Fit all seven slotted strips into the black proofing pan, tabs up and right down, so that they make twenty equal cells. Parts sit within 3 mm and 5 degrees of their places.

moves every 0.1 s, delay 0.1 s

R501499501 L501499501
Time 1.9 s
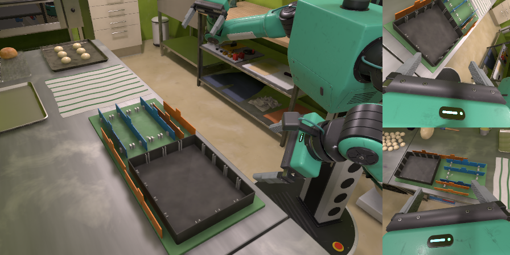C536 R506576498451562439420496560110e532607598 L540601365453567558538457581110e637624325

B503500494
B510501479
B517501463
B521501455
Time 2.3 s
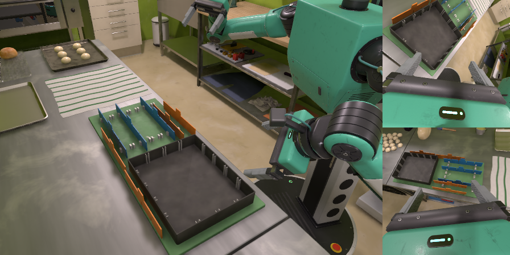C536 R505576503448562442423495564110e534607600 L533601369455567560542457580110e631624325

B520500457
B514500470
R505498501 B506500487
hold
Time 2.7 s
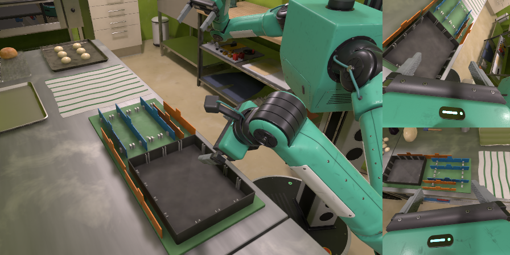C536 R499576515443563447430496571110e541607609 L514601378462567564550456575110e605624324

hold
hold
hold
hold
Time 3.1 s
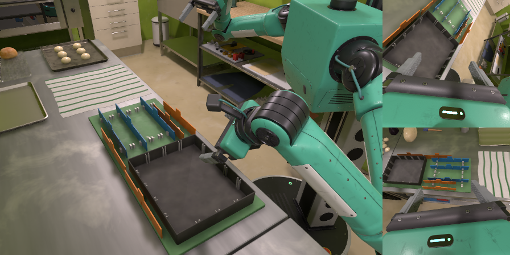C536 R501576516442563447430496571110e542607610 L514601379462567564550456575110e604623325

hold
hold
hold
hold
hold
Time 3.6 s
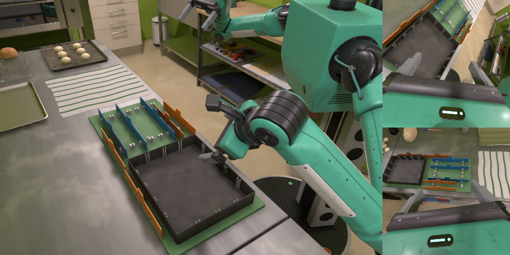C536 R500576516442563447430496571110e542607609 L514601379462567564550456575110e604624325

L499500501
L495501502502501500500
L490504504503501500500
L485506507504502500500
L479508510506502499500
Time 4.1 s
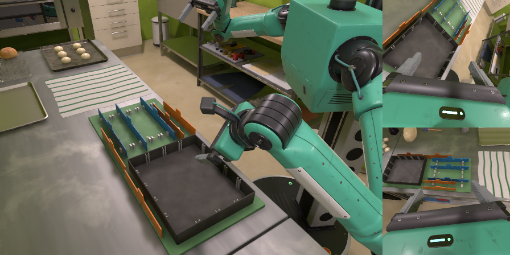C536 R500576516442563447430496571110e542607609 L512602379463566566551455573110e602624325

L474511514507503499500
L469514518507504499500
L465515524506505499500
L461516530506505499500e461509519
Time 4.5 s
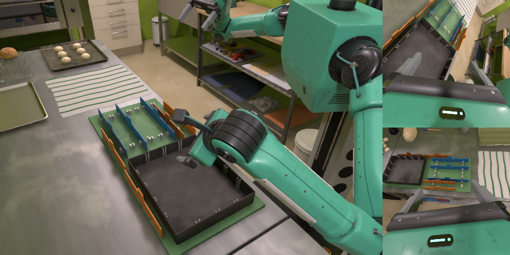C536 R500576515442563447430496571110e542607609 L500607385468559574553447566110e592629330

L459518538506506498500e458505521
L458519545504507498500e454501524
L457520552502508499500e451497527
L458520557500509499500e449493529
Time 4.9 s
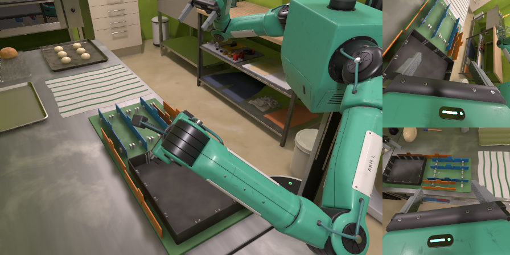C536 R500576515442563447430496571110e542607609 L484615398476554581557440557110e574631339

L460520561497509500500e448487531
L463519563495509501500e449481532
L466519563492509502500e450476534
L469518559489508503500e453472535
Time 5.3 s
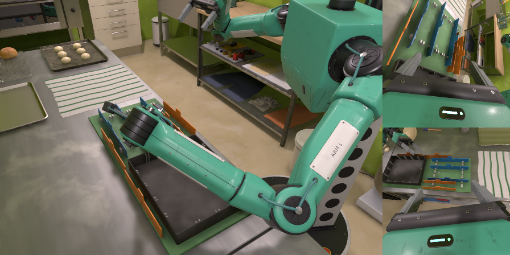C536 R500576516442563447430496571110e542606610 L464626427490557582564441549110e552626352

L472517554487507504500e456467536
L474515546486507505500e460464536
L474513538485506507500e465462535
L474510529484505508500e470461534
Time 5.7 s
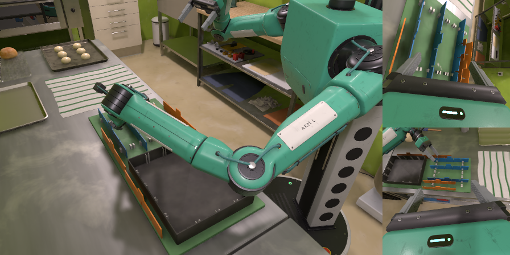C536 R500576516442563447430496571110e542606610 L451634450497570571573453550110e533612368

L475506520483505508500e476462533
L476502513484504509500e479463531
L477498507485503509500e484465528
L478494502486502509500e488471526
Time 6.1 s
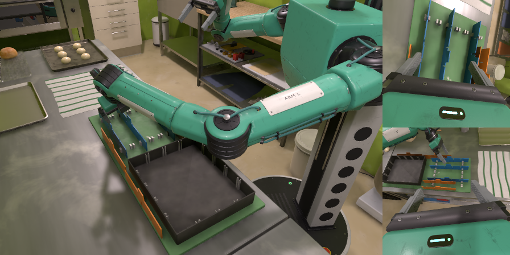C536 R500576516442562447430496571110e542607610 L440637460494584555580472552110e521596382

L481492499488501508500e491474522
L484492497490501507500e493478519
L488492496492501506500e495484515
L492494497495500504500e497489511
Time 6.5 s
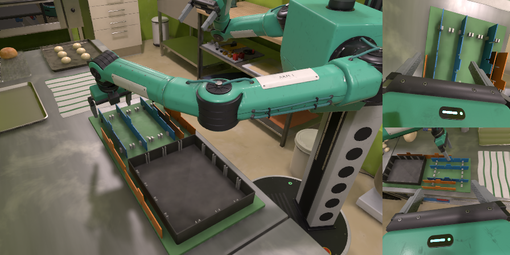C536 R500576516442562447430496571110e542607609 L431635460485591538584492553110e517583390

L496496498497500502500e499495508
hold
hold
hold
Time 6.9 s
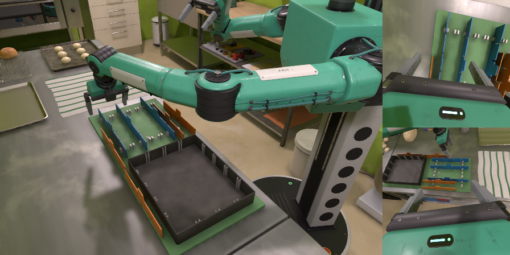C536 R500576516442562447430496571110e541607609 L427633460481593531585500553110e517580393

hold
hold
L502498499
L503498498
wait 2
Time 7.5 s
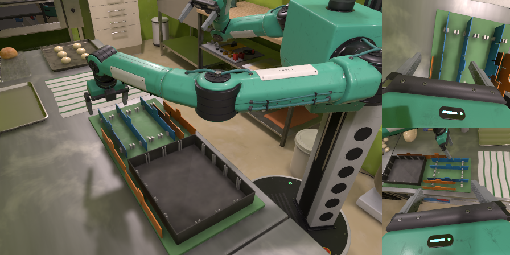C536 R500576516442562447430496571110e541607609 L427633460481593531585500553110e517580392

hold
L500509498500500501460
L499519495500499501460
L498521494500499501460
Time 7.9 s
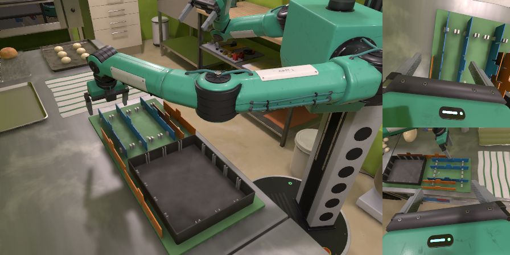C536 R500576516442562447430496571110e541607609 L427633459480593531585500553110e517581392

L499516495
L500508498
L501501499500500500460
L502499499500500500460
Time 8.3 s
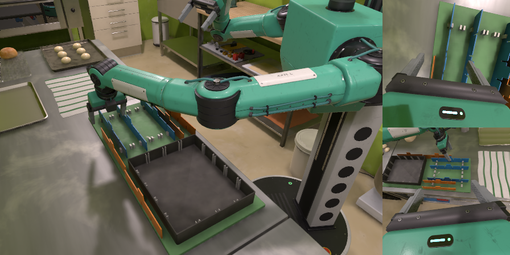C536 R500576516442562447430496571110e541607609 L426642457479593531585501553087e517585392

L502499499500500500460
L501499499500500500469
hold
hold
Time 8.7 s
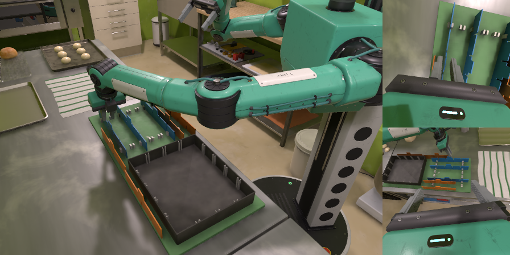C536 R500576516442562447430496571110e541607609 L426642457480593531585501553016e517585392

hold
L502508499
L502517499
L501523499
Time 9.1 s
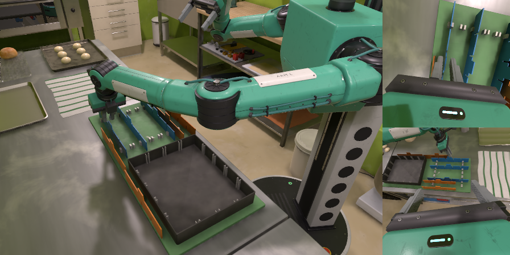C536 R500576516442562447430496571110e541607609 L427645457480593531585501553016e517585392

L501523499
L501519499
L502513499
L502506499
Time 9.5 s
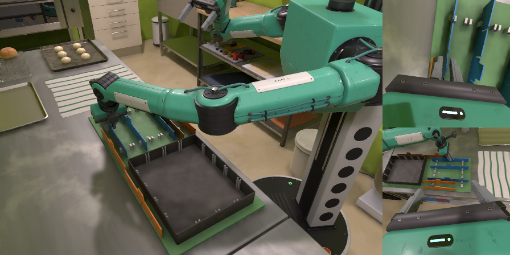C536 R500576516442562447430496571110e541607609 L426654457480593531585501553016e517591394

hold
hold
L501499499500500501484
hold
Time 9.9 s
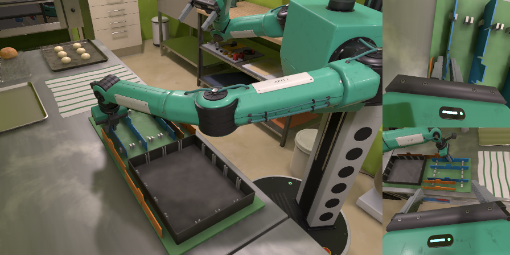C536 R500576516442562447430496571110e541607609 L427655457480593531585501553016e518592394

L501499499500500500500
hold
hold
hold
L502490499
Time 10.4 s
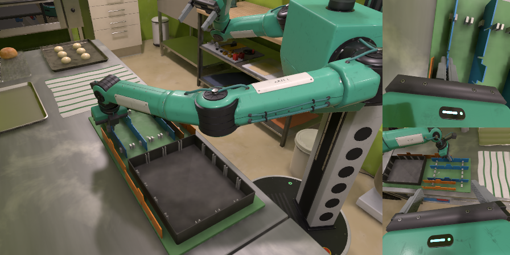C536 R500576516442562447430496571110e541607609 L426655457479593531585502553002e518592394

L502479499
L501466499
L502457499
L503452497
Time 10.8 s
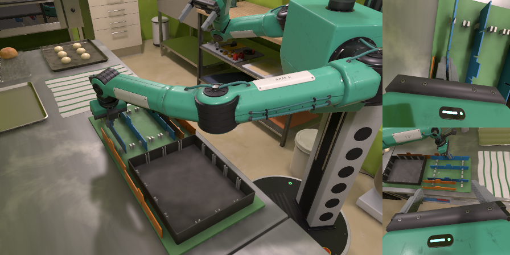C536 R500576516442562447430496571110e541607609 L426650457479593530585502553003e517588392

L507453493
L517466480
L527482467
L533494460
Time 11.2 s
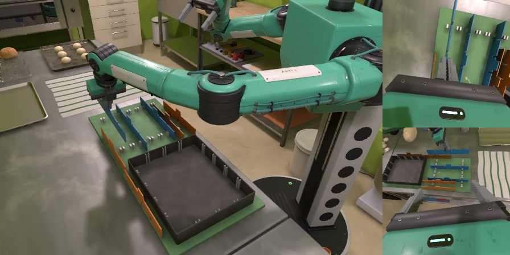C536 R500576516442562447430496571110e541607609 L430629454479593530584502553002e519578385

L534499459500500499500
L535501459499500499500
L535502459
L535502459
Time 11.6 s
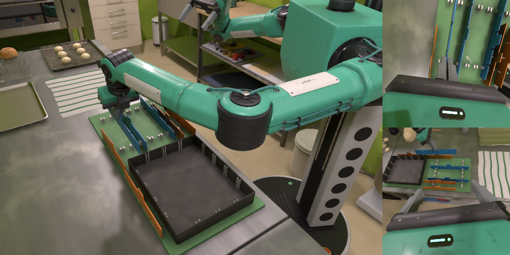C536 R500576516442562447430496571110e541607609 L444628437479593530584502554002e528578362

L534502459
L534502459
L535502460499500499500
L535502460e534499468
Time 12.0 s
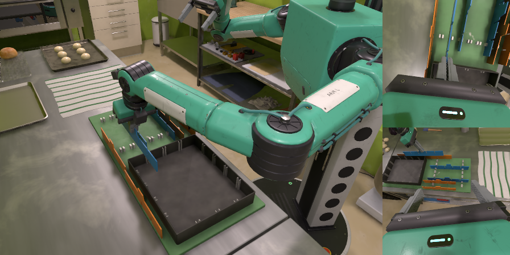C536 R500576516442562447430496571110e541607609 L457629421479593530584502554002e542578344

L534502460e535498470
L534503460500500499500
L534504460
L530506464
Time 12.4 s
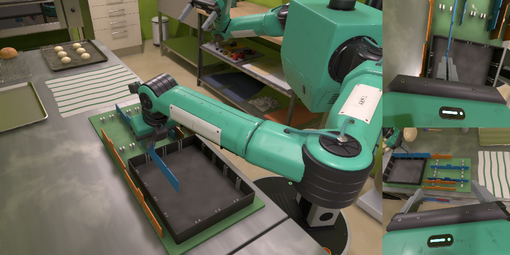C536 R501576516442562447430496571110e542607610 L473630402479593529584502554002e558578330

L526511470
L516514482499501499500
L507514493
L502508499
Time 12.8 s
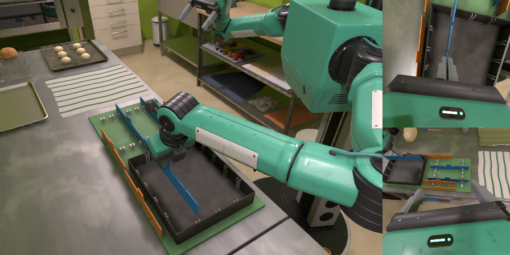C536 R501576515442562447430496571110e542607610 L484634389480594529585501553002e572580322

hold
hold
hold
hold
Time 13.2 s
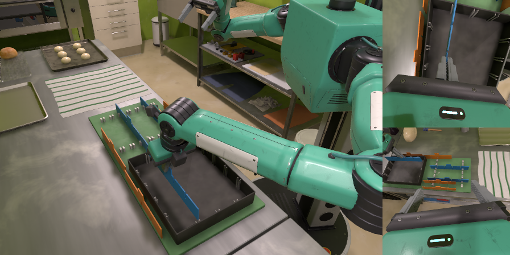C536 R500576516442563447430496571110e542607609 L484637389481594529585501553002e572581322

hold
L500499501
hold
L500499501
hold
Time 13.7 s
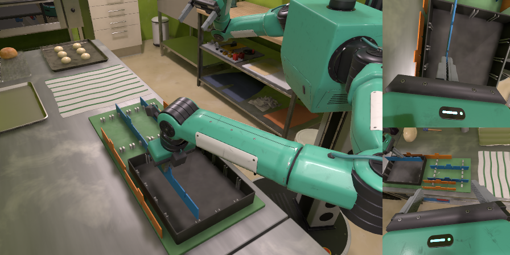C536 R500576516442563447430496571110e542607609 L484637389481594529585501553002e572581322

hold
hold
L502500501498499499500
L503502502496499498500
L502504502497500498500
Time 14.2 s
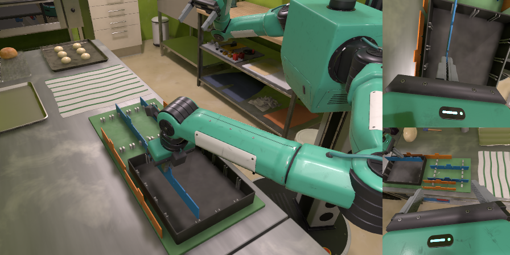C536 R500576516442563447430496571110e542607609 L484637389482595527584501554002e571581322

L501505501
L500504501
L500502502
L500503501502500501500
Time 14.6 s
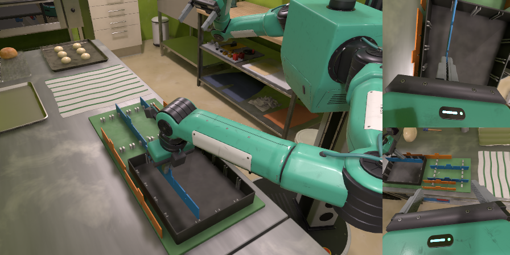C536 R500576516442563447430496571110e542607609 L484639390483595525584501554002e569581323

L501506500503500502500
L501511500
L502514499
L502515500
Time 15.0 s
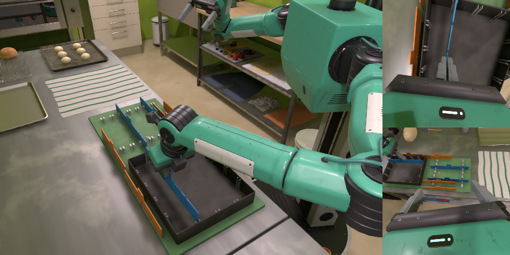C536 R500576515442563447430496571110e542607609 L484643390482594527584501554002e570583323

L501514500e498502501
L501511500
L501508500501500500500
hold
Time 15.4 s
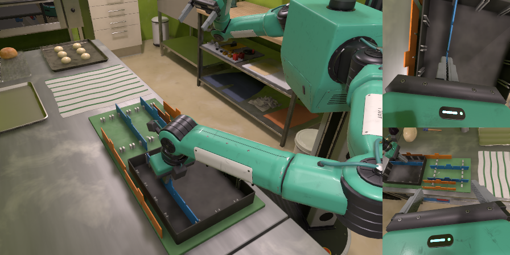C536 R500576516442563447430496571110e542607609 L484649389481594528584501554002e570584323

L501503500
hold
hold
L501503500499500499514
hold
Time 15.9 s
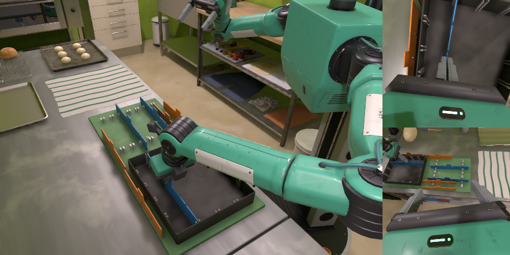C536 R500576516442562447430496571110e542607609 L484649389481594529584501554002e571584323

hold
hold
hold
hold
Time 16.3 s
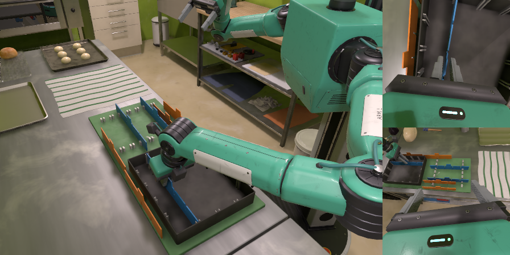C536 R500576516442563447430496571110e541607609 L484650389482594528584500554016e570584323

hold
R500499510500503500500 L501488500
R499499521500506500500 L501475501
R499499534500509500500 L498463507
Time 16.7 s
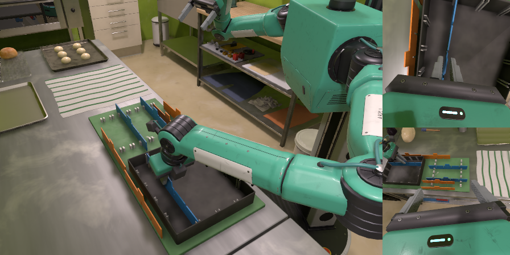C536 R500576518441563449432496574110e543606611 L484647389482594528584500554016e570584323

R499500543500511500500 L494459515
R498500545500512500500 L486472529
R498500540500511500500 L478491542e460496524
R497500529500508500500 L474501548500500501500
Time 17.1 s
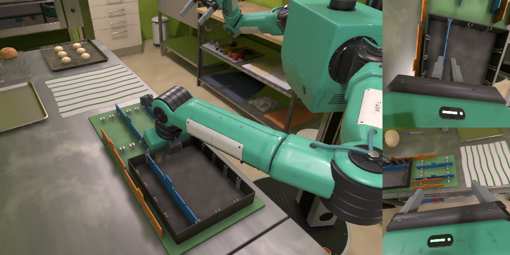C536 R499576536433563459445496583110e558604621 L480634399482594528584500554016e565580325

R498500518500505500500 L474503549
R501499509500503500500 L475502548
L476502548501500500500
L476502548
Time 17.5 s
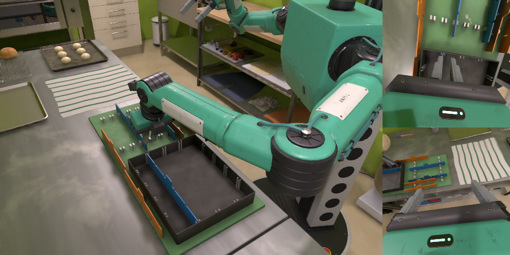C536 R498576543431563464451496587110e566602626 L467635420481594528584501554016e547580339

L475503548501500501500e467501539
L475503548
L475502548
L475502548
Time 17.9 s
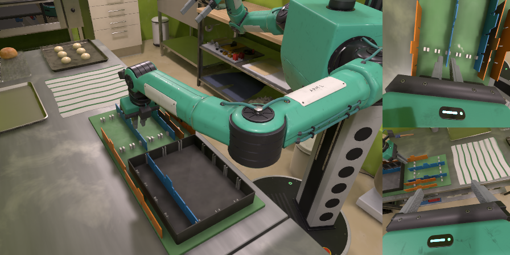C536 R498576543431563464451496587110e566602626 L456637441481594529585500553016e532581356

L475502548
L477504545501500501500
L480506539
L487508525
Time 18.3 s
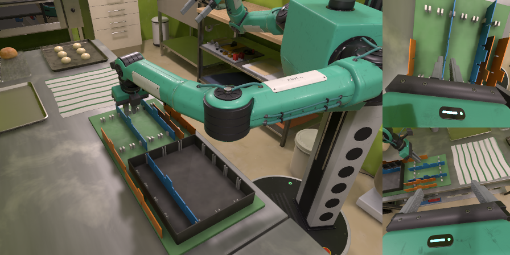C536 R498576543431563464451496587110e566602626 L446638460481594529585500553016e521582377

L493509513
L497506503
hold
hold
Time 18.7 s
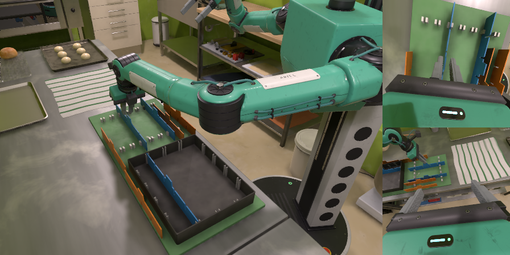C536 R498576543431563464451496587110e566602626 L442642467481594529585501553016e518585386

hold
hold
R501499499
L502499498
R502498498
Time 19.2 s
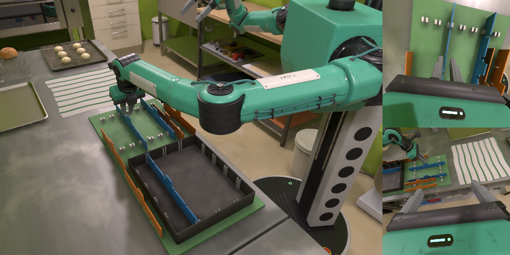C536 R498576543431563464451496587110e566602626 L442642467481594529585501553016e519585386

hold
hold
hold
L501508499500500501500
L501517500
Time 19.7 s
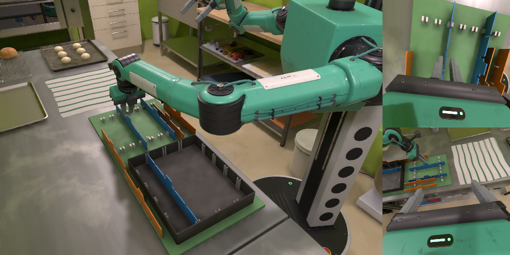C536 R499576543431563464451496587110e566602626 L442642467481594529585501553016e519585386

L501523500
L501523500
L502519499
L501513499
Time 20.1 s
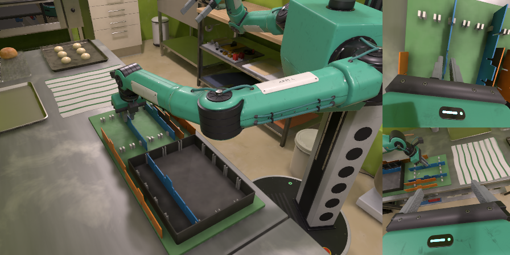C536 R499576543431563464451496587110e566602626 L442652467480593529585501553016e519590387

L501506499
L501502499
hold
L501499499500500500484
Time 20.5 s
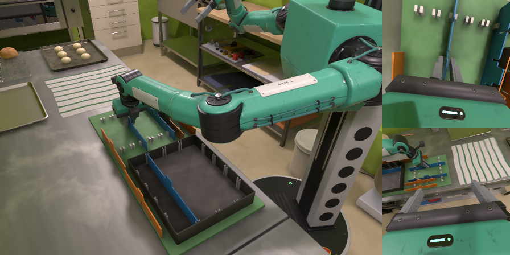C536 R499576543431563464451496587110e566602626 L442655467480593529585502553016e519592387

hold
hold
hold
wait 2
L502489499
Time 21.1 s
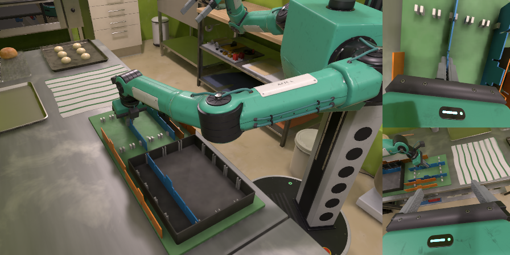C536 R499576543431563464451496587110e566602626 L442656467480593529585502553002e519592387

L502479499
L501467499
L501458499
L503452497
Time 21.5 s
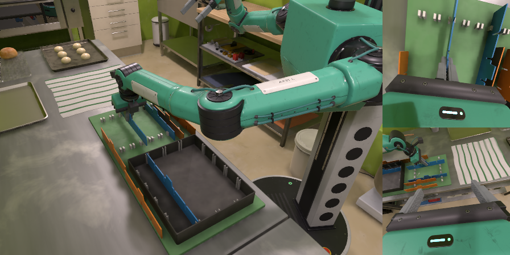C536 R499576543431563464451496587110e566602626 L442648467480593529584502553002e519588386

L506453493
L516466480
L526483466
L532494459500500499500e518494455
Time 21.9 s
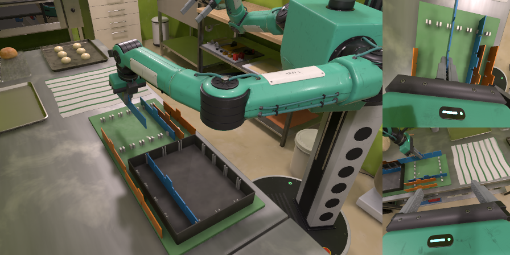C536 R499576543431563464451496587110e566602626 L443630465480593529584502553002e520578380

L533499458
L533501458
L533502458499500499500
L533502458
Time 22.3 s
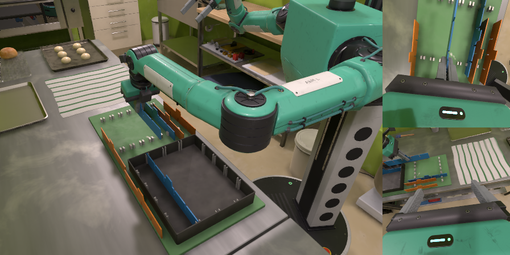C536 R499576543431563464451496587110e566602626 L458628446480593529584501554002e530577359

L533503458
L533503458
L533502458
L533502458499500499500
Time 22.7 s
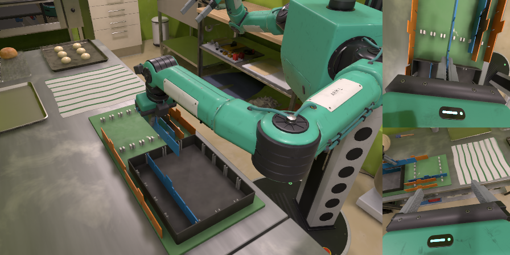C536 R499576543431563464451496587110e566602626 L472629428480594529584502554002e543578342

L533502459e538498469
L533503459
L532503459500500499500
L529507463
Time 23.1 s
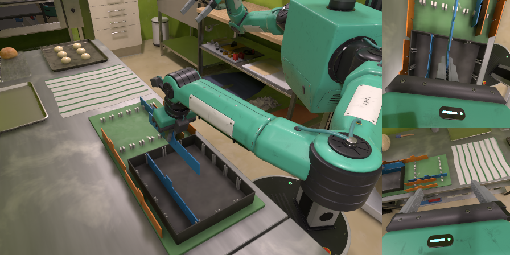C536 R499576543431563464451496587110e566602626 L486630410480594528584501554002e561577328

L525511469499500499500
L516514481
L507514492
L502509498
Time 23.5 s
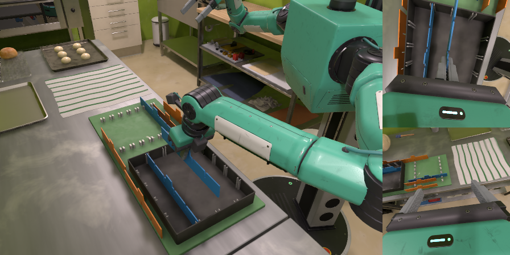C536 R499576542431563464451496587110e566602626 L497634397481594527584501554002e575579320

hold
L501498500500500500500
hold
L501500501
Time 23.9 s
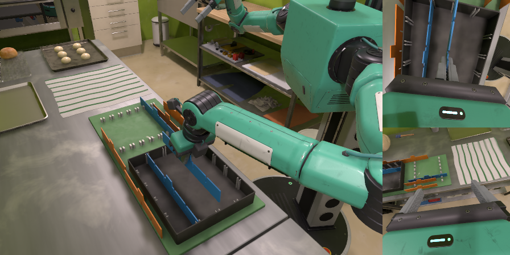C536 R498576543431563464451496587110e566602626 L497637397482595527584501554002e576580320

L501505501
L501510501500501499500
L501511501
L501510501500500500500
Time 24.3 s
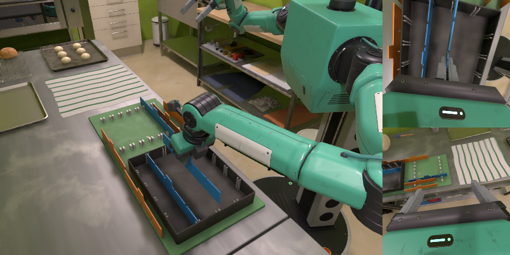C536 R499576543431563464451496587110e566602626 L497639397483595527585500553002e575581320

L501508500
L501506500
L500504501
L499503503501500500500
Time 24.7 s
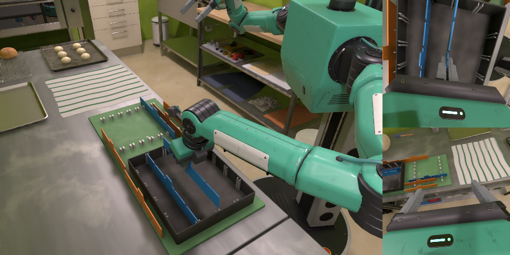C536 R499576543431563464451496587110e566602626 L497643397483595527585500553002e575582320

L500504502502500501500e500500500
L501506501502500502500e501500500
L501511500
L501515500501500501500
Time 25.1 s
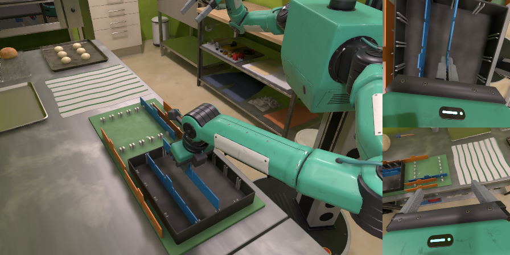C536 R499576542431563464451496587110e566602626 L497645398482594529585500553002e575582320

L501516500
L501514500
L501511500
L501508500
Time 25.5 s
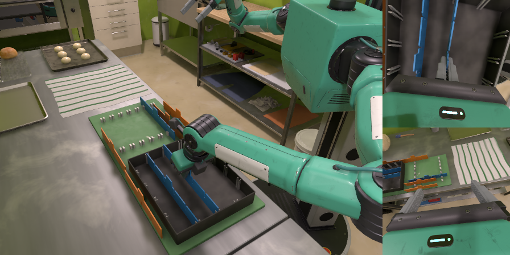C536 R499576543431563464451496587110e566602626 L497652397481593530585500553002e576585320

hold
L501500500
hold
hold
L501500500500500500514
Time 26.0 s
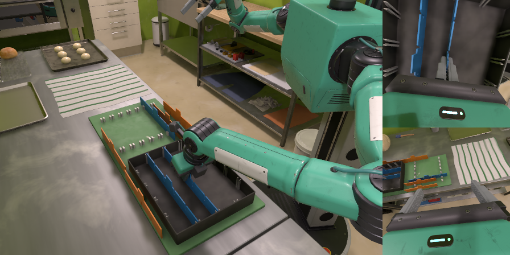C536 R499576543431563464451496587110e566602626 L497654397481593530585501553002e575586321

hold
hold
hold
L501499500
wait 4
L500499501
hold
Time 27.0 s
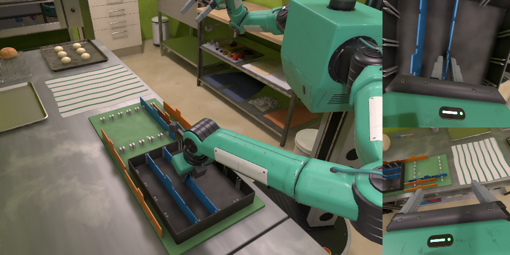C536 R499576543431563464451496587110e566602626 L497655397481593530585500553016e575586321

hold
hold
L501489500500500500496
L501476500
L502462500
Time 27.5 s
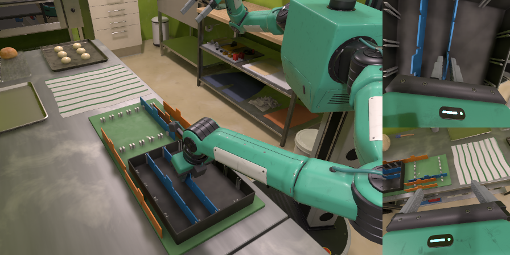C536 R499576543431563464451496587110e566602626 L497653398481593530585500553012e575585321

L501455502
L495463516e485488506
Re498502498 L488476533e468491515
L484490544e458497522
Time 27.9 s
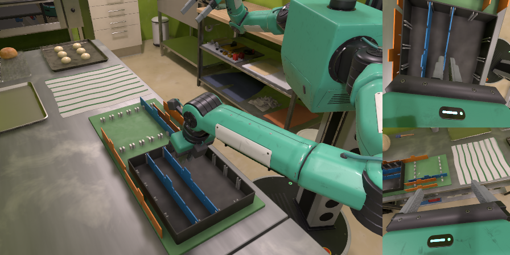C536 R499576543431563464451496587110e566602626 L496638399480593530584501554012e574580321

L483499548e455502527
L483502549500500500500e456500529
L483502549
L483502549
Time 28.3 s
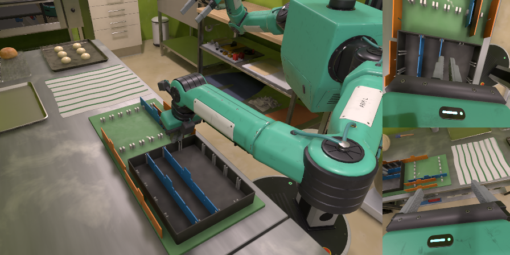C536 R498576543431563464451496587110e566603626 L488635421481594530585500553012e555579332

L483502549
L483502548
L483502548
L483502548
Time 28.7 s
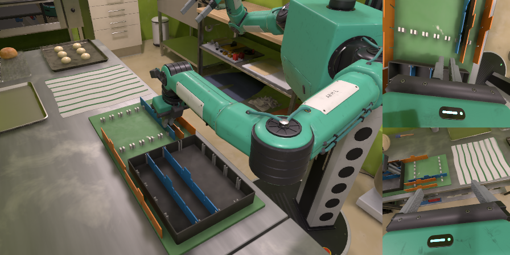C536 R499576543431563464451496587110e566603626 L480636442481594530585500553012e539581348

L483502548499500500500
L483502548e473500547
L483503548e477500546
L485504544e481502544
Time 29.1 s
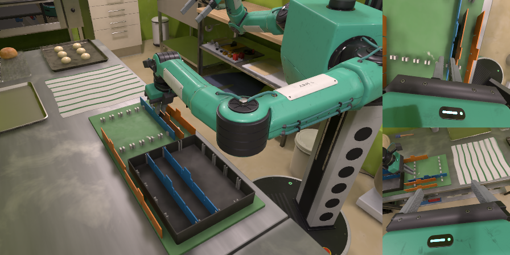C536 R499576543431563464451496587110e566603626 L471638464482594528585500553012e526581367

L487505538
L491507525
L495509512
L499506503
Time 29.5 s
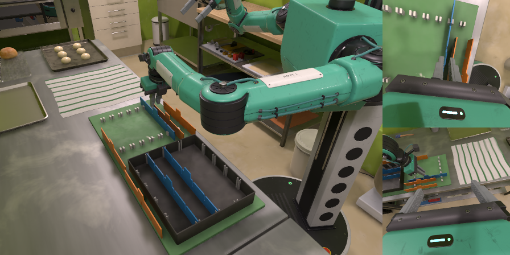C536 R499576543431563464451496587110e566603626 L466640480482594528585500553012e519583383

L501501500
hold
hold
L501507498
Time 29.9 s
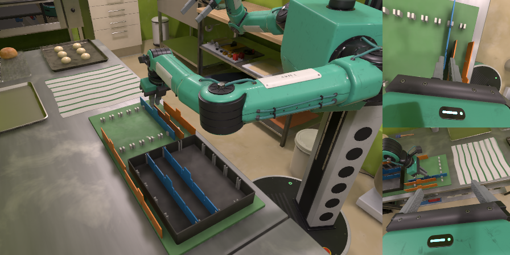C536 R499576543431563464451496587110e566603626 L465642482481594529585501553012e519584385

L500514498
L500519498
L501519499
L501516499
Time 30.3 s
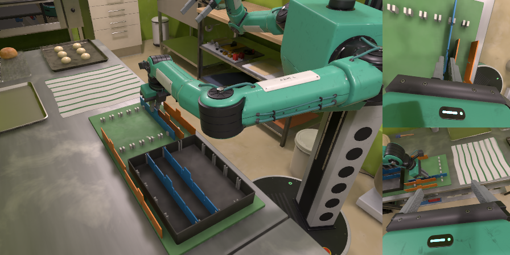C536 R499576543431563464451496587110e566603626 L465648481481594528585501553012e519587385

L502513499
L502507500
L501501500
hold
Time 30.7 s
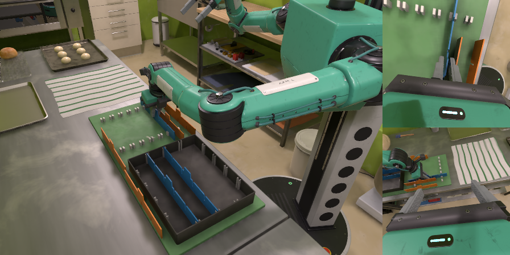C536 R499576543431563464451496587110e566603626 L465654481481594528585501553012e519590385

L501499499500500500488
hold
hold
hold
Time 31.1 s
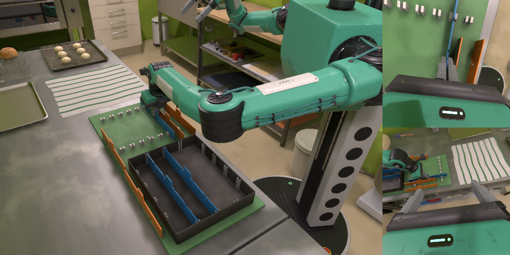C536 R499576543431563464451496587110e566603626 L465654481481594528585501553002e519590385

hold
hold
L501490499
L501479499
L501467499
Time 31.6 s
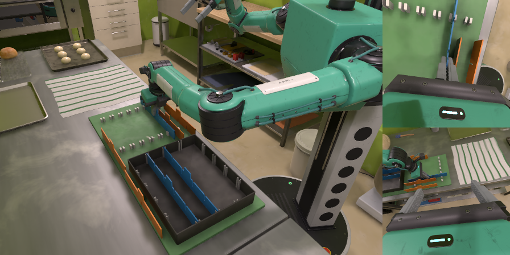C536 R498576543431563464451496587110e566603626 L465651481481594528585501553002e519589385

L502458499
L502452497
L505453493
L513466479
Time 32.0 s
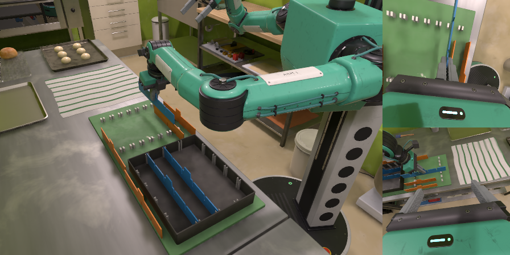C536 R499576543431563464451496587110e566603626 L465636481481594529585501553002e519581384

L521481464499500500500
L525493455
L527499454e521498456
L527502455e523498458
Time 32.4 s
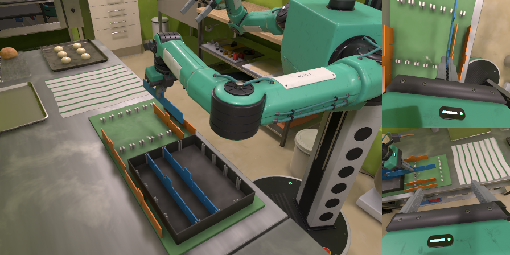C536 R499576543431563464451496587110e566603626 L474626466481594528584501554002e524576370

L527503455
L528503455499500499500
L528502454
L527502454
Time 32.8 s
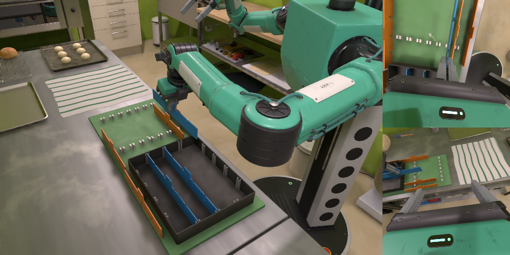C536 R499576543431563464451496587110e566603626 L485627447481594527584502554002e536575351

L527502454
L527502455499500499500
L527502455e540499468
L527502455e543499469
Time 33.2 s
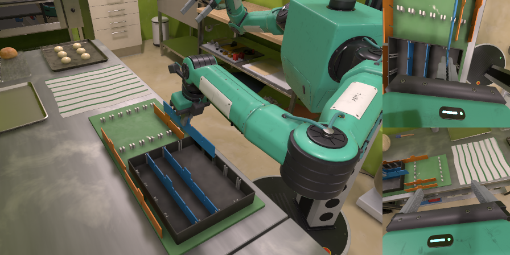C536 R499576543431563464451496587110e566603626 L495627429481594527584501554002e552577334

L526503456500500499500e545501472
L524507460
L520511466499500499500
L513514479
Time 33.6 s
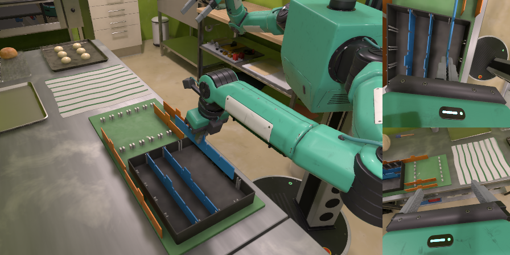C536 R499576543431563464451496587110e566603626 L508630409482595527584501554002e572577322

L506514492
L502508498
hold
L501499500
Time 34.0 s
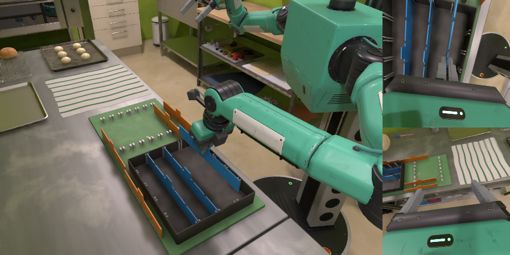C536 R498576543431563464451496587110e566603626 L510635405483595526584501554002e578579319

L501499500
L501500500
L501506500
L500512500
L500512500
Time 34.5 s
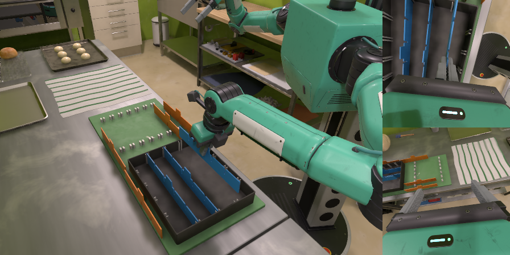C536 R499576543431563464451496587110e566603626 L510636405483595526584500554002e578579319

L501509500
L501508500
L501507500
L500504502
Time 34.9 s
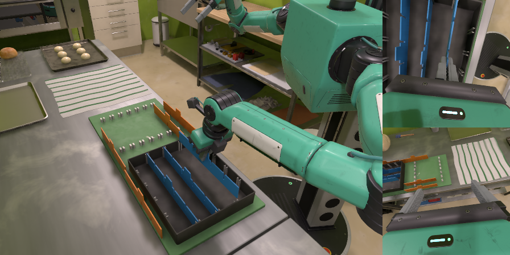C536 R499576543431563464451496587110e566603626 L510641405483595526584501554002e578581319

L499502503
L500504502501500501500
L501506500503500502500
L501511500
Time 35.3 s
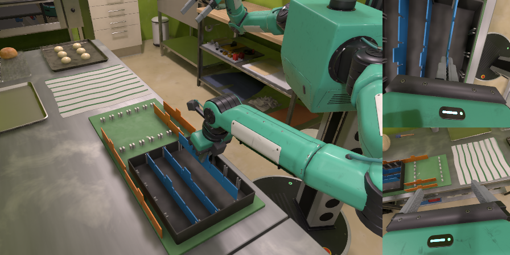C536 R499576542431563464451496587110e566603626 L510643405482595527584501554002e577582319

L501515499
L501516500e499503500
L501515500e497501501
L501511500
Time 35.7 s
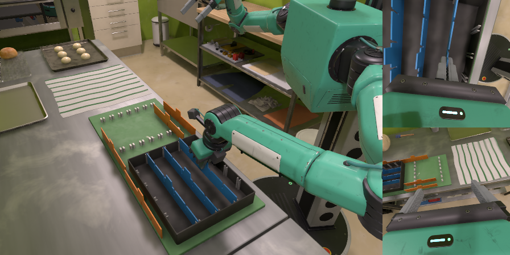C536 R499576543431563464451496587110e566603626 L510650405481594528584501554002e578584319

L501508500
hold
L501501500
hold
hold
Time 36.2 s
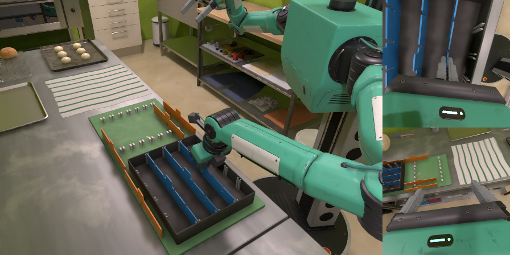C536 R499576543431563464451496587110e565603626 L510653405481594528584501554002e578584319

L501501500501500500514
hold
hold
hold
hold
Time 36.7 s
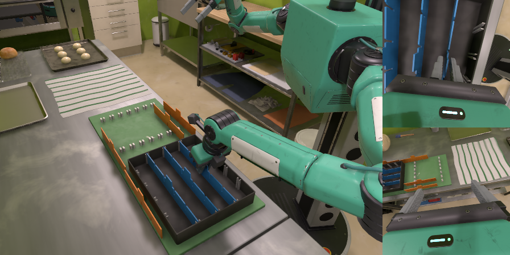C536 R499576543431563464451496587110e565603626 L510653405481594529584500554016e578585319

hold
L501488500
L501474500
L500460500
L496455502
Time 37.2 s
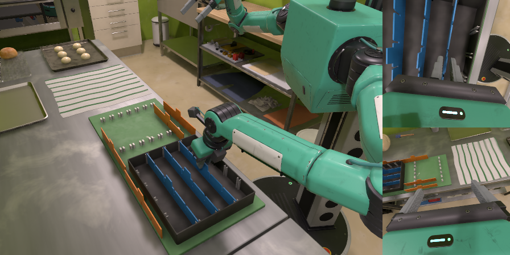C536 R499576543431563464451496587110e565603626 L510646405481594529584500554016e579583319

L478466509
L460484517
L450496521e452499525
L449501521e454500527
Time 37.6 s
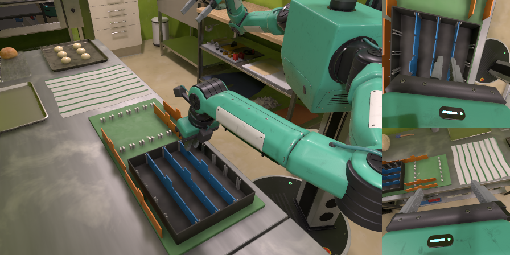C536 R499576543431563464451496587110e565603626 L500634409481594529584500554016e570580323

L451503521e457500528
L451503521
L450502521
L450502521
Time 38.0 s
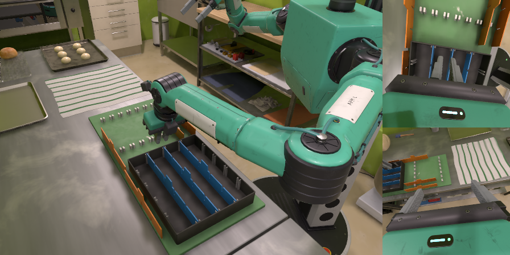C536 R499576543431563464451496587110e565603625 L475635419482594529584500554016e551580335

L450503520
L449503520
L449503521
L450504521500500502500
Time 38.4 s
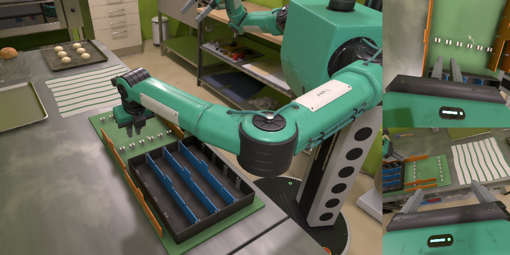C536 R499576543431563464451496587110e565603626 L455637427482594529584500553016e536582351

L454505519
L459507516
L472509510
L485510505
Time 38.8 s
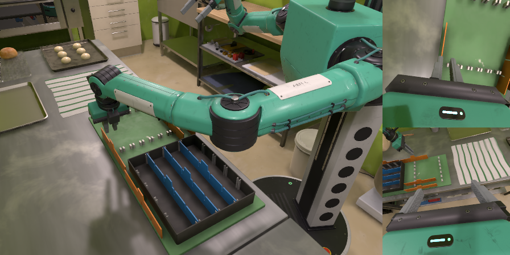C536 R498576543431563464451496587110e565603626 L433640436481594529585500553016e524584371

L495507500
hold
hold
hold
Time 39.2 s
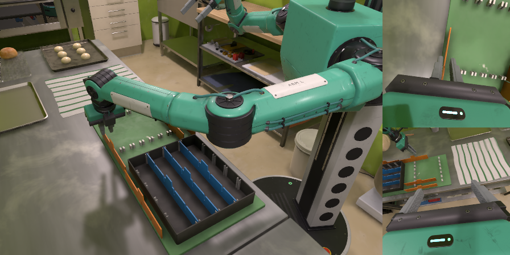C536 R499576543431563464451496587110e565603626 L430642437481594529585501553016e522585376

L501509499501500500500
L501519499
L501525499
L501524499
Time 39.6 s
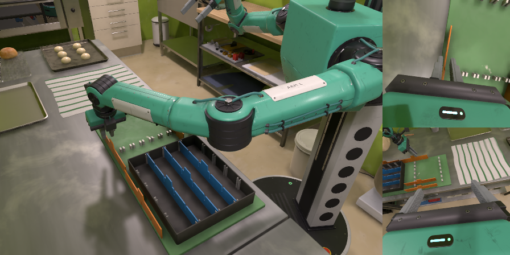C536 R499576543431563464451496587110e565603626 L430648437481594529585501553016e522588376

L501521499
L501514499
L501507500
hold
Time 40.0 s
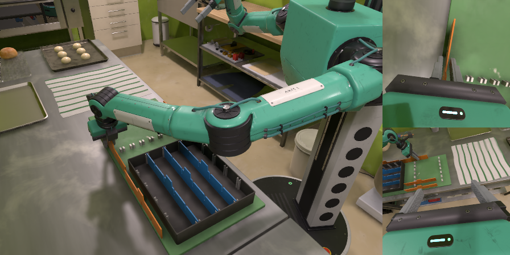C536 R499576543431563464451496587110e565603626 L430656437481594529585501553016e522592377

hold
L502499499500500500484
hold
L501499499
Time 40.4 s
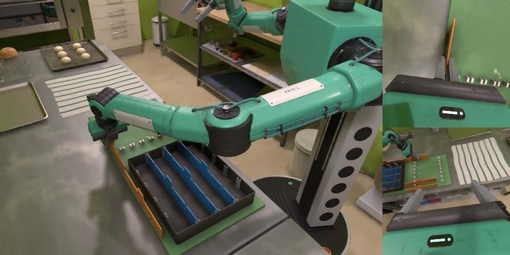C536 R499576543431563464451496587110e565603626 L430656437481594529585501553003e522593377

hold
L501499499
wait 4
L502499498
hold
hold
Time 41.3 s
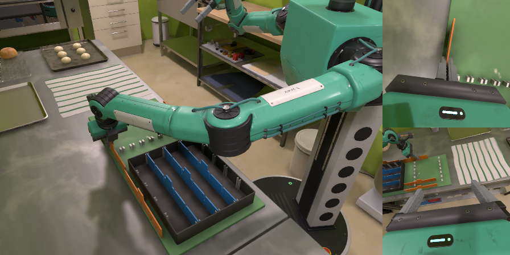C536 R499576543431563464451496587110e565603626 L430656437481594529585501553002e522593377

hold
L501490500
L501479500
L501465499
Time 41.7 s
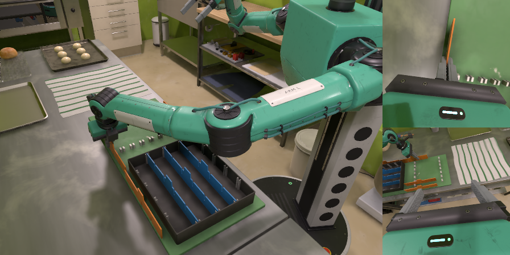C536 R499576543431563464451496587110e565603626 L431656437481594529585501553002e522592377

L503457498
L504450497e499473496
L508452494500498500500
L518467484500493500500
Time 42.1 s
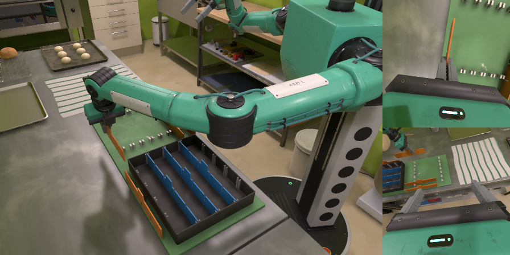C536 R499576543431563464451496587110e565603626 L431638436481594529585501553002e522583374

L528485474500487500500
L531495470500484499500
L531499471501482499500
L529501473500482499500
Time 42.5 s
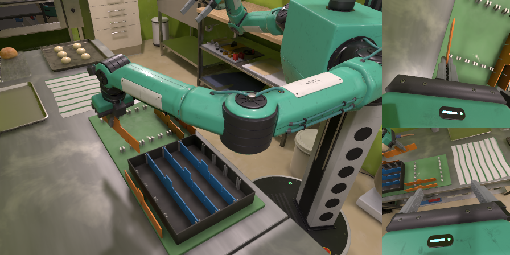C536 R499576543431563464451496587110e565603626 L441629427476594526574501567002e530577359

L529501473500482499500
L529501473500482499500
L530501473500482499500
L530500473500482499500
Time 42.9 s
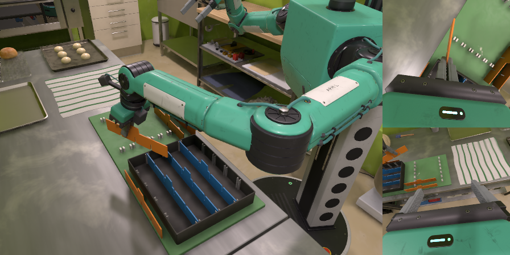C536 R499576543431563464451496587110e565603626 L452629417471594519556500583002e540576345

L529500473500482499500
L529501473500482499500
L529501473500482499500
L530501473500482499500
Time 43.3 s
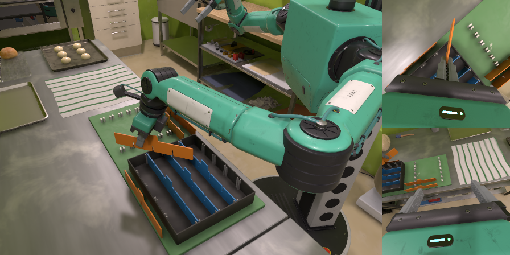C536 R499576543431563464451496587110e565603626 L466630404467594510527500596002e551575335

L530501473500482499500
L530501473500482499500e524498484
L530500473499482499500e525496485
L530500473500482499500e524497487
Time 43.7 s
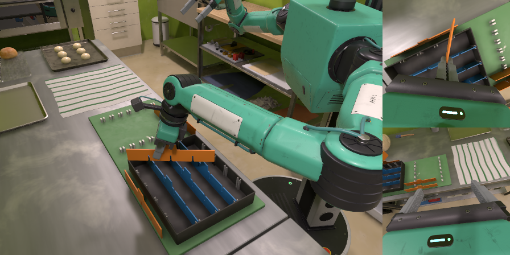C536 R499576543431563464451496587110e566603626 L479630392466594501500499600002e563575327

L530501473500482499500
L530501474500482499500
L530503474500482499500
L528506475500482499500
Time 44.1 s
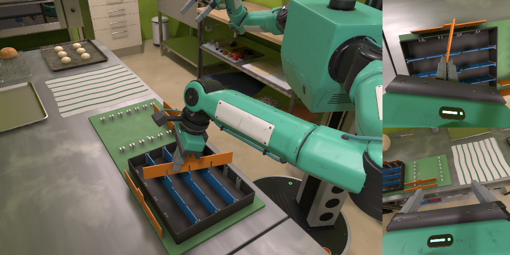C536 R499576543431563464451496587110e566603626 L492631381468594492473499596002e575574320

L526511478500483499500
L518514485499487499500
L508514493500491499500
L502508498500495500500
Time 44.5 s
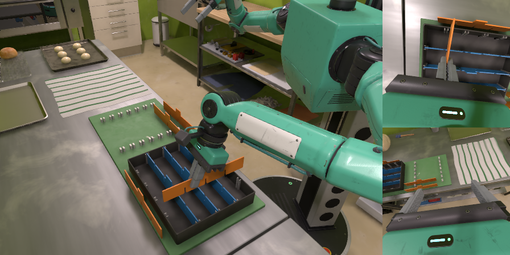C536 R499576543431563464451496587110e566603626 L502635372472595484450500587002e584576317

hold
L501499501
hold
hold
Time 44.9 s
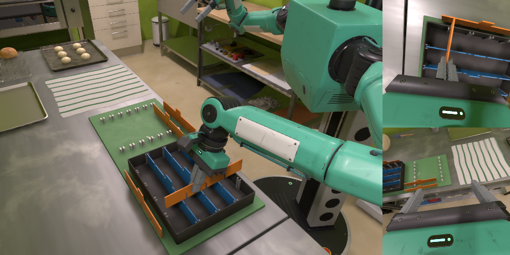C536 R498576543431563464451496587110e566603626 L503638371473595483446500584002e584577317

hold
hold
L501499501
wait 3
L500506500500500499500
L500512499
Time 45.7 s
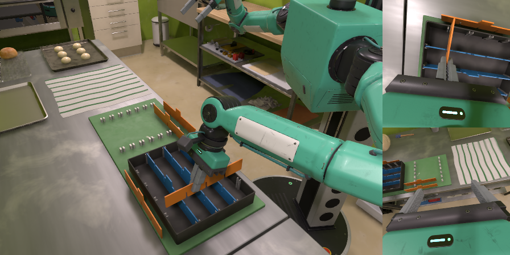C536 R499576543431563464451496587110e566603626 L503638371473595483446500584002e584577317

L501512499
L501509500
L501508500
L501506500
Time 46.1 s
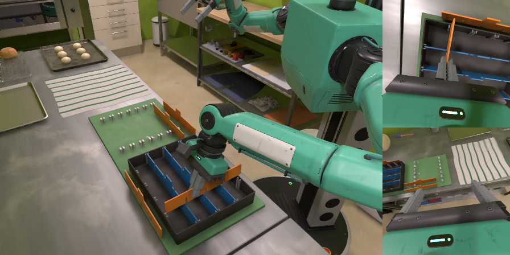C536 R499576543431563464451496587110e566603626 L502643371474595483446500584002e583578317

L499504500
L498503499
L499504499499500502500
L501505500498500503500
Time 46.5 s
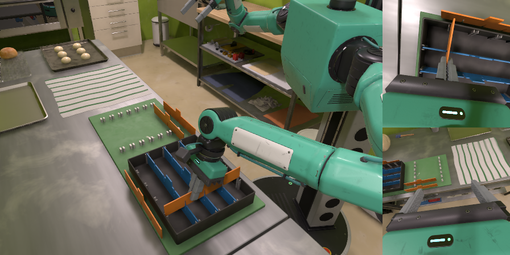C536 R499576543431563464451496587110e566603626 L502645371474595483446501584002e583579317

L501510500499500503500
L502514501e498502501
L501516501500500501500e497503501
L501514500e496504502
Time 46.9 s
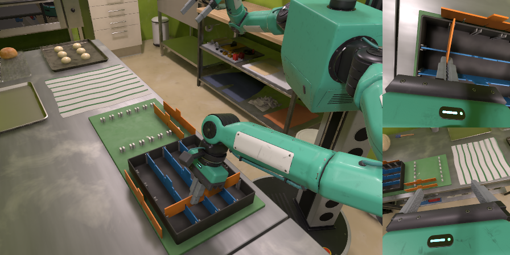C536 R499576543431563464451496587110e566603626 L502650371470594481447500584002e583580317

L501512501e497503501
L501508501
hold
L501502501
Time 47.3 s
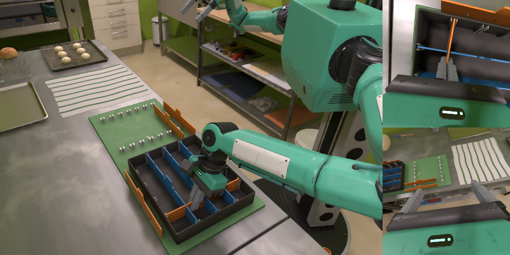C536 R499576543431563464451496587110e566603626 L502655371470593481447500585002e582581318

hold
hold
L501502501500500500514
hold
hold
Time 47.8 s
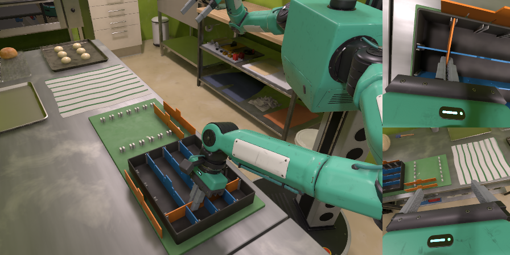C536 R499576543431563464451496587110e566603626 L502655371470593481447501585004e582582318

hold
hold
hold
hold
L501488500
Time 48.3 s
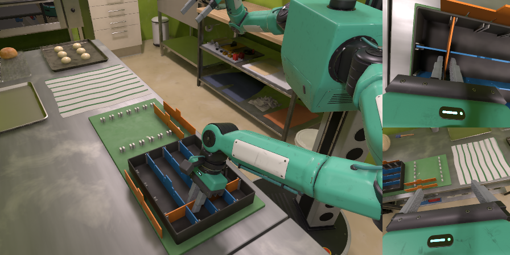C536 R499576543431563464451496587110e566603626 L502656371470593481447500585016e582582318

L501474499
L501460499
L501453503
L496460519500503500500
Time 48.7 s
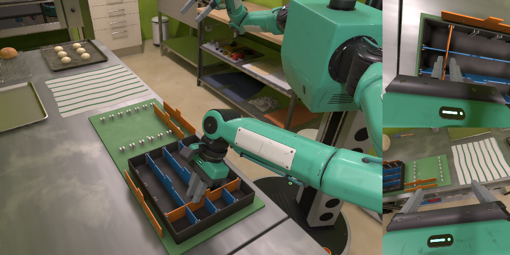C536 R499576543431563464451496587110e566603626 L502643371470593481447500585016e583579317

L491475536500507500500e469491511
L487490544500513499500e464493516
L487498545500517499500e465498516
L489501544500519500500e467501518
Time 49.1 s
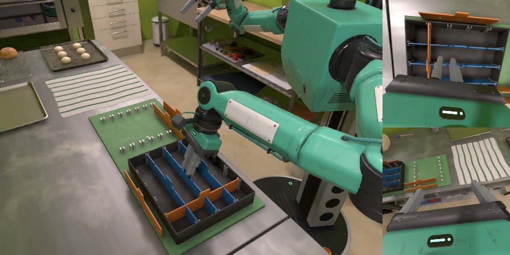C536 R498576543431563464451496587110e566602626 L498634384469594484456500590016e574575321

L489501544500519501500e469500517
L489501544500519500500
L489502544500519500500
L489502544500519500500
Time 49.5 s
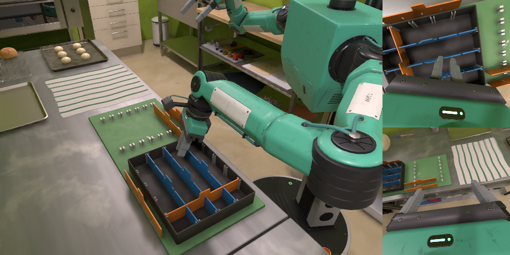C536 R499576543431563464451496587110e566602626 L492635406466594494487501599016e560575329

L490502544500519500500e472500522
L490501544501519500500e473499523
L490501543501519500500
L489501543500519500500
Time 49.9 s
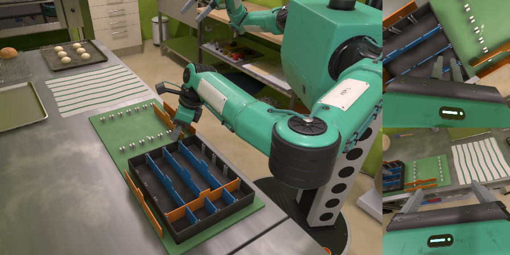C536 R499576543431563464451496587110e566603626 L487636425466594505516501599016e547575339

L490501543500519500500
L490501544501519500500
L490501543501519501500e477501530
L490501543500519501500
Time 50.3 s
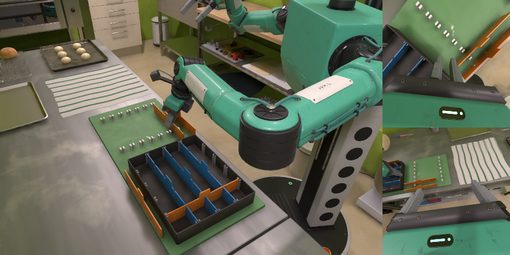C536 R499576543431563464451496587110e566603626 L482637445469594514544501590016e536577351

L491501543500519500500
L491501543500519500500
L490501542501519500500
L491502541501519500500
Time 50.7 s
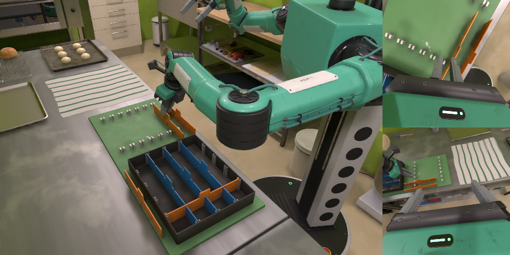C536 R499576543431563464451496587110e566603626 L477638464475594522568501574016e527578365

L492505538500518500500
L495508527500513501500
L498509514501509501500
L500506505501505500500
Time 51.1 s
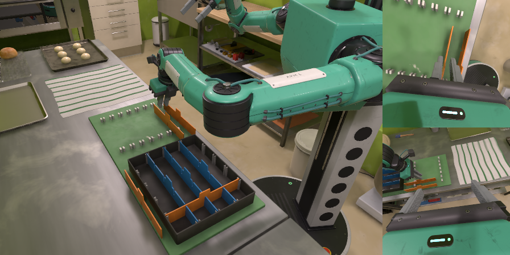C536 R498576543431563464451496587110e566602626 L473641478480594527583501556016e521581378

hold
L501499499
hold
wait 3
L502499498
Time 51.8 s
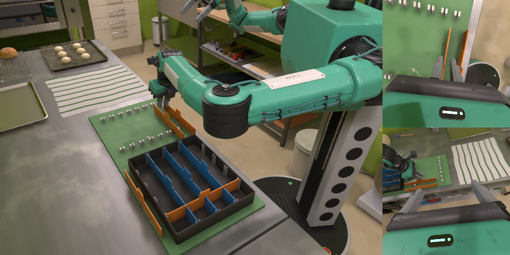C536 R499576543431563464451496587110e566603626 L473642479482594528585501553016e520582379

hold
hold
hold
L501508499
L501518499
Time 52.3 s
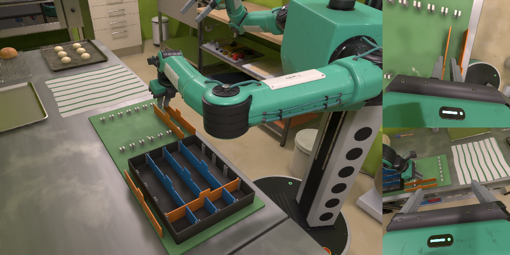C536 R499576543431563464451496587110e566603626 L473642479482594528585501553016e521582379

L501524499
L500524500e500510503
L501521500
L501514500
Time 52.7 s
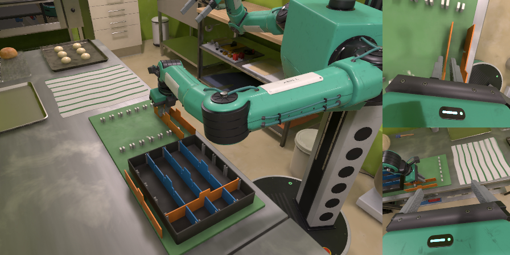C536 R499576543431563464451496587110e566603626 L473651479482594528585500553016e521587380

L501507499
hold
hold
L501499499500500501484
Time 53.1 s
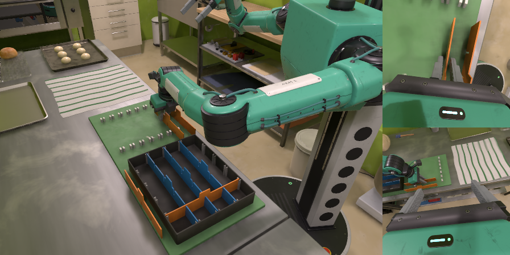C536 R499576543431563464451496587110e566603626 L473656479482594528585501553016e521589380

hold
hold
hold
hold
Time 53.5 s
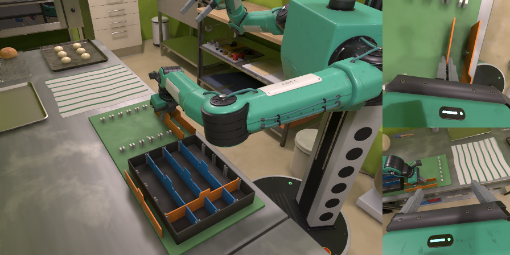C536 R499576543431563464451496587110e566603626 L473656479481594528585501553002e521589380

hold
L502490500
L502479499
L501466499
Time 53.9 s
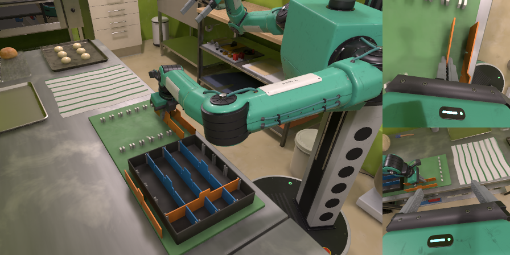C536 R498576543431563464451496587110e566603626 L473654479481594528585501553002e521588380

L501457498
L502452496
L503452492500498499500
L505466477500492499500
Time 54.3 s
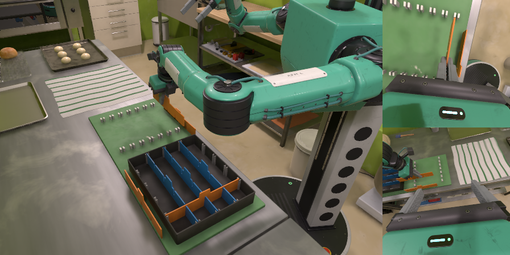C536 R499576543431563464451496587110e566603626 L473635478481594528584501554002e521579378

L508483463500487500500
L510495458500484500500
L509499460500483499500e515494471
L509501462500482499500
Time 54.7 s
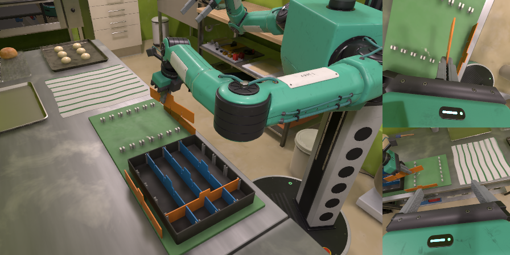C536 R499576543431563464451496587110e566603626 L477629463476594524572500570002e526574367

L509501462499482499500
L509501461499482499500
L508500460500482500500
L509500461500482500500
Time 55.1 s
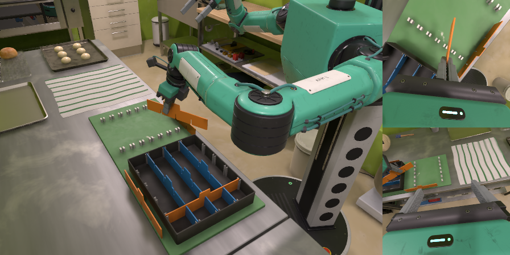C536 R499576543431563464451496587110e566603626 L480629449472594517553500585002e533572355

L509501461500482499500
L509501461500482499500
L509501461500482499500e520497479
L510500461499482499500
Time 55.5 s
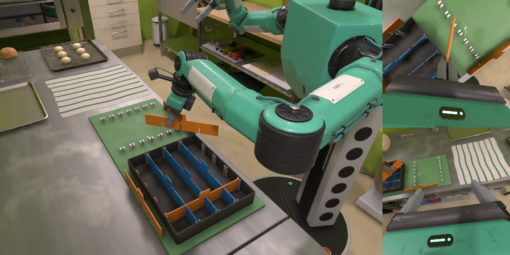C536 R499576543431563464451496587110e566603626 L484630429469595509524499597002e542573344

L510500462499482499500
L509500462500482500500
L509501461500482500500
L510501461500482499500
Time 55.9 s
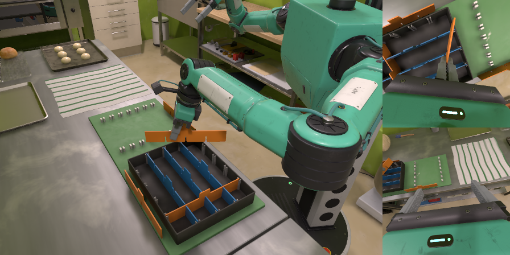C536 R499576543431563464451496587110e566603626 L488630413468595500497499600002e551572335

L510500462500482499500
L510500462500482499500e521497487
L510503462499482499500
L509506464499482499500
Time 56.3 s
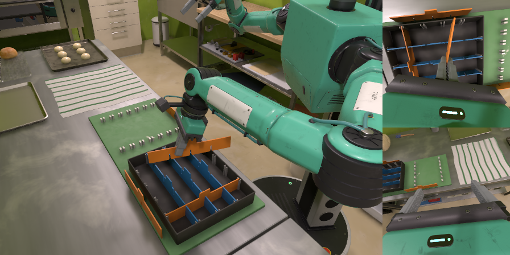C536 R499576543431563464451496587110e565603626 L492631396471595491470499595002e562573327

L509510467500483500500
L506514478500486500500
L504514491500491500500
L501508498500495500500
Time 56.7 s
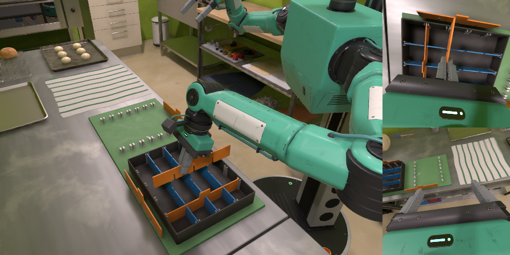C536 R499576543431563464451496587110e565603626 L495636384474595485449500586002e569575323

L501502500
hold
hold
hold
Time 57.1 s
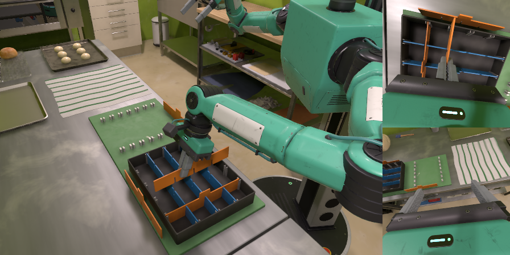C536 R499576543431563464451496587110e565603625 L495638384474595484446500584002e569576323

hold
L500499501
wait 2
L501500500
hold
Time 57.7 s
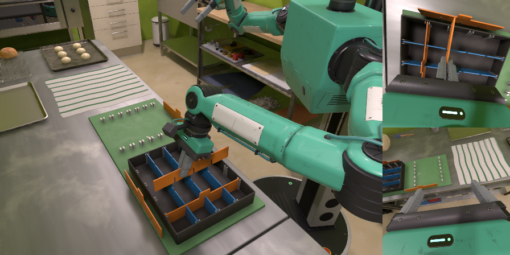C536 R499576543431563464451496587110e565603626 L495638384474595484446500584002e569576323

hold
L501505500
L501512499
L501513499
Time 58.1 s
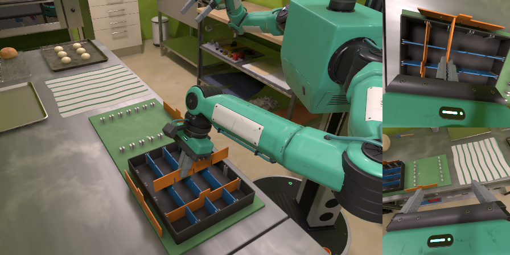C536 R499576543431563464451496587110e565603626 L495638384474595484446500584002e569576323

L501510500
L501508500
L501506500
L499504499
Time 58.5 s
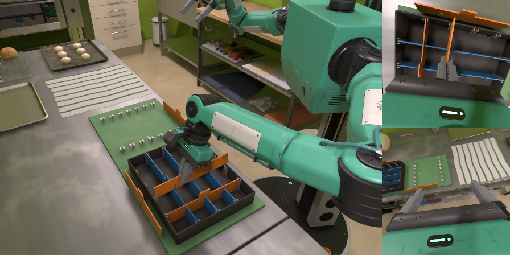C536 R499576543431563464451496587110e565603626 L495644384475595484446500584002e568578323

L498502498499500500500
L499503499499500501500
L501505500498500503500
L501510500e498500501
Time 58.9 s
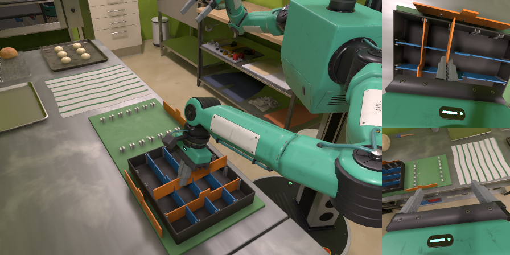C536 R499576543431563464451496587110e565603626 L494646384474595483446500584002e568579324

L502515501499501501500
L502516501500500501500
L501515500
L501511500
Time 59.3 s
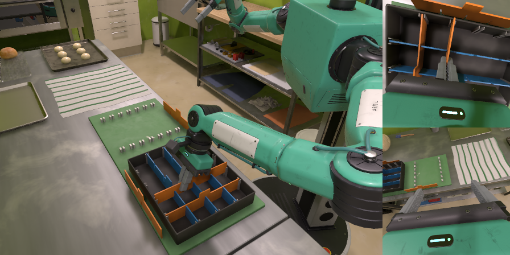C536 R499576543431563464451496587110e566603626 L494652384472594481447501585002e567580324

L501508500
hold
hold
hold
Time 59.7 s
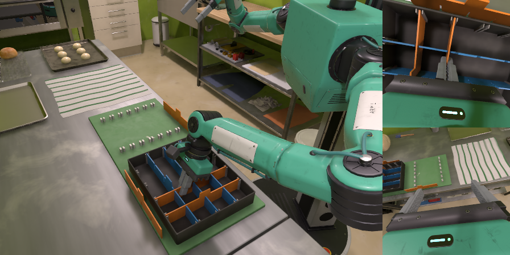C536 R499576543431563464451496587110e566603626 L494655384471594482447500585002e567582324

L501502500500500500514
hold
hold
hold
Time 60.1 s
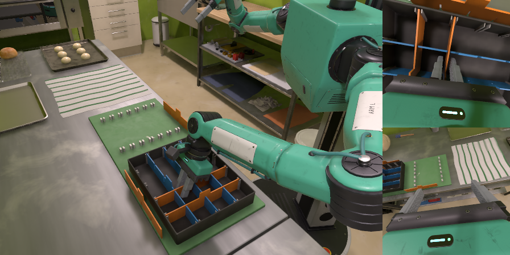C536 R498576543431563464451496587110e566603626 L494656384472594481447501585016e567582325

hold
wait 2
L501488500
L502475500
L502461500
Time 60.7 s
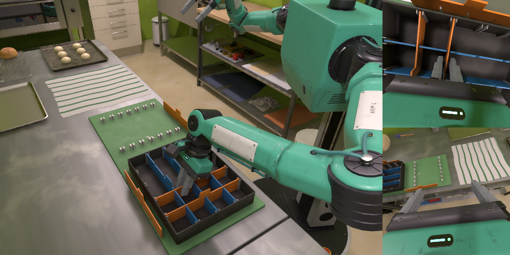C536 R498576543431563464451496587110e566603626 L494653384472594482447500585016e567582324

L501453503500501500500
L499460517500504500500e489483507
L496474533500507500500
L494488541499512500500
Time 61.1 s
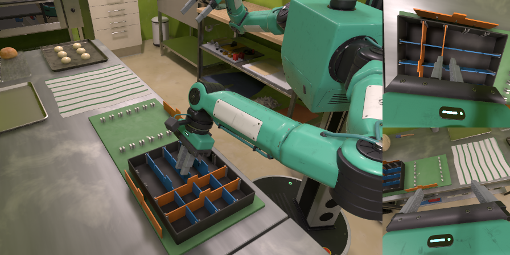C536 R499576543431563464451496587110e566603626 L494636389470594483450500587016e567575324

L495498543499516500500
L496501542500518500500
L497501541501519500500e476499519
L496501541501519500500e476498520
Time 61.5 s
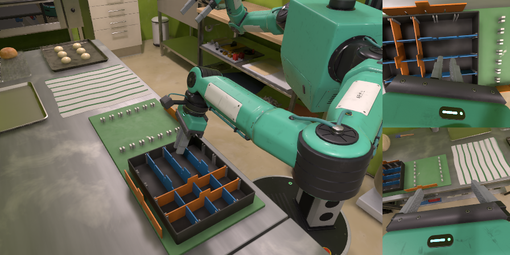C536 R498576543431563464451496587110e566603626 L491635408467594490472501596016e555574332

L496501541500519500500e476500521
L496502541500519500500e477502521
L496502541501518500500e478502522
L496501541501518500500
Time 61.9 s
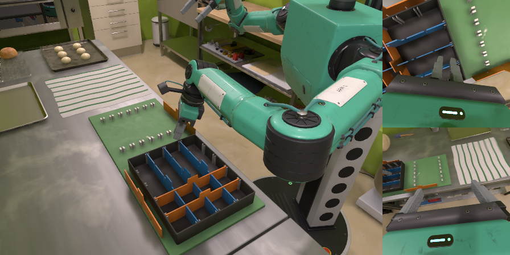C536 R499576543431563464451496587110e566603626 L489636426466594499501501600016e545574341

L497501541500519501500
L497501541500519501500
L497501541501519500500
L497501541501519500500e481500527
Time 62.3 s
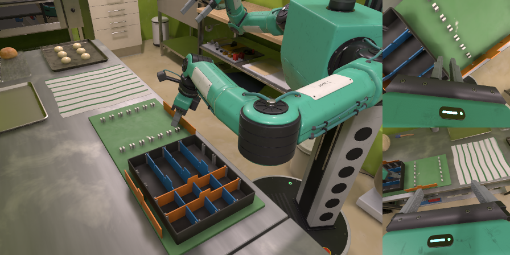C536 R499576543431563464451496587110e565603626 L487636442467594508525501597016e536575351

L497501540500519500500
L497501540500519500500
L497502540501518500500
L497501540501518500500
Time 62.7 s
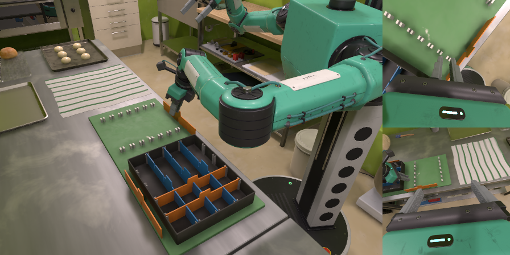C536 R499576543431563464451496587110e566603626 L485637463472594518555501583016e528575363

L498501540501519501500
L498503540501519501500
L498505537500517500500
L499507526500514500500
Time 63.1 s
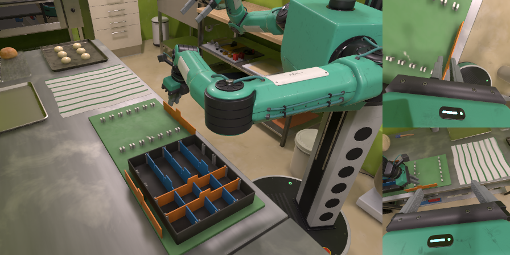C536 R499576543431563464451496587110e566603626 L483639480478594525576501565016e521578376

L500509514501510501500
L501506504
L502501500500501500500
hold
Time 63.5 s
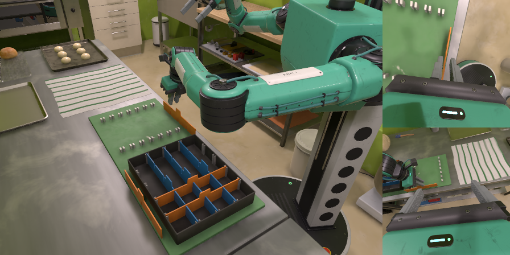C536 R499576543431563464451496587110e566603626 L482642486481594528583501555016e519581383

hold
hold
hold
L501499498
hold
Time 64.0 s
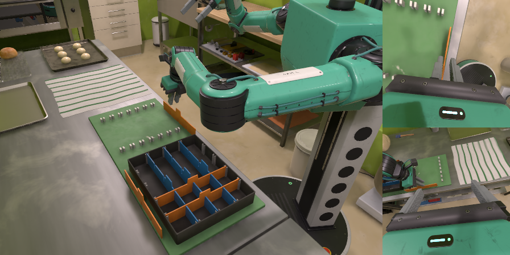C536 R499576543431563464451496587110e566603626 L483642486481594528583501555016e519581383

hold
L501499499
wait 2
L501508499
L501518499501500500500e500507501
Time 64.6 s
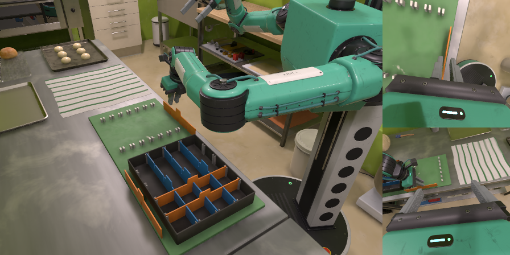C536 R499576543431563464451496587110e566603626 L482643486481594528583501555016e519581383

L501524500e500512503
L501524499
L501520499
L501515499
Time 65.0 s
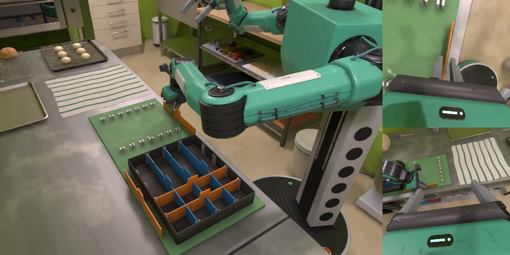C536 R498576543431563464451496587110e566602626 L483652486481594528583500555016e520585383

L501508500
hold
hold
L501498499500500500484
hold
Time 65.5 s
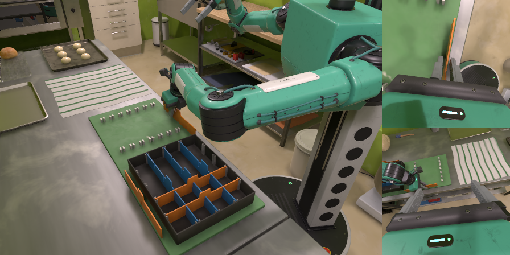C536 R499576543431563464451496587110e566602626 L483656486481594528583500555016e520588383

L501499499
hold
hold
hold
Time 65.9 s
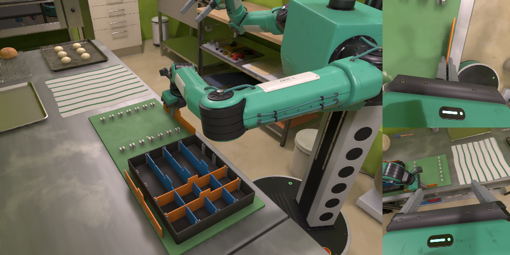C536 R499576543431563464451496587110e566602626 L482656486481594528583500555002e520588383

L501489499
L502478499
L502464499
L501454498
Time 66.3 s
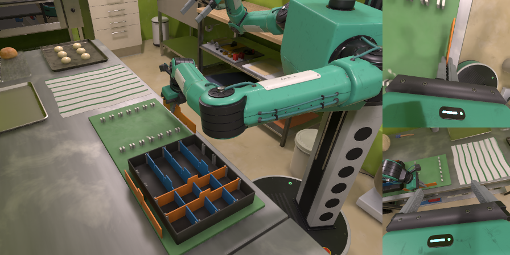C536 R498576543431563464451496587110e566602626 L483652486481594528583500555002e520586383

L501449493500499500500
L502453486500497500500
L502470473500490500500e507481481
L502488463500485500500e511488473
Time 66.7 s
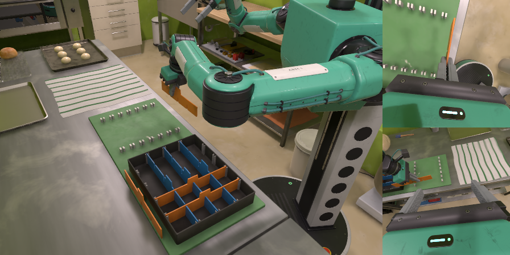C536 R499576543431563464451496587110e566602626 L483630482480594528581500559002e520575379

L501498458500482499500
L501500459500481499500
L502500461499481499500
L502500462499481499500
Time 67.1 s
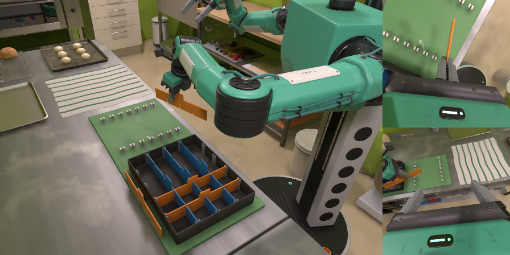C536 R499576543431563464451496587110e566603626 L483629466475594523565499576002e526572366

L502501461499481500500
L502501460500481500500
L502501460500481499500e515497479
L502501461500481499500
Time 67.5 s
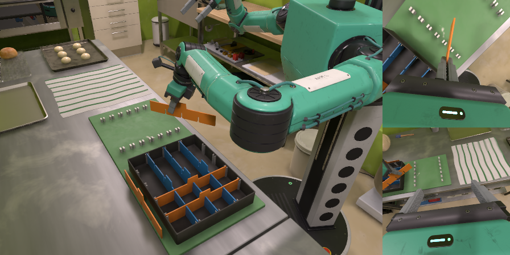C536 R499576543431563464451496587110e566603626 L484629447470594513537499593002e532571355

L502500461500481499500
L503501460499481499500
L503501461499481500500
L503500461500481500500
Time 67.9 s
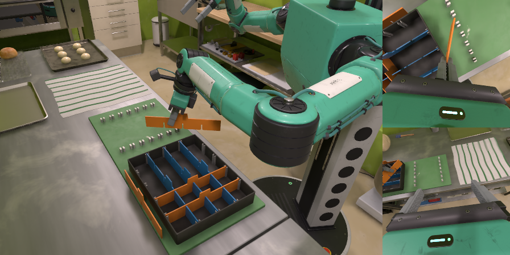C536 R499576543431563464451496587110e566603626 L484630432469595505512499599002e540571346

L503500461500481499500e517500483
L503501461499481499500e516497485
L503501461499481499500
L503502461500481499500
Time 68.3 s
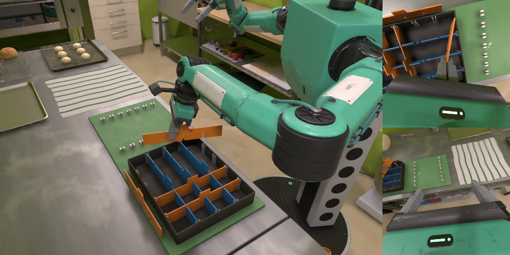C536 R499576543431563464451496587110e566603626 L485631415469595495483500599002e548571338

L503506462500481500500
L503510466500481500500
L502513477500485500500
L501514490500489499500
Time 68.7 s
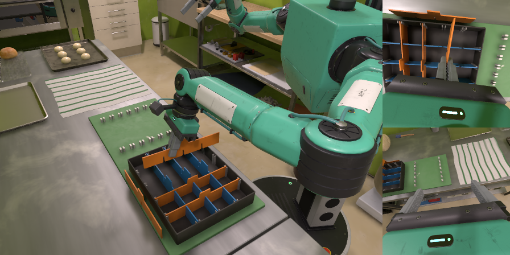C536 R499576543431563464451496587110e566603626 L486633399473595487455500589002e555573332

L501509497
L501503500499499500500
hold
hold
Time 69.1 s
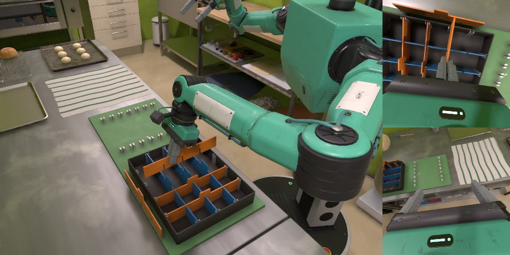C536 R498576543431563464451496587110e566603626 L486638397475595483447501585002e555575332

hold
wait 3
L501499501
hold
hold
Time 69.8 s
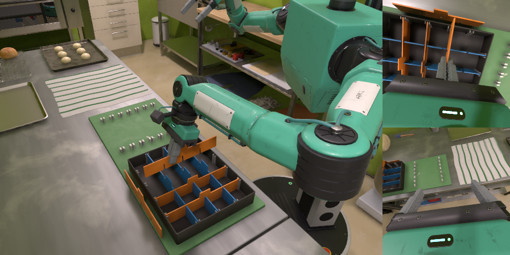C536 R499576543431563464451496587110e566603626 L486638397475595483447501585002e555575332

hold
L501506499501499500500
L501512498
L501512498e499504500
L501509499e499501501
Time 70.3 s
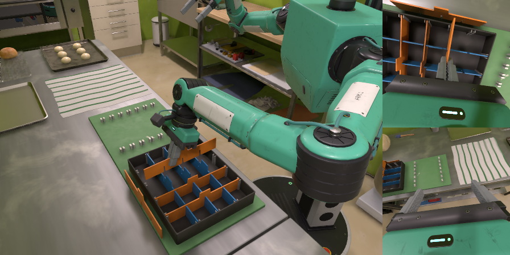C536 R499576543431563464451496587110e566603626 L487641397475595484446500584002e555576332

L501507500
L501506500
L499505499
L498503498500500501500
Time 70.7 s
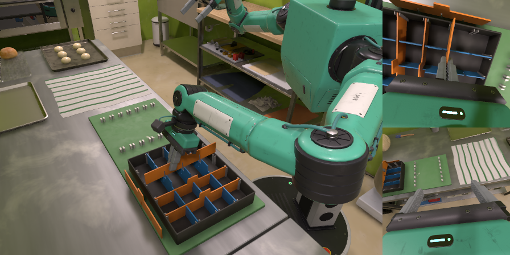C536 R499576543431563464451496587110e566603626 L487644396475595484446500584002e555577332

L499503499499500502500
L501505499498500503500
L501510500
L502514500499500502500
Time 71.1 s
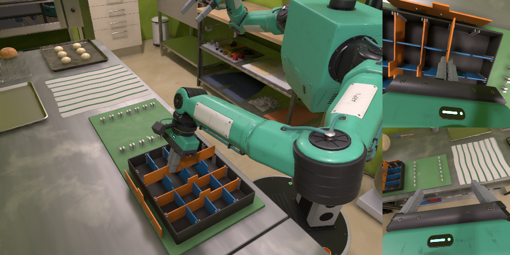C536 R499576543431563464451496587110e566603626 L486647396473595482446500584002e555578332

L502516500
L501515500
L501511500
L501508500
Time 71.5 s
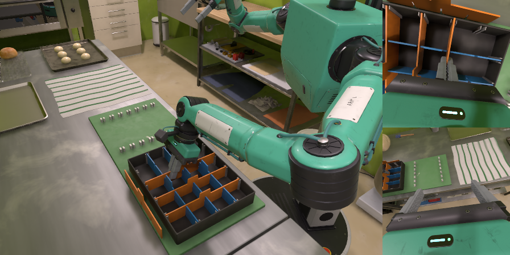C536 R499576543431563464451496587110e566603626 L486653396471594482446500584002e554581333

L501504500
hold
hold
L501502500500500500514
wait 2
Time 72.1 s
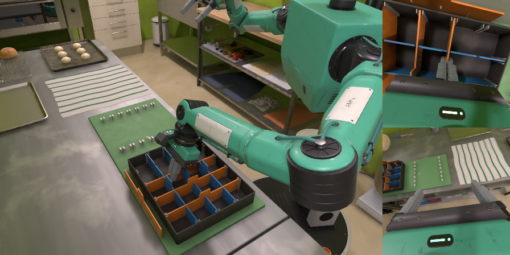C536 R499576543431563464451496587110e566603626 L486655396471594482446500584002e554582333

hold
hold
hold
L501500499
hold
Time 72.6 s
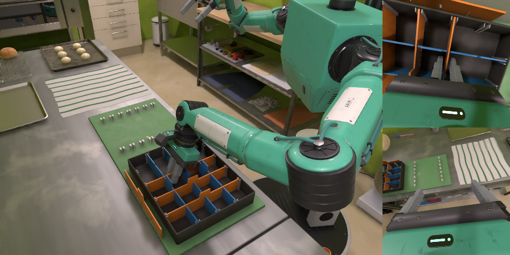C536 R498576543431563464451496587110e566603626 L486656396471594482447500584016e554582333

hold
hold
hold
L501489500
L501476500e501488498
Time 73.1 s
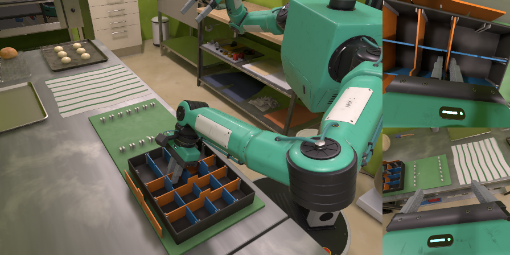C536 R499576543431563464451496587110e566603626 L486656396471594482446500584016e554582333

L501464499e502481497
L501458499
L498462498500503500500
L493473495500508500500
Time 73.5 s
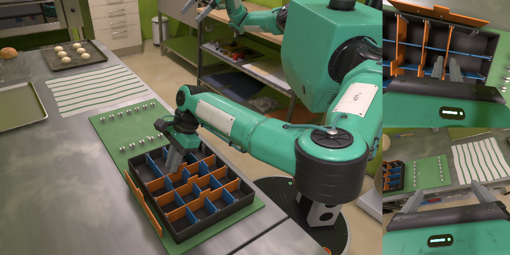C536 R499576543431563464451496587110e566603626 L486642396471594482446500584016e555576332

L491486493500513500500
L490494493500516500500
L490499494500518500500
L490500494500518500500
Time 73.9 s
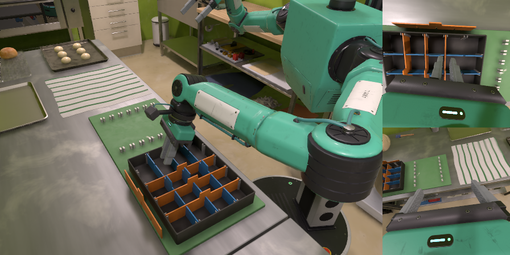C536 R499576543431563464451496587110e566603626 L483635394469594486459500591016e558573330

L491501494500518501500
L491501494500518501500e505499497
L491501494500518500500
L491501494500518500500
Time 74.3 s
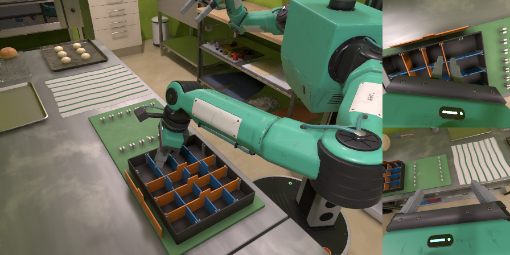C536 R499576543431563464451496587110e566603626 L478635391466594496489500599016e561573328

L491502494500518501500
L491501495500518501500
L492501495500518500500
L492502494500518500500
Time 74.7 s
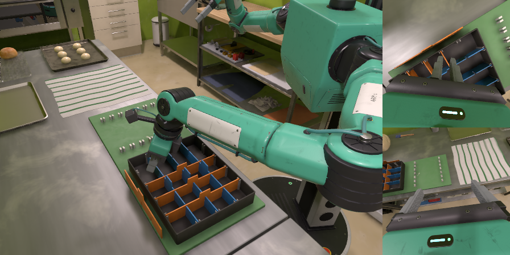C536 R499576543431563464451496587110e566603626 L473636389466594506517500599016e563574327

L492502494500518500500
L492501495500518501500
L492501495500518501500
L492502494500518500500
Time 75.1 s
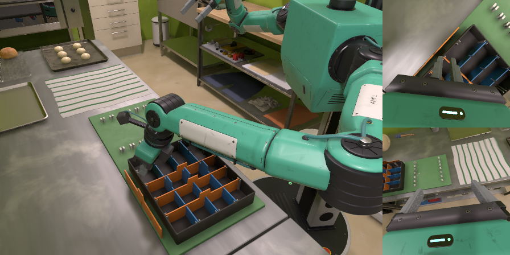C536 R499576543431563464451496587110e566602626 L469637386469594515543500590016e563576327

L492503494500518500500e494501503
L492503495500518500500
L493503495500518501500
L494505495500518501500
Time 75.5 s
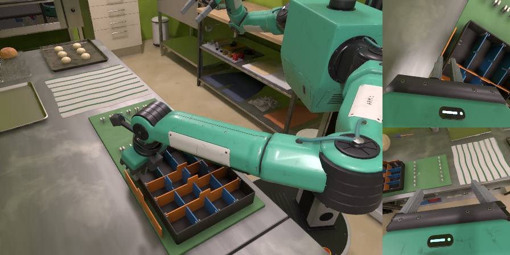C536 R499576543431563464451496587110e566603626 L465639384474594522566500575016e561577328

L496506496500517500500
L498507498500515500500
L500505499500509500500
hold
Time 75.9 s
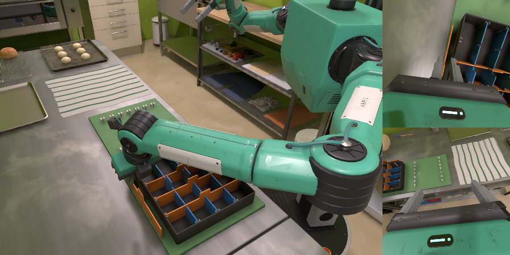C536 R499576543431563464451496587110e566603626 L463642382480594528583500556016e558579330

hold
L502507500500501501500
L501515500
L501519500500500500500
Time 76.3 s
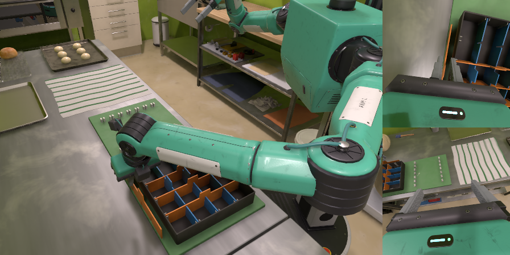C536 R499576543431563464451496587110e566603626 L463642382481594529584500554016e558580330

L501518501
L502515501
L501511500
L501506500
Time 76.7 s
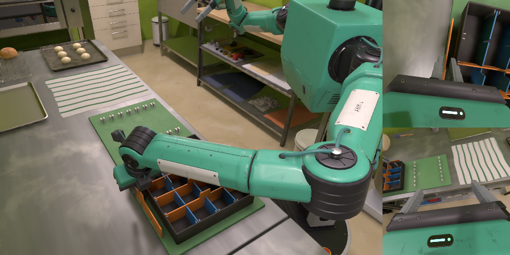C536 R499576543431563464451496587110e566603626 L463651382481594529585500553016e558584330

L501502500
hold
L501499500500500500484
hold
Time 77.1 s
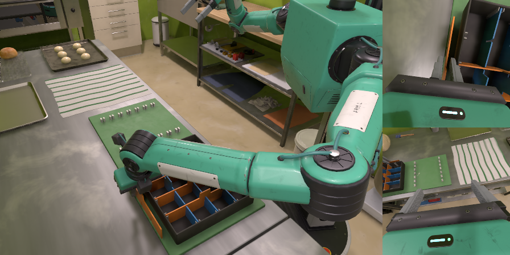C536 R499576543431563464451496587110e566603626 L463653382481594529585501553016e558584330

hold
hold
hold
hold
L501489500
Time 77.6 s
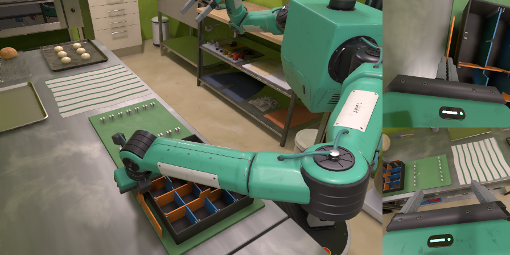C536 R499576543431563464451496587110e566603626 L463653382481594529585500553002e558584330

L501478500
L501465500e500485499
L501455500e500481499
L502453500500499500500e500482498
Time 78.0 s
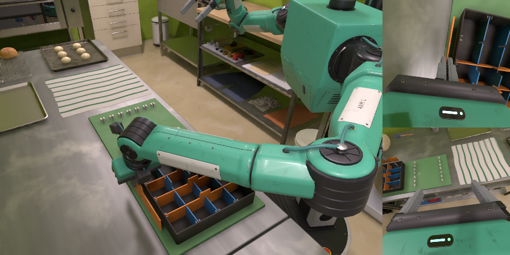C536 R499576543431563464451496587110e566602626 L463642382481594529585501553002e558581330

L503459502500496500500e500484500
L504471507500490500500
L506483511500485499500
L508492512500482499500
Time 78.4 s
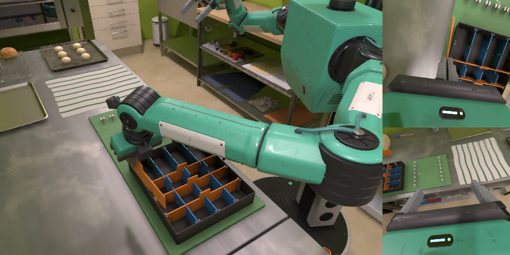C536 R499576543431563464451496587110e566603626 L464627384478594527578500562002e560574329

L508496513500481500500
L508499513500482500500
L508500513500482499500
L508500513500481499500
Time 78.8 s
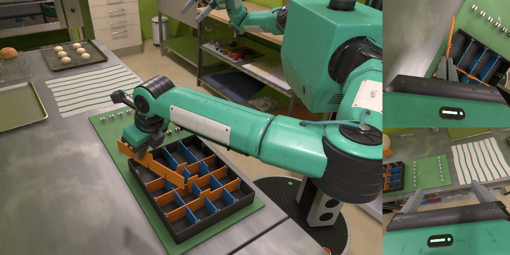C536 R499576543431563464451496587110e566603626 L467626390472594520558500581002e560571328

L508501513500481499500
L509501513500482499500
L509501513500482500500
L509500513500481500500
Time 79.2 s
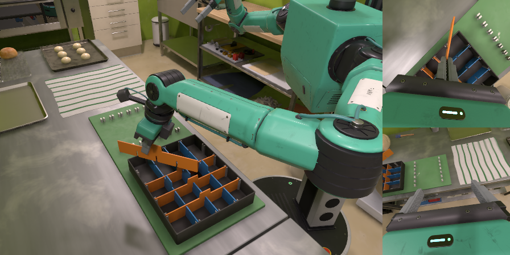C536 R499576543431563464451496587110e566603626 L470627395469594513536499593002e559570330

L509500512500481499500
L508501512500481499500
L508502512499481499500e488495509
L509502513499482500500e487493511
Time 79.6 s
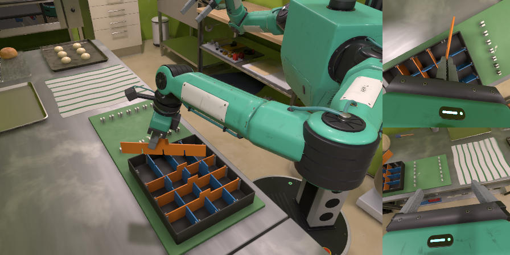C536 R499576543431563464451496587110e566603626 L474627401468595502504499600002e555569332

L509502513500482500500
L510503512500481499500
L509504511500481499500
L508507511500481499500
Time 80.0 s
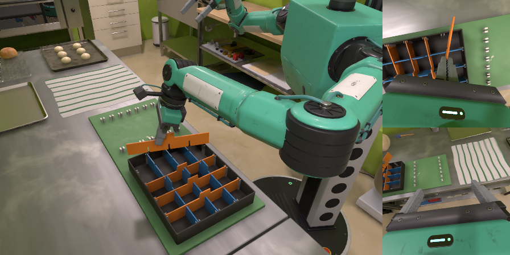C536 R499576543431563464451496587110e566603626 L477629406469595493480500598002e550567337

L508509509500482500500
L506511505500483500500
L504511502500485500500
L502507500500491500500
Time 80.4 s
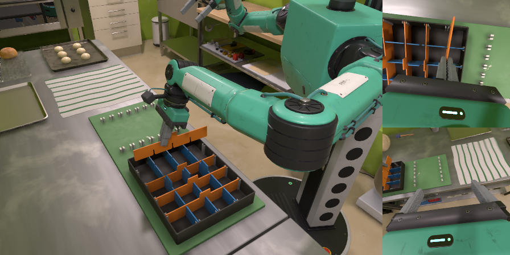C536 R499576543431563464451496587110e566603626 L480633410473595484451500587002e545569341

hold
hold
hold
L501505499501500500500
L500511498
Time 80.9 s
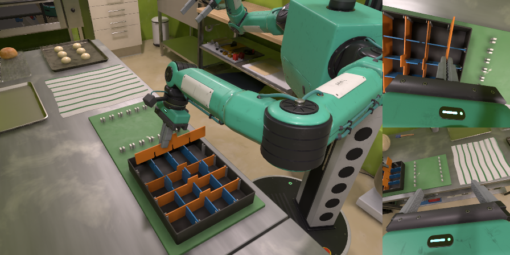C536 R499576543431563464451496587110e566603626 L480635410473595483447500585002e543570342

L500512498
L501509499
L502508500
L501507500
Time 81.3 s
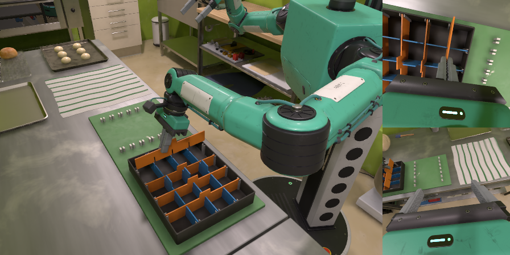C536 R498576543431563464451496587110e566603626 L480640410473595484447500585002e544572342

L499504499
L498503498
L500504499499500501500
L501505500498499503500
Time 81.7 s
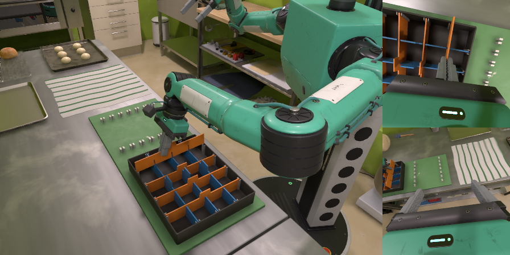C536 R499576543431563464451496587110e566603626 L479642410474595484447500585002e543574342

L502510500e497502503
L502514500500500502500
L502516500
L502515500
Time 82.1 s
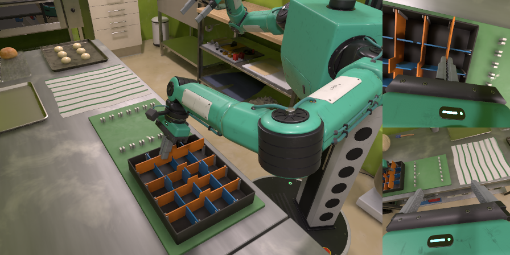C536 R498576543431563464451496587110e566602626 L479647410471594482446500584002e543575343

L501511500
L501508499
L501504499
hold
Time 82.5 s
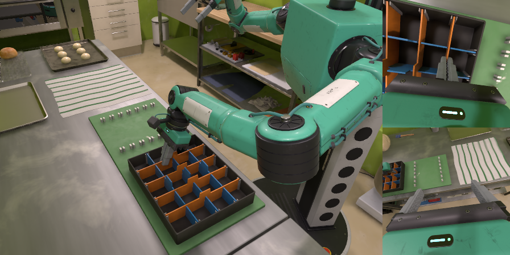C536 R499576543431563464451496587110e566602626 L480652410470594482446499584002e542578343

hold
L501501500500500499514
hold
hold
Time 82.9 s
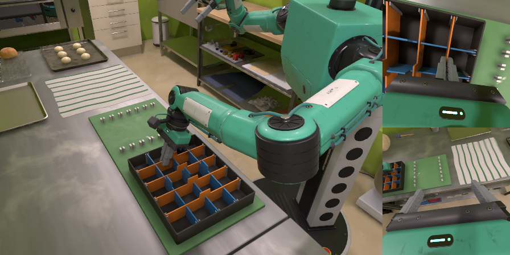C536 R499576543431563464451496587110e566603626 L480652410470594481446500584004e542578343

L501499499
hold
hold
hold
L501489499
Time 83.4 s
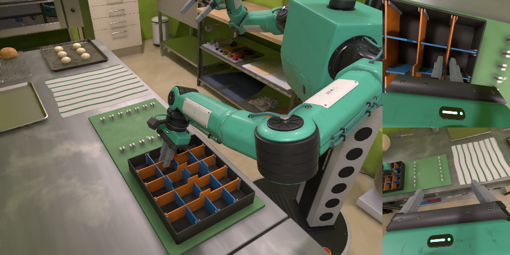C536 R499576543431563464451496587110e566602626 L480653410471594482446500584016e542578343

L501478499
L502465500e502482498
L503457500e502479499
L507453499e504479498
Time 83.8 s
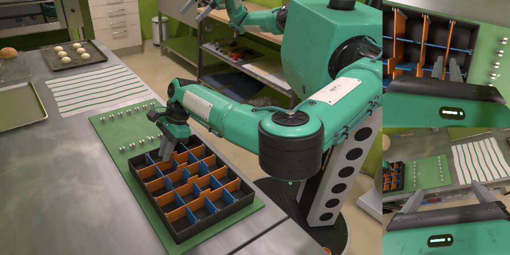C536 R499576543431563464451496587110e566602626 L480644410471594482447500584016e543574342

L514455499499500500540e507480495
L526461499499500500540e510481493
L537469499500500500540e514485490
L539476499500500500540
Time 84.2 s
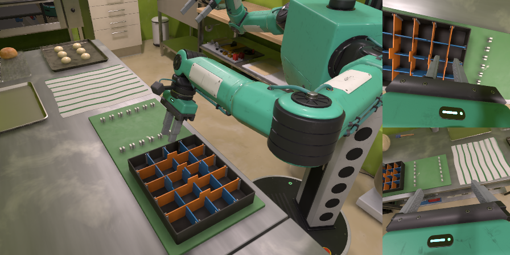C536 R498576543431563464451496587110e566602626 L486625410470594481447500584042e547565340

L535481499500500500540
L526486499500500499529
L517491500
L509496500
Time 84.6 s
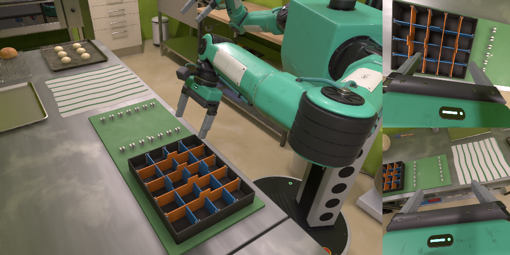C536 R499576543431563464451496587110e566603626 L500616410470594482447500585110e553561335

hold
hold
hold
hold
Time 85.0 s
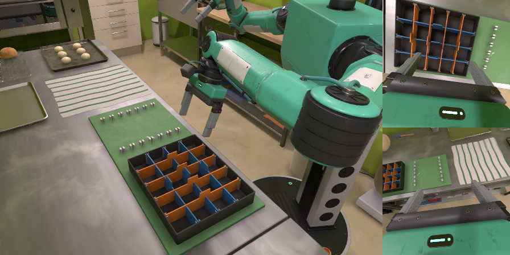C536 R499576543431563464451496587110e566603626 L502615410471594481447500585110e553560335

hold
hold
hold
hold
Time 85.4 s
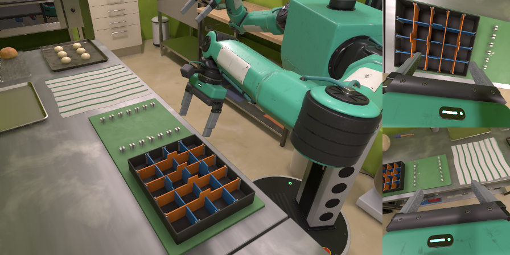C536 R499576543431563464451496587110e566603626 L502615410471594481447500585110e553560335

hold
hold
hold
hold
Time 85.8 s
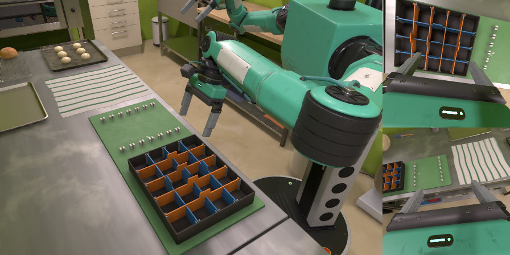C536 R499576543431563464451496587110e566603626 L502615410471594481447500585110e553560335

done
